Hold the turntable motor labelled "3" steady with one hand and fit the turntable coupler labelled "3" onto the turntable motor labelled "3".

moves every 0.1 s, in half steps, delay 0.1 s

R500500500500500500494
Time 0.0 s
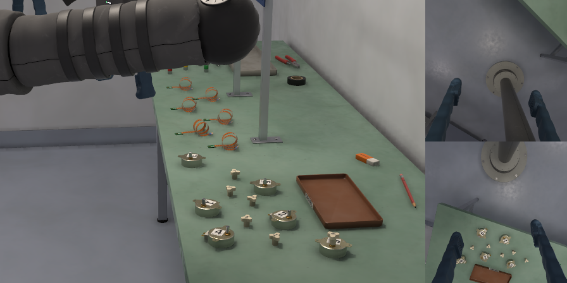C521 R460591549500600500439500579124e501550480 L404588616500600500561500421124e332532657

R505506503500504500500 L508506502502498499500
R514514510500510500478 L519516507505496495494
R535534524501522502500 L546536514513492491500
R558554540501536504469 L574560524521488485489
R577574552503548505500 L601578533526484480500
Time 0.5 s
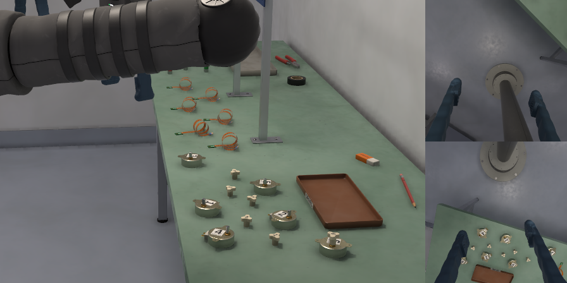C521 R461593550500600500443500582102e501551480 L406590617502600502562501422124e333533657

R589586561503554505480 L616590537531480477486
R595592563503558505500 L624596541534478474500
R596594565503560505483 L626598540534478472495
R598596566503562505500 L627598542534478472500
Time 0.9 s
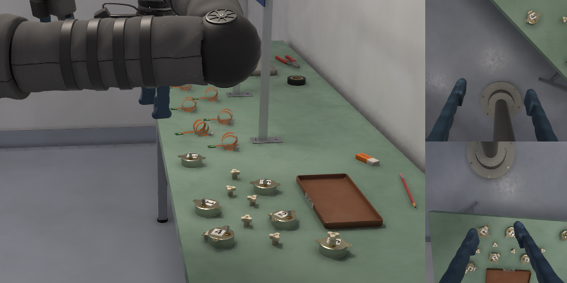C521 R474605559496600501466498594066e501558481 L423603622511598518570505429108e345537656

R598596566503562505493 L625598542535480470495e602556474
R598596566503562505500 L627598542537480471500e604562466
R598594566503560505495 L628598540537480471495e610554453
R598594568501560504500 L626598540537478471500e618530436
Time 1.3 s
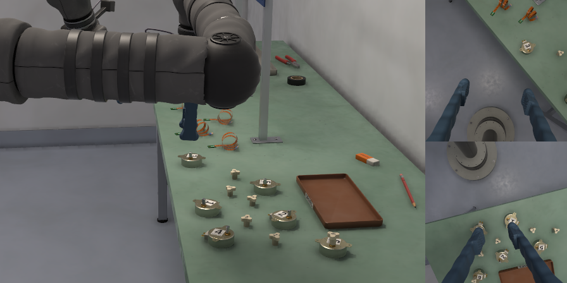C521 R489620569493600503499497600044e502567485 L442619629521591537579507439098e361545652

R598594568500560506494 L626596540536478472495e623518419
R598596568500562506500 L625596542536480472500e624530409
R598594568500562506495 L625594542534480472496e621548398
R594592565501560504500 L622590539534480472500e613568394
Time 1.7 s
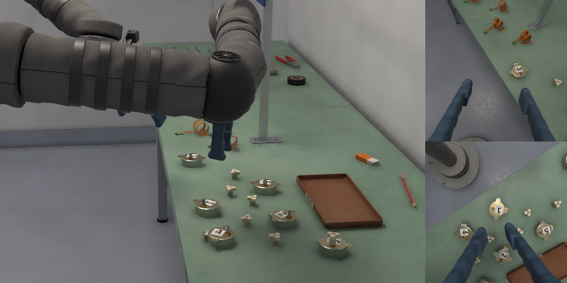C521 R504634579490599505531498595033e501575493 L461634635526579556586507450088e380550641

R589588561501556504500 L616584537532482471500e599588392
R570576548501544502500 L597570530529486477500
R546562531502528501500 L573552522522490481500
R521542516 L546532512514494487500
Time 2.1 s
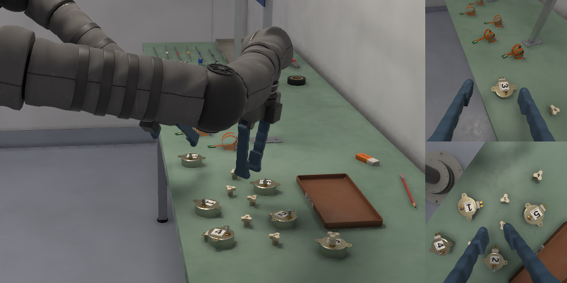C521 R518648589488599507558501582028e498582505 L479648641529564571592503461084e397562625

R509524506502506499500 L525516507508498492497
hold
hold
L500500500500500500500
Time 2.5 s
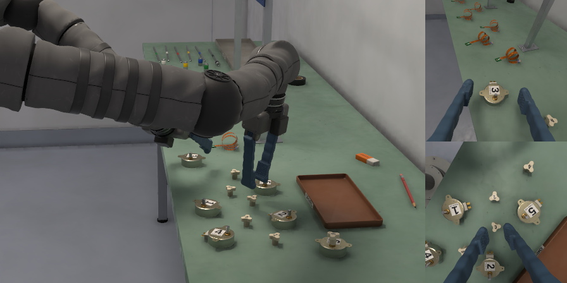C521 R521653591489599509563500578028e497585507 L485652643530558576593500463084e401568619

hold
hold
hold
R498516501 L504512509
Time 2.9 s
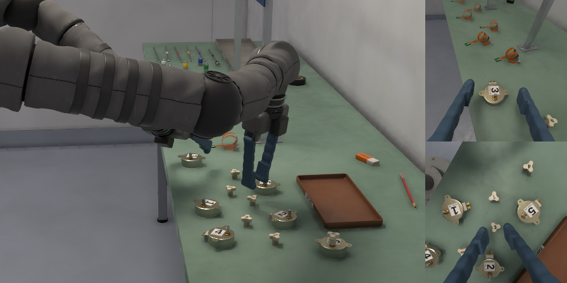C521 R521653591489599509563500578028e497585507 L485652643530558576593500463081e401568619

R497532503 L507524519
R495546503 L510538525500502500500
R498550501 L511544528
R498544499 L511544528
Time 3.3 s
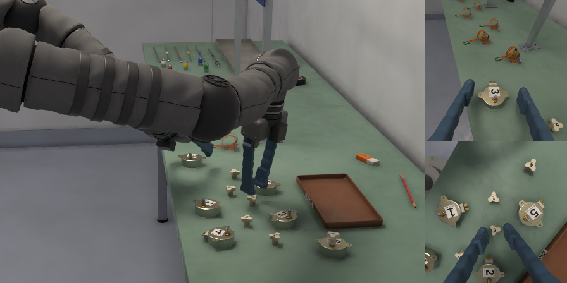C521 R520658591489599509563500578028e496587508 L486656645530558576593500463081e401571618

R500532500 L510542525
L509532521
R500510500 L504524516
hold
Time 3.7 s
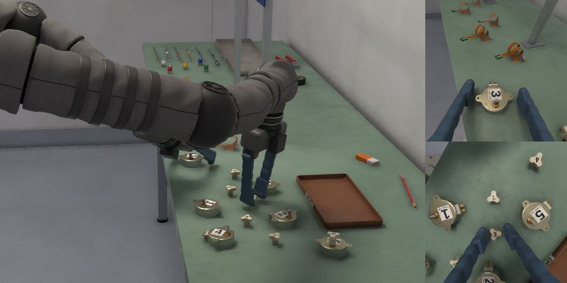C521 R520663591489599509563500578028e495589508 L488662649530558576593500463081e400577617

hold
L501502502
R500500500498500499472 L502500501500500500473
hold
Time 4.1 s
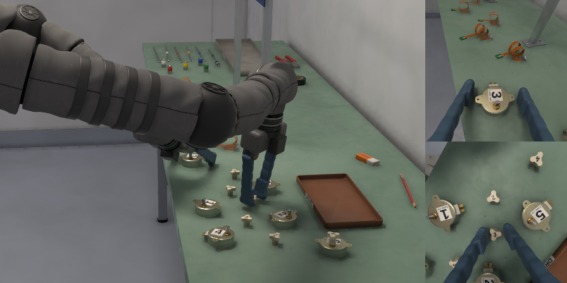C521 R520663591489599509563500578028e495590508 L488663650531558576593500462081e400579617

hold
hold
hold
hold
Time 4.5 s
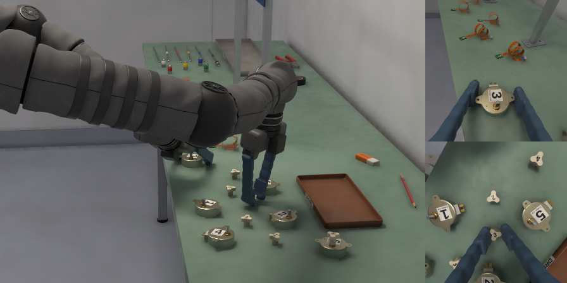C521 R520663591489599508563500578018e495589509 L488663650531558576593500463063e400579617

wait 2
R500486500e501502498
R499470502500502500500
R498446506500506500500
R496428514498514499500
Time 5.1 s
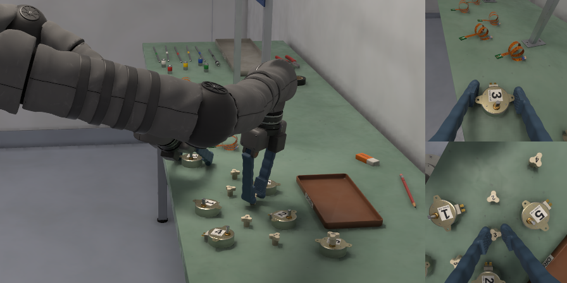C521 R520662591490599508563500578018e495589509 L488663650531558576593500463063e400579617

R492432531496534501500
R487446548492556500500
R482464561490574499500
R482472568490582497500
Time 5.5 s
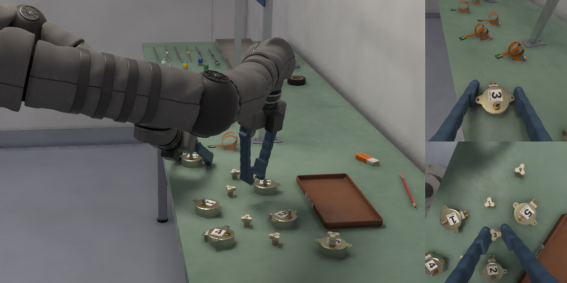C521 R519652595491599508573501568018e496585511 L488663650530558576593500463063e400579617

R479478569492586498500
R477478570493586496500
R473480569493586496500
R470482566493586496500
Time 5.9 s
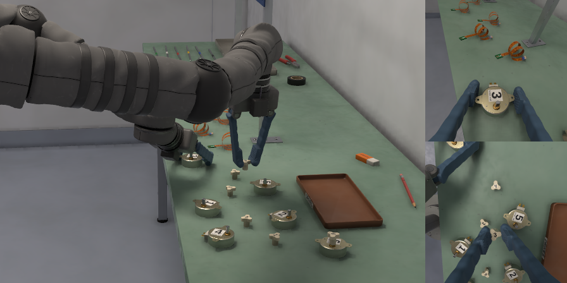C521 R516648605495600506596503529018e492584522 L488663650530558576593500463063e400579617

R468484564495586497500e470482565
R466484563497588495500e471478563
R465486563497588495500e469472562
R463486562497588495500e465476563
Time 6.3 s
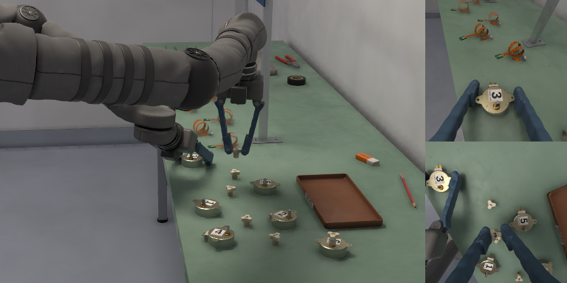C521 R512645615499600504599502483018e488581533 L488663650530558576593500463063e400579617

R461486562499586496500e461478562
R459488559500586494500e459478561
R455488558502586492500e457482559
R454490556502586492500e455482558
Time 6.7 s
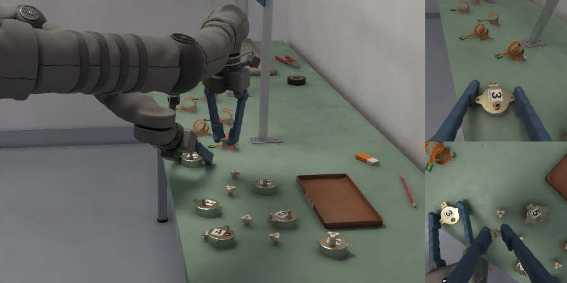C521 R506643625503600502580499440018e482578543 L488663650530558576593500463063e400579617

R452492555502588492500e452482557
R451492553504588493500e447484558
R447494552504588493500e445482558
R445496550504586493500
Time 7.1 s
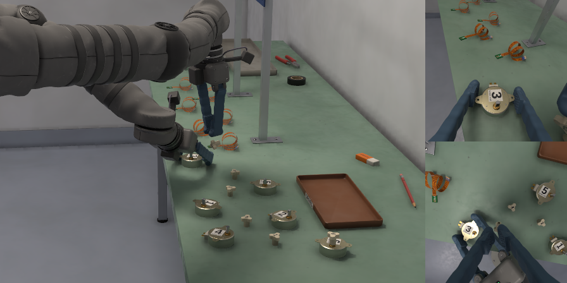C521 R498642634508600501544497410000e475575552 L488663650530558576593500463063e400579617

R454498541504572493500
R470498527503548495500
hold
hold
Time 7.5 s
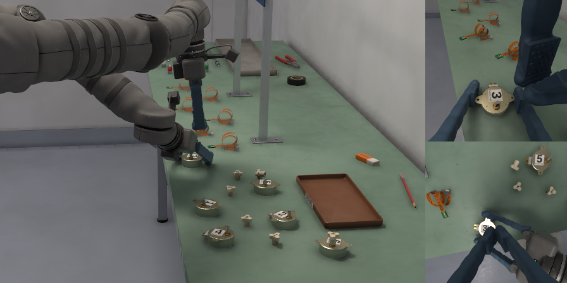C521 R491641640511599499505498400000e466573559 L488663650530558576593500463063e400579616

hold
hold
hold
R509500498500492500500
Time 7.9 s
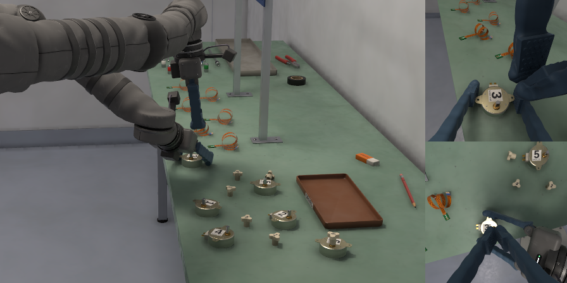C521 R490641641512599499501499400000e466573560 L488663650531558576593500462063e400579617

R519500493502484501510
R541500486504466499500
R559502481506450500516
R573506476509436498500
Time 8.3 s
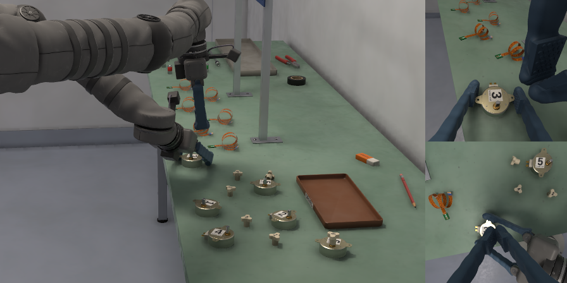C521 R494641640512599501512500401002e468573558 L488663650531558576593500462063e400579617

R580510474509428498512
R584516473509426496500
R586520473510426494506
R586526473510426492500
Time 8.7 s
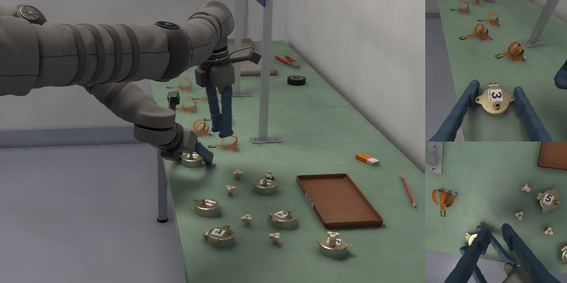C521 R506643636511599510547504412027e477575550 L488663650531558576593500462063e400579617

R586532471511424490500
R586538471511424489500
R584542471512426487500
R582546472512430487500
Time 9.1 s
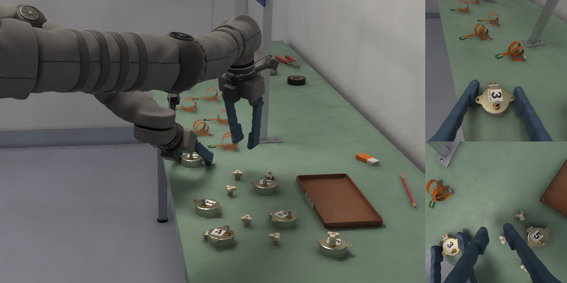C521 R519648632510598519578505438028e483578542 L488663650531558576593500462063e400579617

R575546475512436487500
R561538481509450488500
R543528487507464489500
R525516492504478493500
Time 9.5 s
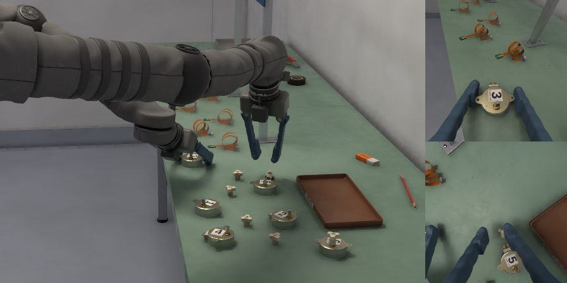C521 R530654628508596528594502467028e485582537 L488663650531558576593500462063e400579617

hold
hold
hold
hold
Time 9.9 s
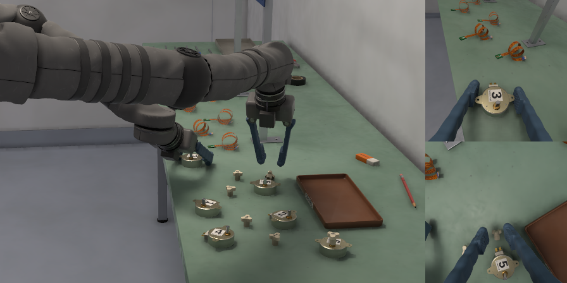C521 R532656627508595530597500474028e485583537 L488663650531558576593500463063e400579617

hold
R500512500500508500500
R498524501502516501500
R498536501502516501500
R498538501
R500532500
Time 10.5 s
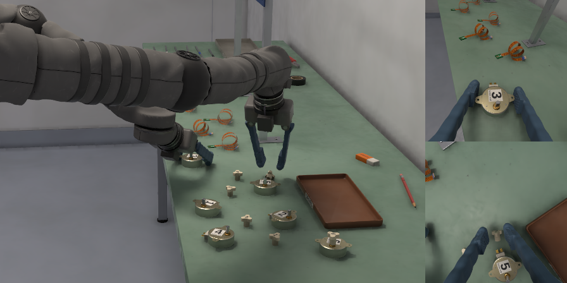C521 R532659627510595529595500469028e485585536 L488663650531558576593500463063e400579617

R500524500
R500514500
hold
R500502500
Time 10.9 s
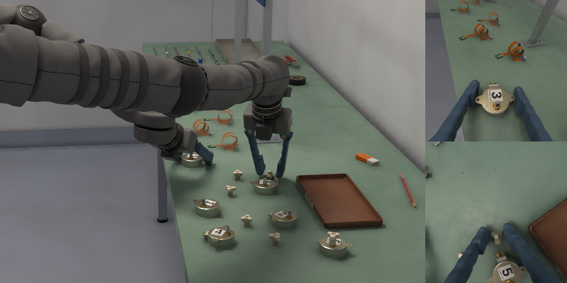C521 R532663627510595530594500467028e483587537 L488663650531558576593500462063e400579617

R500500500500500500479
hold
hold
R500500500
hold
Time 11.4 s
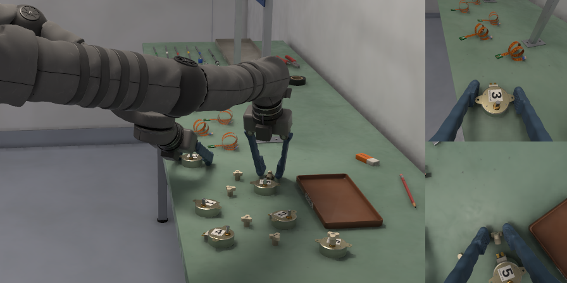C521 R532663627510595530594500467017e483587537 L488663650531558576593500462063e400579617

hold
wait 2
R500488500
R500472500
R500444494
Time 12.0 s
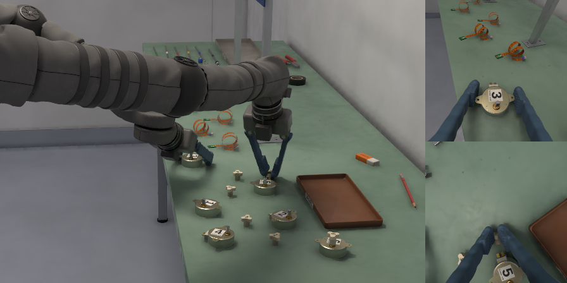C521 R532663627510595530594500467008e483587537 L488663650531558576593500462063e400579617

R496426484500496500500
R489426458498478499500
R480440428496456501500e553480404
R473460402496438501500
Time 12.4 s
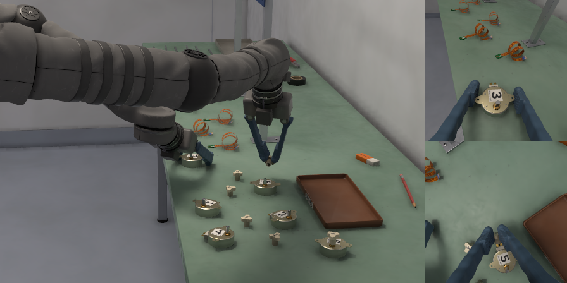C521 R531652624509595530596499471008e488582531 L488663650531558576593500462063e400579617

R466474385495430503500
R464490379497426503500
R463504376499426502500
R464522381501426502500
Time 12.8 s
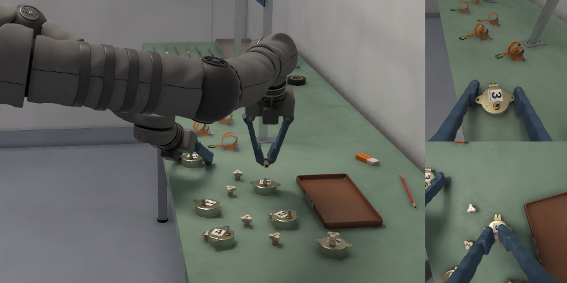C521 R527648607499596529600499507008e496581513 L488663650531558576593500462063e400579617

R467534392503430503500
R476554419503448505500
R485570448
R493570473
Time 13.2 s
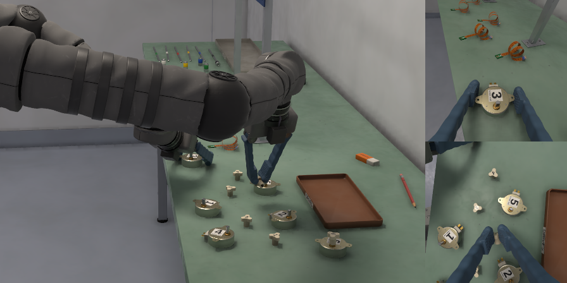C521 R522654592488595529592499540008e499582496 L488663650531558576593500462063e400579617

R497558489
R499538496
R501524498500500500522
R500512500
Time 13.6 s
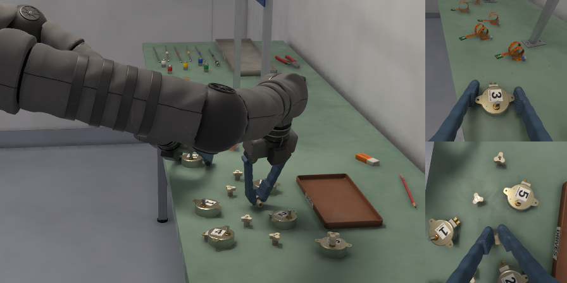C521 R522662589486595528590501543008e498586495 L488663650531558576593500463063e400579617

hold
hold
hold
hold
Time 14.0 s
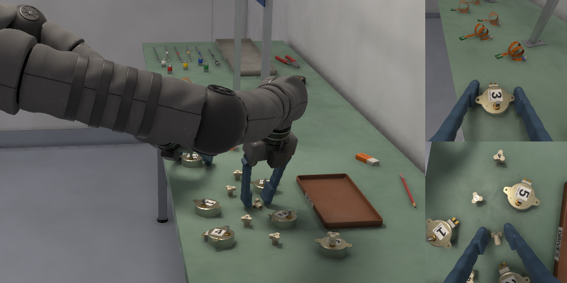C521 R522663589486595528590500543030e498587495 L488663650531558576593500463063e400579617

R500500500499500498500
R501500498493500496500
R501498498486500492500
R501496496471500486500
R504494493458500480500
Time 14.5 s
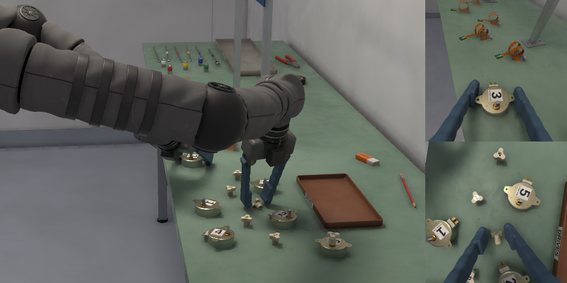C521 R521663589488596524590500543030e498586496 L488663650531558576593500463063e400579617

R504494493445500475500
R505494489439500471500
R505494489436500468500
R507496489435500466500
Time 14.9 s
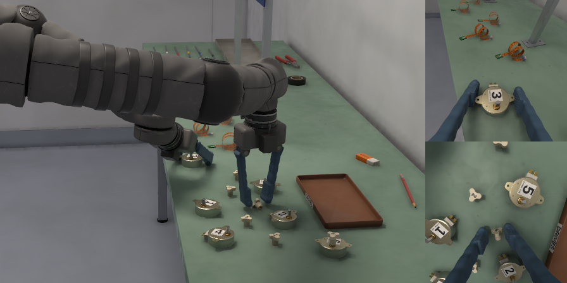C521 R522663588501600497590501543030e497580510 L488663650530558576593500463063e400579616

R507496489436500468500
R506498491442500470500
R506498493452500477500
R503498497465500482500
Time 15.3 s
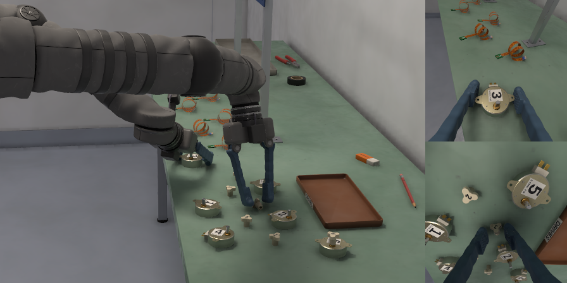C521 R523663586516592466590500543030e490576531 L488663650530558576593500463063e400579616

hold
hold
hold
hold
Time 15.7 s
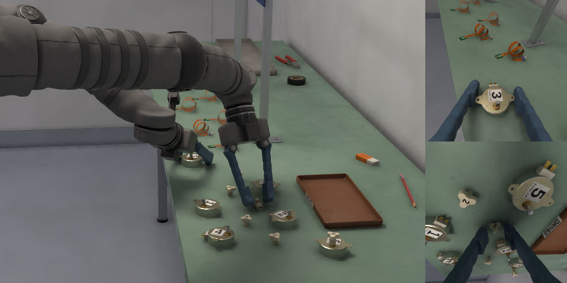C521 R523663586521587455590500543030e483577541 L488663650531558576593500463063e400579617

R500500500
hold
R500500500500500500478
hold
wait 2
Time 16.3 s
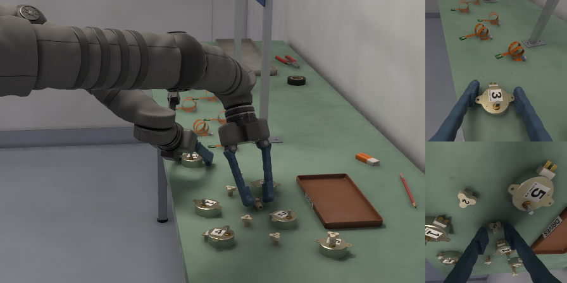C521 R523663586521587455590500543023e483577541 L488663650531558576593500462063e400579617

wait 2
R500498500
R500494500500500500497
R500490500502500501507
R500486500511498507500
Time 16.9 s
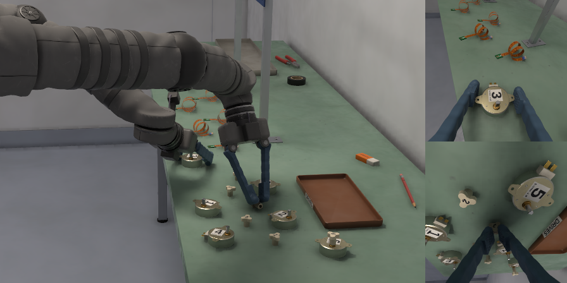C521 R523662586521587455590500543008e483577541 L488663650531558576593500463063e400579617

R500486500523498514500
R500490500541496525500
R500498500557496536500
R499502502567494543500
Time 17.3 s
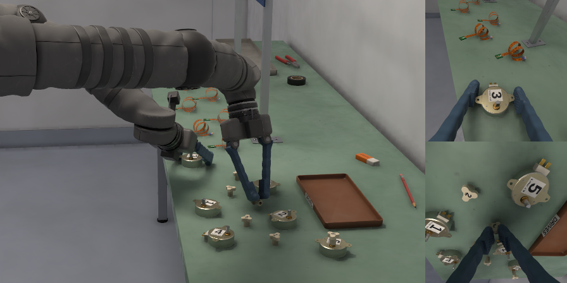C521 R523661586517592463590501544008e488575534 L488663650531558576593500462063e400579617

R501502502573494544500
R501502504577494545500e536554342
R501500502577494543500e521564352
R502500501579494544500
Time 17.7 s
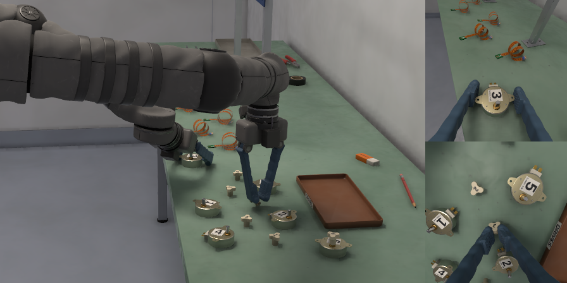C521 R522661586495600498587505548008e497578511 L488663650531558576593500462063e400579617

R504498501580494542500
R504498501580496542500
R506498500578498540500
R506502500568498533500
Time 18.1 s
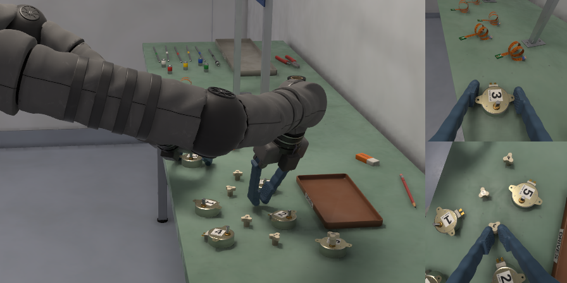C521 R522661587472589537584505553008e498589493 L488663650531558576593500462063e400579617

R507508498555500525500
R504512499537500516500
R502516499520500510500
R500516500
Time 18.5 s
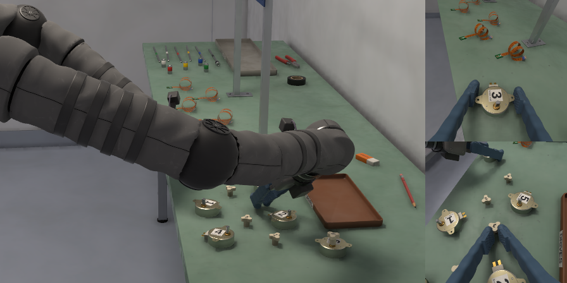C521 R523662587459567562583500555008e495598487 L488663650531558576593500462063e400579617

R500512500502500501522
hold
R500504500500500500500
hold
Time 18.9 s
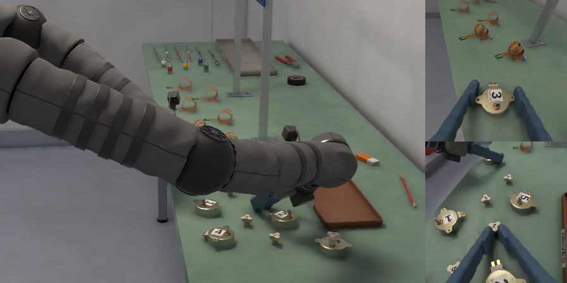C521 R523664587458564564583500555008e494600488 L488663650531558576593500463063e400579617

hold
hold
hold
R496502499
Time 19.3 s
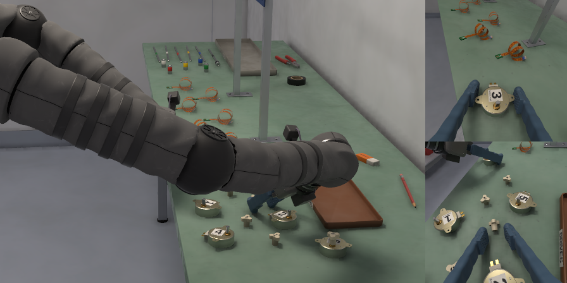C521 R524663587458564564583499555029e494600488 L488663650531558576593500463063e400579617

R496496499498500501500
R496486499490504499500
R496476501480506497500
R497476503463512492500
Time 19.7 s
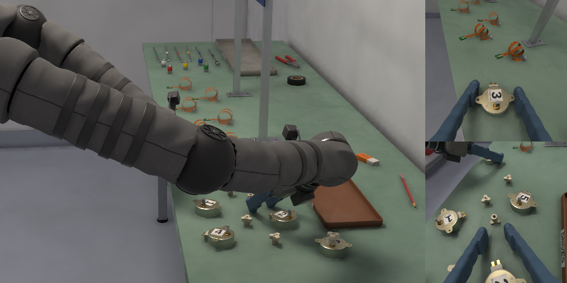C521 R523663587458565563584501555030e494599488 L488663650531558576593500463063e400579617

R497482505449518488500
R497488505438524485500
R497490503434526482500
R497492503433528480500
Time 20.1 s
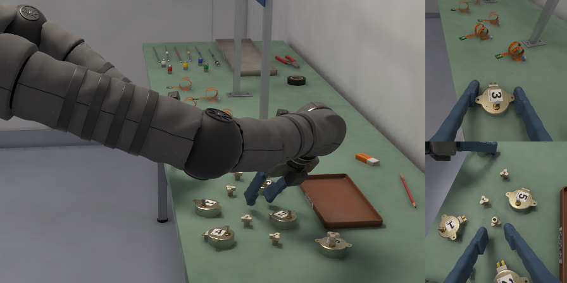C521 R522660587466580550588508547030e497592488 L488663650530558576593500463063e400579617

R497492503431530478500
R497490503433532474500
R499488502435532472500
R499488502440532469500
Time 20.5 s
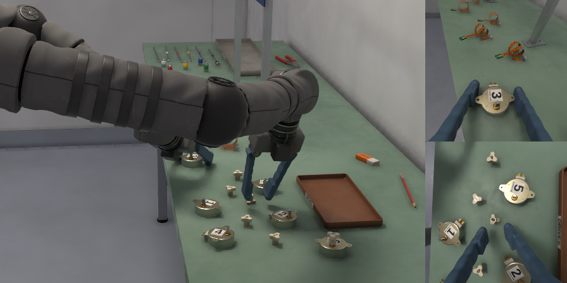C521 R522659588481596522595512529030e499583499 L488663650530558576593500463063e400579616

R499488502446530471500
R499490502455524475500
R499492502467516483500
R500494500480510489500
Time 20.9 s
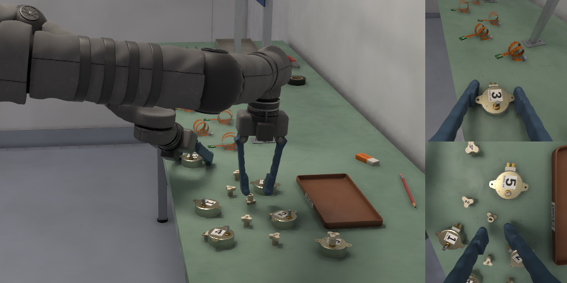C521 R521657588497600494599504511030e497576514 L488663650530558576593500463063e400579616

hold
hold
hold
hold
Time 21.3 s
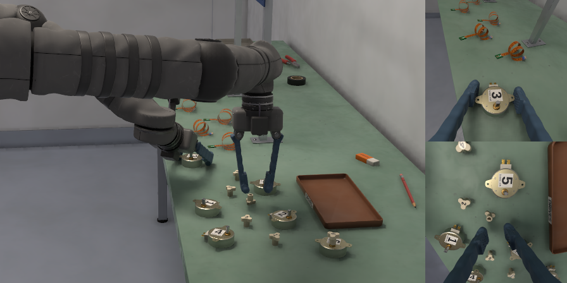C521 R522657588502599486600499506030e495575519 L488663650531558576593500462063e400579617

R497502505498488499500
R493504511496474499500
R489508518492454498500
R487510524488440497500
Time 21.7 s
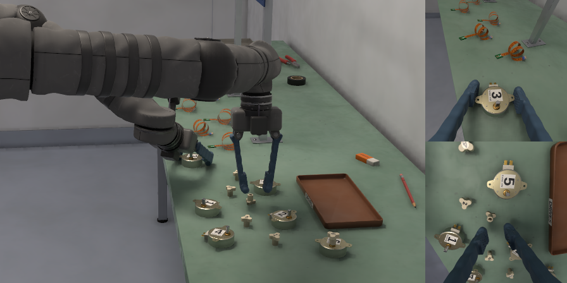C521 R521657589502599485599499511030e495574520 L488663650530558576593500463063e400579617

R487514525486430496500
R487516525485428496500
R489524520488446497500
R493530512492466498500
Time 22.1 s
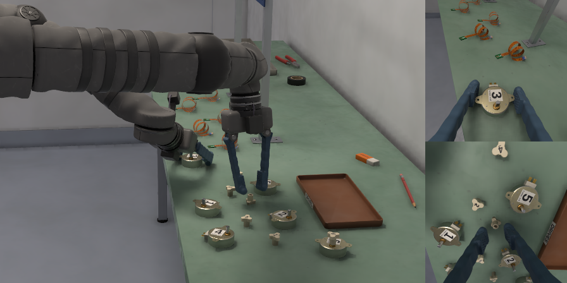C521 R519659592510598481590499544030e492573526 L488663650530558576593500463063e400579617

R496530507
R499524502500494500479
R499516502
R500508500
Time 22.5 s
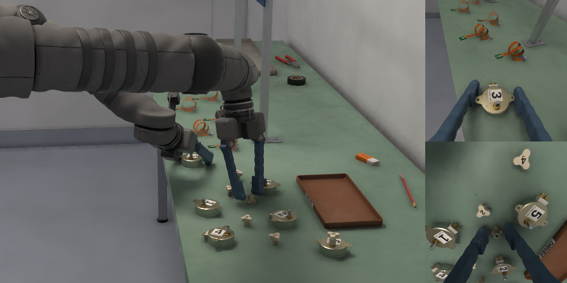C521 R518663594514597479583500556030e491575530 L488663650531558576593500463063e400579617

hold
R500500500
hold
R500498500500500500497
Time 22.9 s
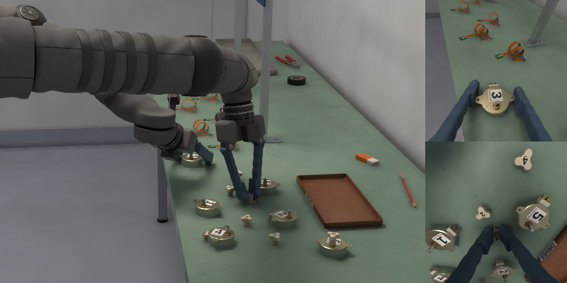C521 R518664594513597480583500556011e491576529 L488663650531558576593500462063e400579617

R500494500
R500486500
R501472498
R501464496503502503500
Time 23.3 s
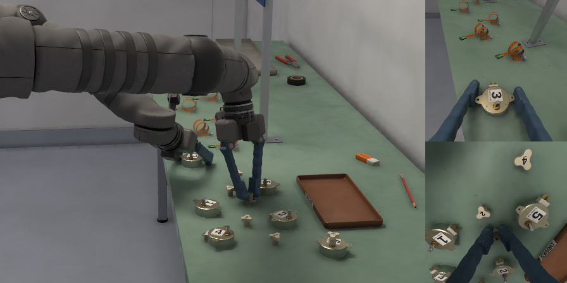C521 R518663594513597480583500556010e491575529 L488663650531558576593500462063e400579617

R502468494522504512500
R505478491543506524500
R507488488560506533500
R510494486569508537500e538554336
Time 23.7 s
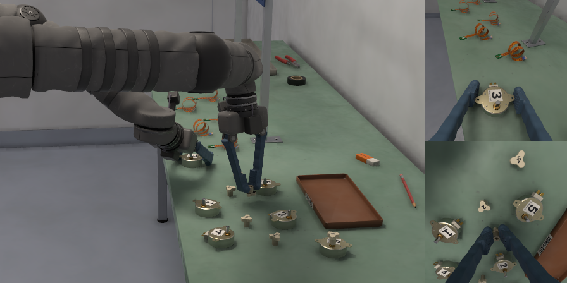C521 R518659593509599488583499555010e494573522 L488663650531558576593500462063e400579617

R510494486571508538500e523564338
R512494485572508540500
R513492483572508540500
R515492483572508542500
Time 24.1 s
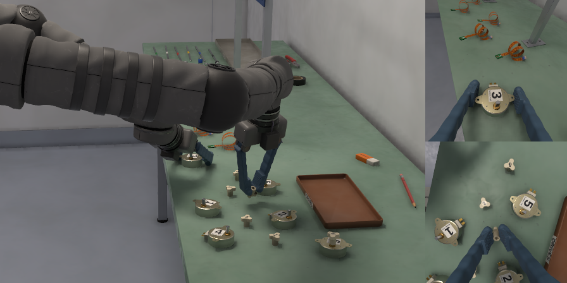C521 R519658591489597523586497551010e499582498 L488663650531558576593500462063e400579617

R515492481572508542500
R515494481570508541500
R515504483559508534500
R514514487545506526500
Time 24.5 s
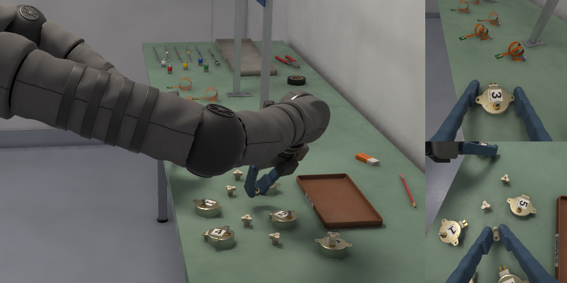C521 R521657589471577556588499548010e497592482 L488663650531558576593500462063e400579617

R508520492529504516500
R503522497
hold
hold
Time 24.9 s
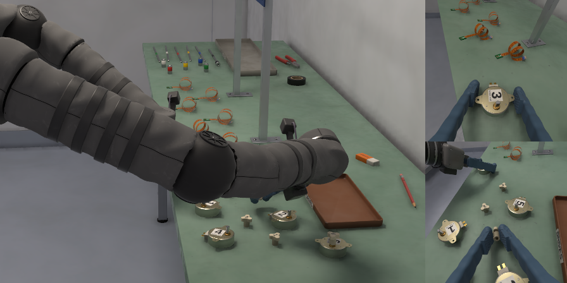C521 R522659587464561571589500545010e494599479 L488663650531558576593500462063e400579617

hold
hold
hold
R500506500
R500512500498502499500
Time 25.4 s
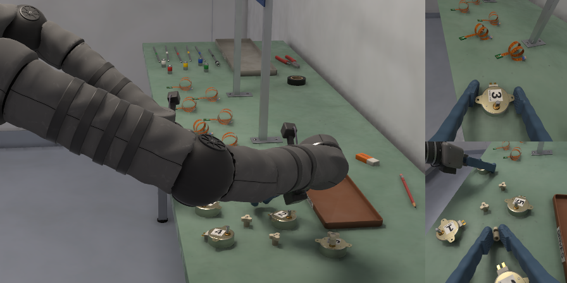C521 R522660587464560572589500545010e493600479 L488663650531558576593500463063e400579617

R500516500
R500514500
R500510500
R502506501500500500519
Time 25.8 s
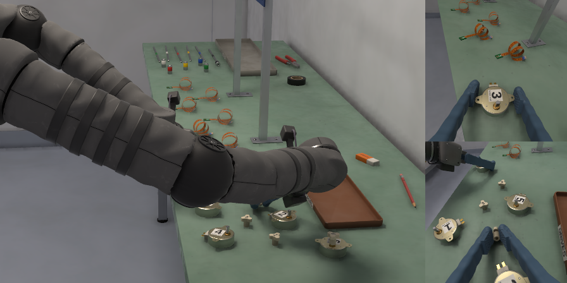C521 R522662587465561571590500544010e493601479 L488663650531558576593500462063e400579617

hold
hold
hold
hold
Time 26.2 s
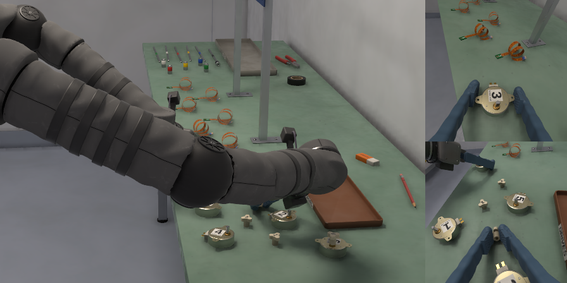C521 R523663587465560571590500544014e493601480 L488663650531558576593500463063e400579617

hold
hold
R500494500
R500486500498500499500
R501480498489500495500
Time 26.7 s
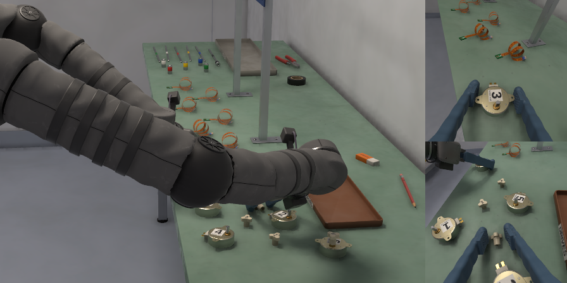C521 R523663587465561571590500544030e493601480 L488663650531558576593500463063e400579617

R499480498475500487500
R499486498458498478500
R501494498443498472500
R503500497434500468500
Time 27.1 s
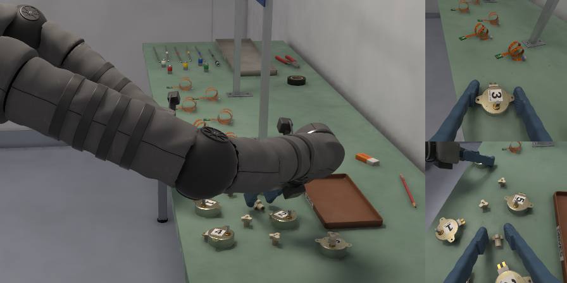C521 R522660587468569565590500545030e495596479 L488663650530558576593500463063e400579617

R503502497429500464500
R506502493427500462500
R506500493425500461500
R506498493425500461500
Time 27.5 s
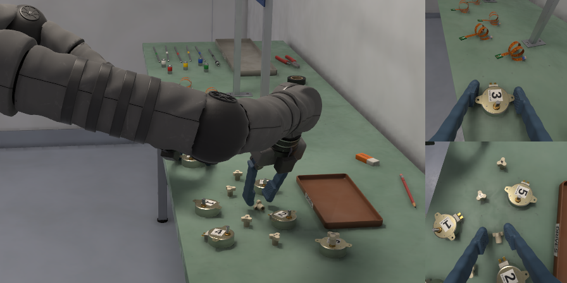C521 R522661587481592536589501545030e499586489 L488663650530558576593500463063e400579616

R506496493425500461500
R506496493425500461500
R505494495425500461500
R503492495429500464500
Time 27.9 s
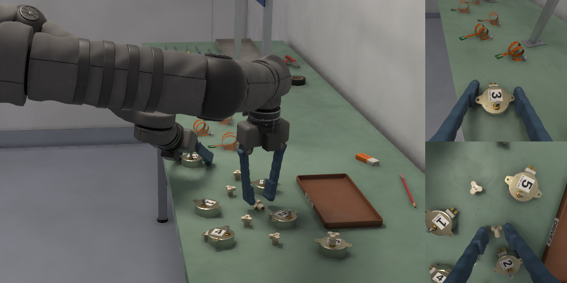C521 R523661585501600498589500545030e498577509 L488663650530558576593500463063e400579616

R503490497435500466500
R503492497447500473500
R500492500462500479500
hold
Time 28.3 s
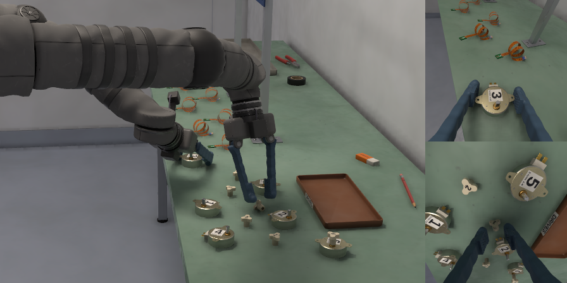C521 R524660585518591464589500545030e489573533 L488663650530558576593500463063e400579616

hold
hold
R500500500498500499500
hold
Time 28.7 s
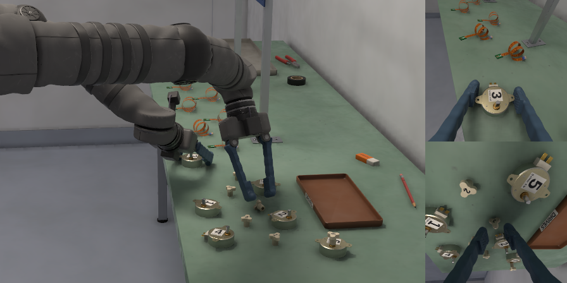C521 R524659585523587456589500545030e485573539 L488663650531558576593500463063e400579617

hold
hold
R497508503498500499500
R494514507496500499500
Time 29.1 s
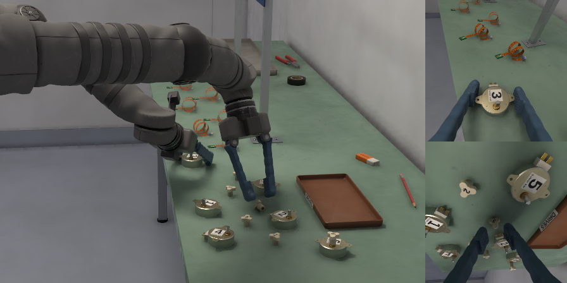C521 R524659585523586455589500545030e485573540 L488663650531558576593500462063e400579617

R493520511495500497500
R494522509495500497500
R496520507
R499516504498500499478
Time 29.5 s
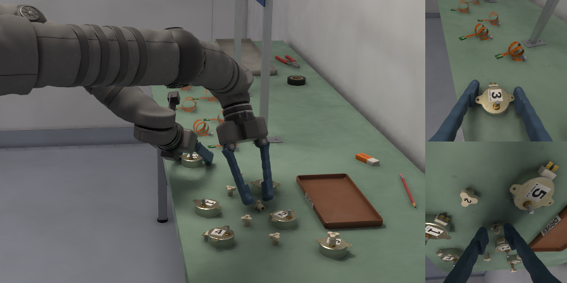C521 R523662586524585453590500545030e482576543 L488663650530558576593500463063e400579617

hold
hold
hold
R500500500
hold
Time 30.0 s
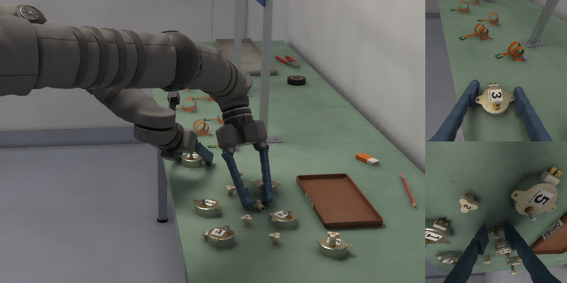C521 R523664586524585452590500545030e480578545 L488663650531558576593500462063e400579617

hold
hold
R500498500500500500497
R500492500
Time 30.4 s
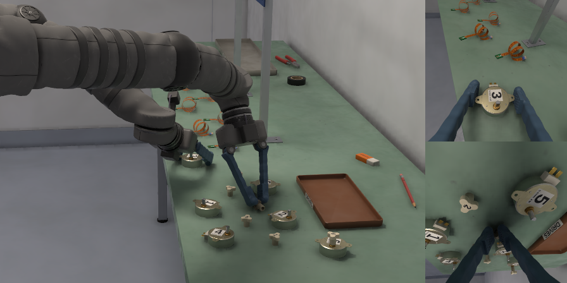C521 R523664586524585452590500545008e481578544 L488663650531558576593500462063e400579617

R500484500
R500470500504500501500
R500462500509500505500
R498468499528498518500
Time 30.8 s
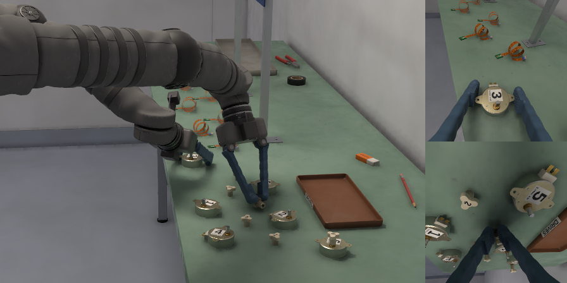C521 R523662586524585453589500545007e481576544 L488663650531558576593500462063e400579617

R498480501548498531500
R498492501563498542500
R498494506575496545500
R498496506579496546500
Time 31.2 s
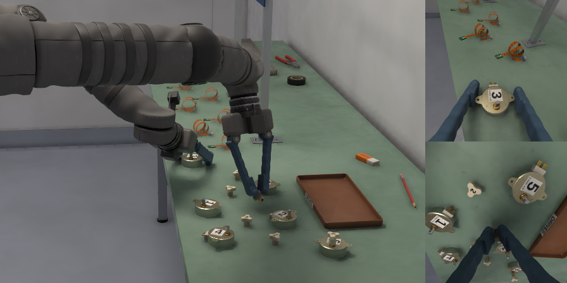C521 R522658586513595470589502546007e491572529 L488663650531558576593500462063e400579617

R500494506581496546500
R501494504581498546500
R501492504581498546500
R501492502581498545500
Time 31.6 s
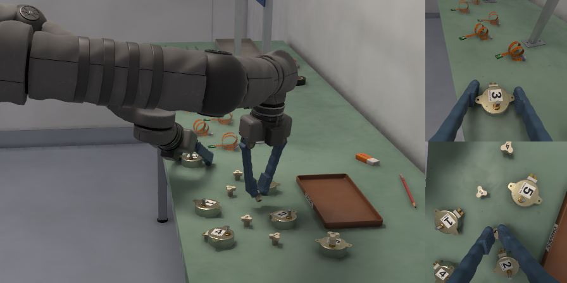C521 R522658587489599510587505549007e499578504 L488663650531558576593500462063e400579617

R503490503582498543500
R504490501584498543500
R506492502580498540500
R506504500570500533500
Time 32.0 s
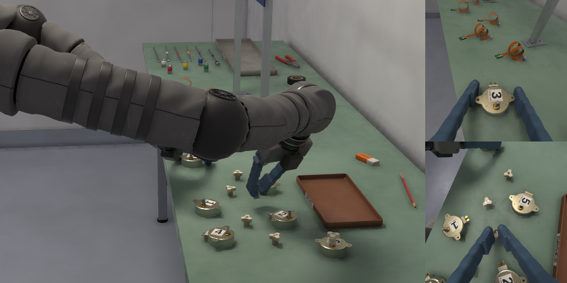C521 R521657588466581548585504553007e498588488 L488663650531558576593500462063e400579617

R506516500553502525500
R504524499
R502524501516502509500
hold
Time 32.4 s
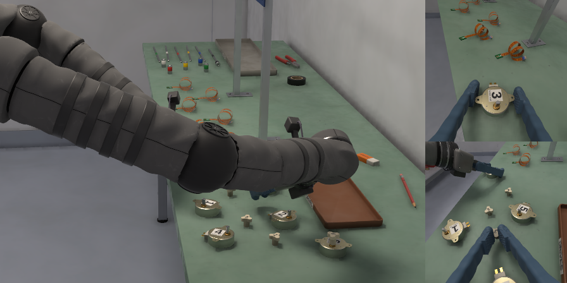C521 R522658588455556570584500554007e494599486 L488663650531558576593500462063e400579617

hold
R500504500
hold
hold
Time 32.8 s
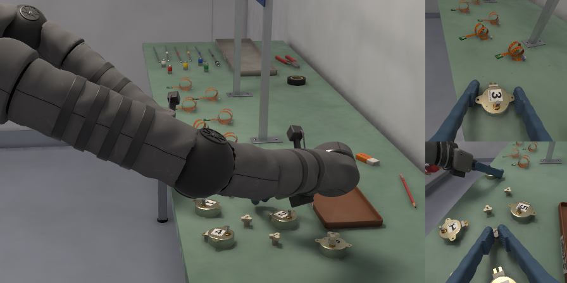C521 R522660588455553572584500553007e494600487 L488663650531558576593500463063e400579617

hold
R500506500
R500510500
R500512500
R500512500
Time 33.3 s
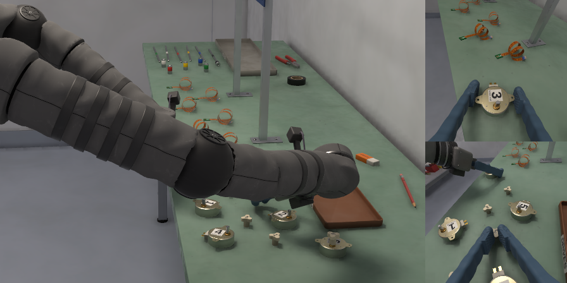C521 R522661588455553572585500553007e494601487 L488663650531558576593500462063e400579617

R500510500
R500506500500498500525
R500504500
hold
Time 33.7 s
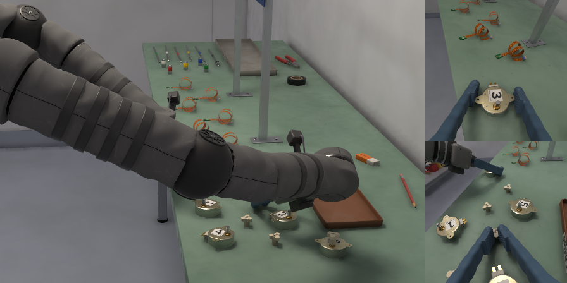C521 R522662588454553571584500554007e493601488 L488663650531558576593500463063e400579617

R500502500500500500500
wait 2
R500498500
R500492500
R500484500
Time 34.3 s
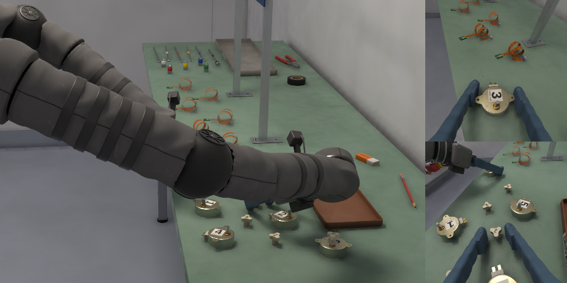C521 R522662588454553571584500554032e493601488 L488663650531558576593500463063e400579617

R500472500496502499500
R500462500486504498500
R498466501464508495500
R497478503445514489497
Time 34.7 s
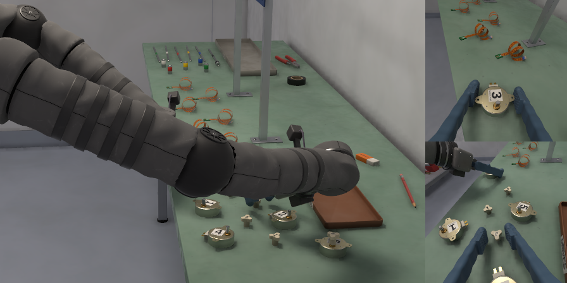C521 R522659588455555571585501553032e494599486 L488663650531558576593500462063e400579617

R497490503429520485500e524434519
R498496501422524481496
R498500499419528478500
R500500500420530474500
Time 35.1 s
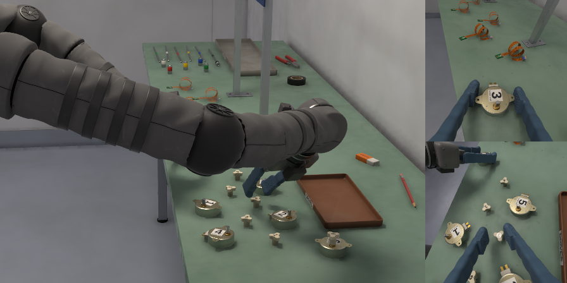C521 R521656589464577552589512544028e498590487 L488663650530558576593500463063e400579616

R502500501421532471500
R502500501423532469500
R502500501428532468500
R502500499434530468500
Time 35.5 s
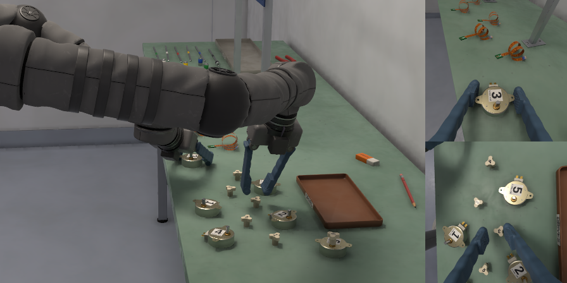C521 R521657589482596520596513523028e499580501 L488663650530558576593500463063e400579616

R501500498448524471500
R500500500463518478500
hold
R500500500489506493500
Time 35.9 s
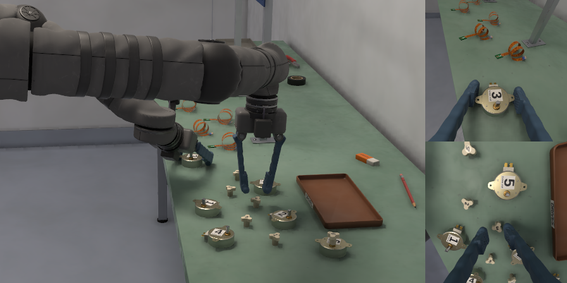C521 R521657588498600491600503507028e496574517 L488663650530558576593500463063e400579616

hold
hold
hold
R500518500
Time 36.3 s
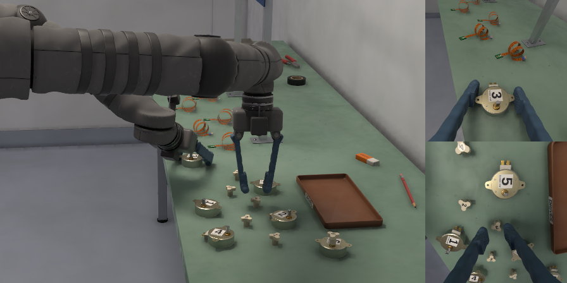C521 R521657588501599487600500504028e495573520 L488663650531558576593500462063e400579617

R498534499498498501500
R498542499
R498534499
R500520500
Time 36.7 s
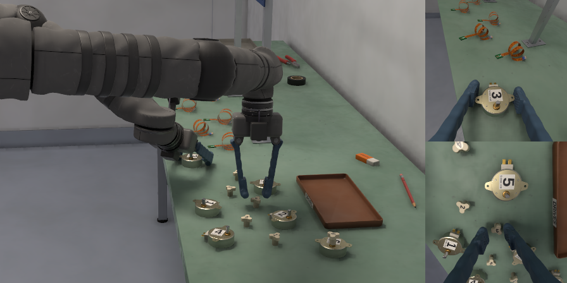C521 R521661588500599486600501505028e494575521 L488663650530558576593500463063e400579617

hold
hold
R500502500501500498486
hold
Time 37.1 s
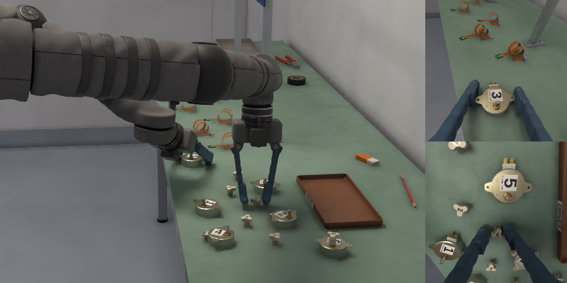C521 R521663588500599485600501505028e494577522 L488663650531558576593500463063e400579617

hold
R500500500
hold
hold
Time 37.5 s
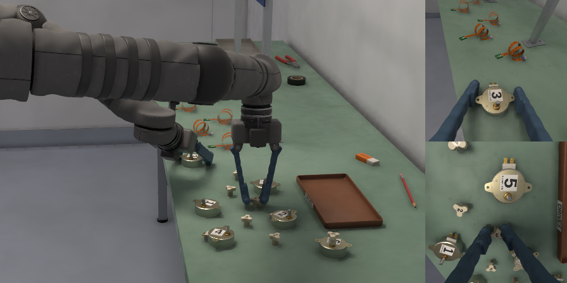C521 R521663588501599486600500505019e494577522 L488663650531558576593500463063e400579617

R500500500500500500494
hold
hold
R500488500
R499472502
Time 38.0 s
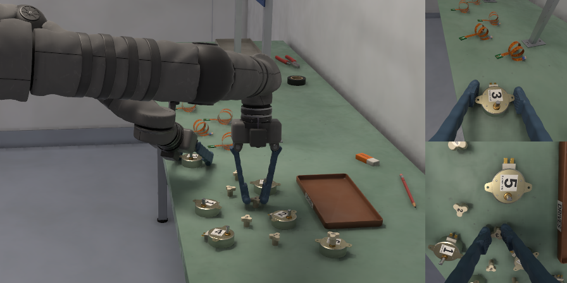C521 R521663588501599486600500505019e494577522 L488663650531558576593500463063e400579617

R500446508500498500500
R499428518499492502500
R494428546501476502500
R490440576503458503500
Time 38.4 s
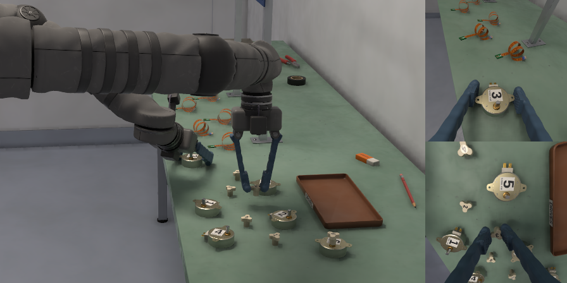C521 R521655590501599486600500507019e495573522 L488663650531558576593500463063e400579617

R481454601504444501500
R476462612504436501500
R467466617504432499500
R461470616502428499500
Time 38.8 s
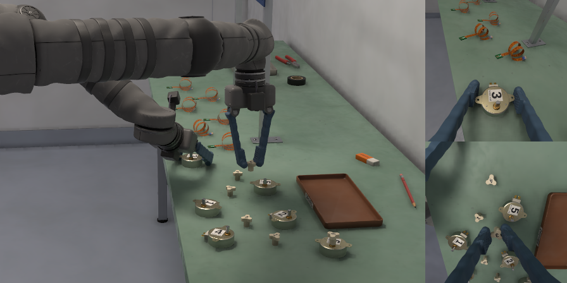C521 R518648605503599488594501535019e490569533 L488663650530558576593500463063e400579617

R451474615502426499500
R441476611502426499500
R431480604501426498500
R422482597501426496500
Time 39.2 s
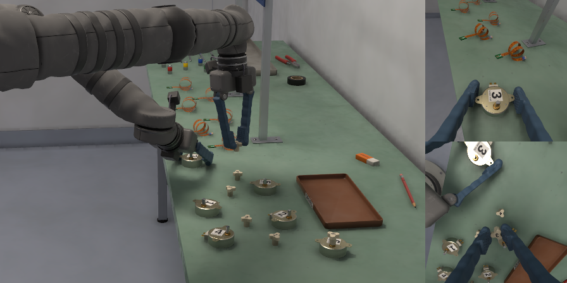C521 R511644622507599491573501568019e478567549 L488663650530558576593500463063e400579616

R413486593501428496500
R408488587499430496500
R405496576499432496500
R408506564499436496500
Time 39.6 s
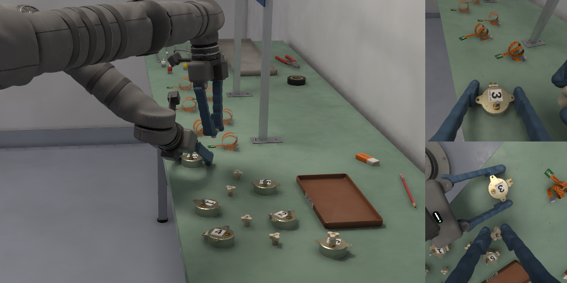C521 R497642637512599495542500591019e467566559 L488663650530558576593500463063e400579616

R428532543499454498500
R455556521
R476564506500488500500
R492554500
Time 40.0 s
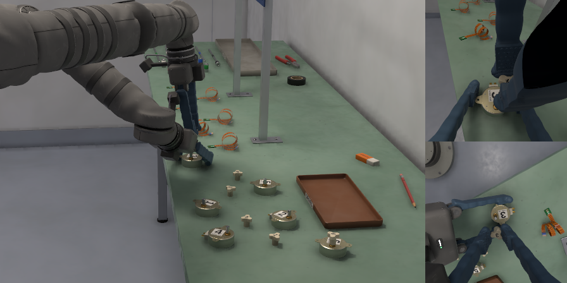C521 R487647643514599497519500598019e461568564 L488663650531558576593500463063e400579616

R496532501
R498518499
hold
R500502500
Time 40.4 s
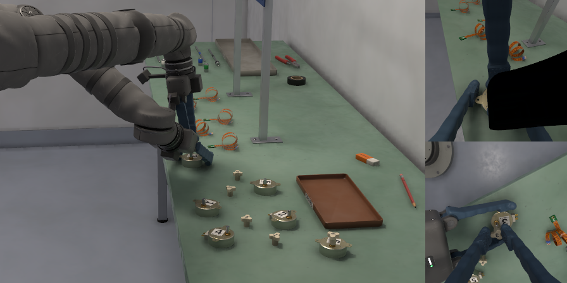C521 R486652643514599498517500599019e460572564 L488663650531558576593500462063e400579617

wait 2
R500504500
R502508501
R502510501
R502510501
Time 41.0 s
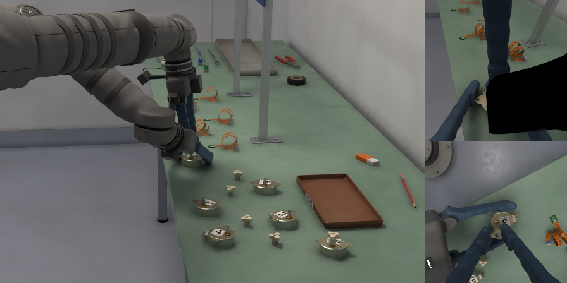C521 R486653643514599498517500599019e460572564 L488663650531558576593500463063e400579617

R500510500
R500510500
R500510500
R501508498
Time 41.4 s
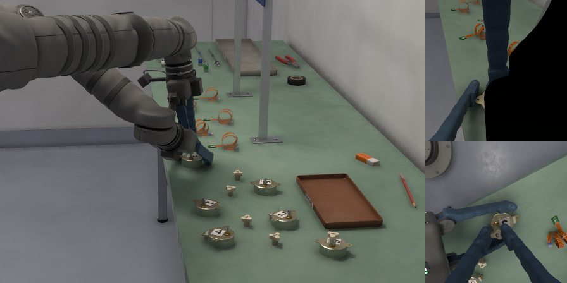C521 R486654643514599498517500599019e459573565 L488663650531558576593500463063e400579617

R500510500
R500510500
R500510500
hold
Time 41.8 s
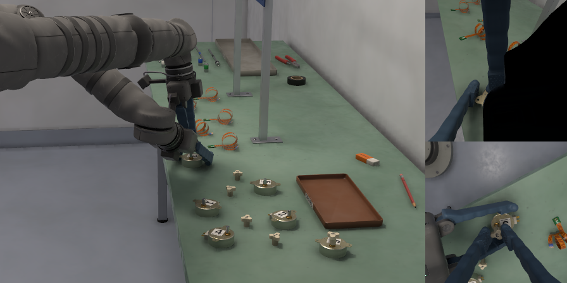C521 R486655643514599498517500599019e459574565 L488663650531558576593500462063e400579617

hold
R500510500
R500514500 L500502500
R500520500
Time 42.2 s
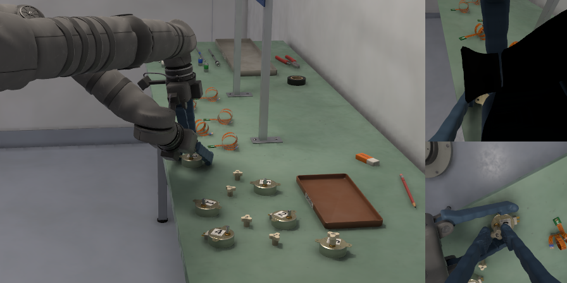C521 R486656643514599498517500599019e459574565 L488663650531558576593500463063e400579617

R500520500
R500524500
R500526500
hold
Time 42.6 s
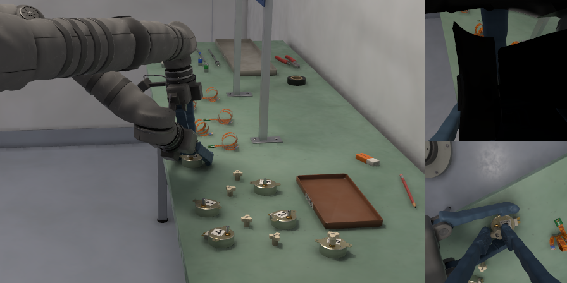C521 R486657643514599498517500598019e458575565 L488663650531558576593500463063e400579616

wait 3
R500510500
R500504500
R500498500
R500494500
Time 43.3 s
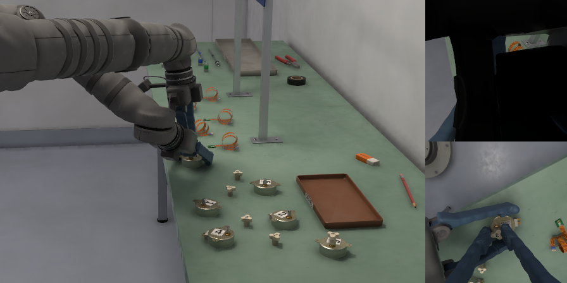C521 R486657643515599498517500599019e458575565 L488663650531558576593500463063e400579617

R500492500
hold
hold
hold
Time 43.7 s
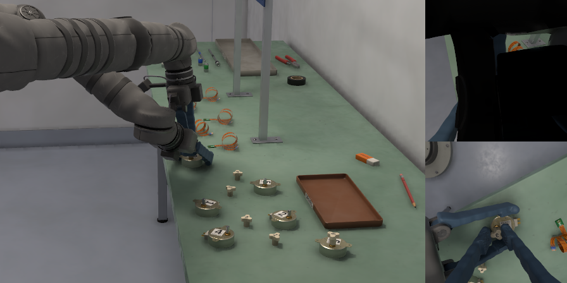C521 R486657643514599498517500599019e458575565 L488663650531558576593500462063e400579617

hold
R500498500 L500502500
R500500500500500500511
R500502500
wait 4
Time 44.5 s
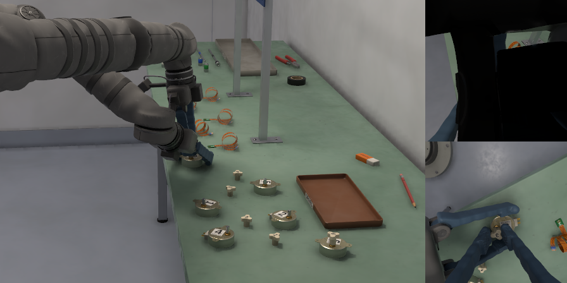C521 R486657643514599498517500599019e458575565 L488663650531558576593500463063e400579616

hold
hold
R500500500 L499500502500500500519
R500492500
R500482500
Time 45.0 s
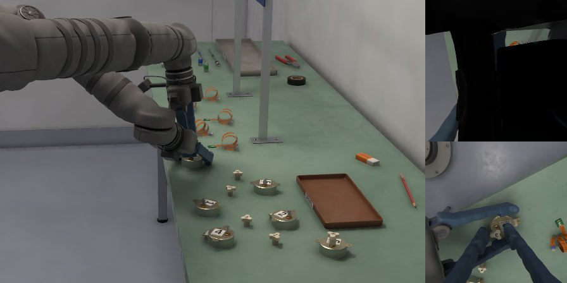C521 R486657643514599498517500599030e458575565 L488663650531558576593500462063e400579616

R500462500
R498446499
R498430501
R494424500
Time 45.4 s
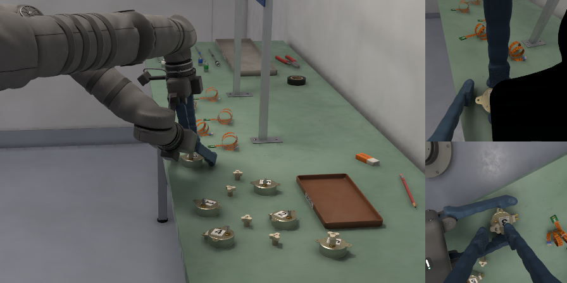C521 R486652643515599498517500599030e460572564 L488663650531558576593500462082e400579617

R493420502e512458495
R494420500 L501498498
R494424500 L498492493
R494430500 L495480486
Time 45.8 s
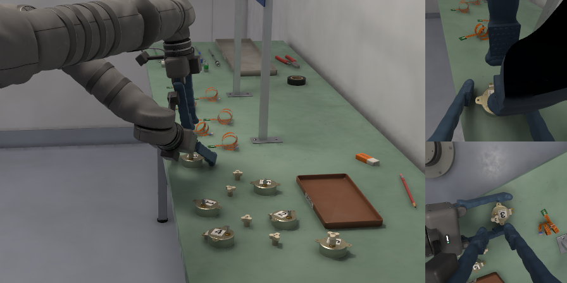C521 R485639643514599498517500599030e463565563 L488663650531558576593500462082e400579617

R494444500 L489460472
R496460499 L482440458498500501500
R498478499 L476430442491500504500
L472426433483500508500
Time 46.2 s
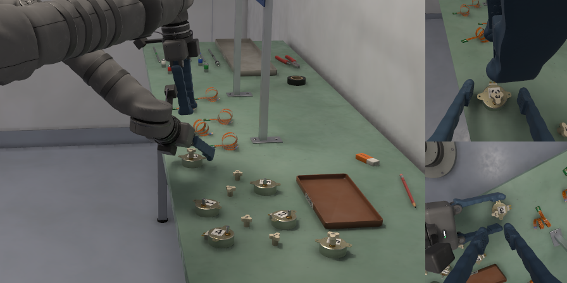C521 R484631643514599498517500599030e463560562 L486657646531558575593500462082e400574618

R500496500 L471432430479498509500
L471438430477498510500
L476452444479498509500
L482466458
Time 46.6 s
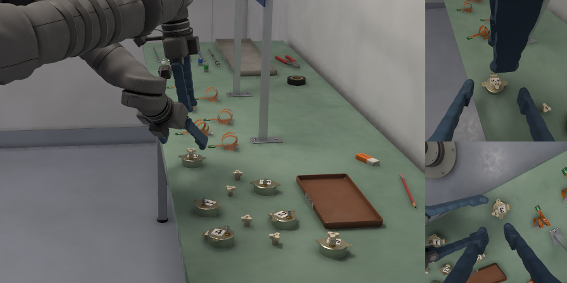C521 R484630643514599498517500599030e463559562 L482646635528567569593500462082e399561621

L490480475490500506500
L495490486495500503500
hold
hold
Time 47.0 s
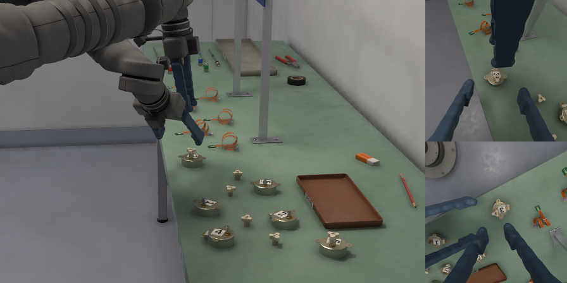C521 R484630643514599498517500599030e463559562 L480643631527571565593500462082e398556622

L500500500
hold
hold
hold
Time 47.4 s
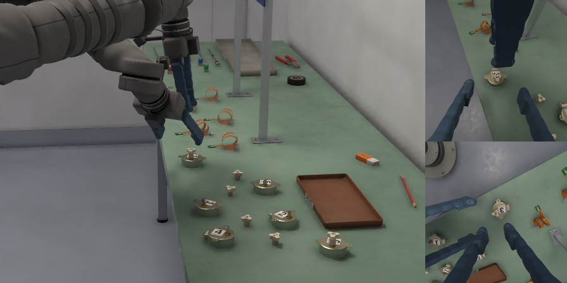C521 R484630643514599498517500599030e463559562 L480643631526571565593500462082e398556622

hold
hold
hold
hold
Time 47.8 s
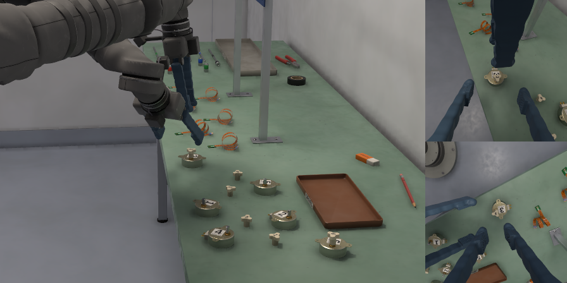C521 R484630643514599498517500599030e463559562 L480643631526571565593500462082e398556622

done
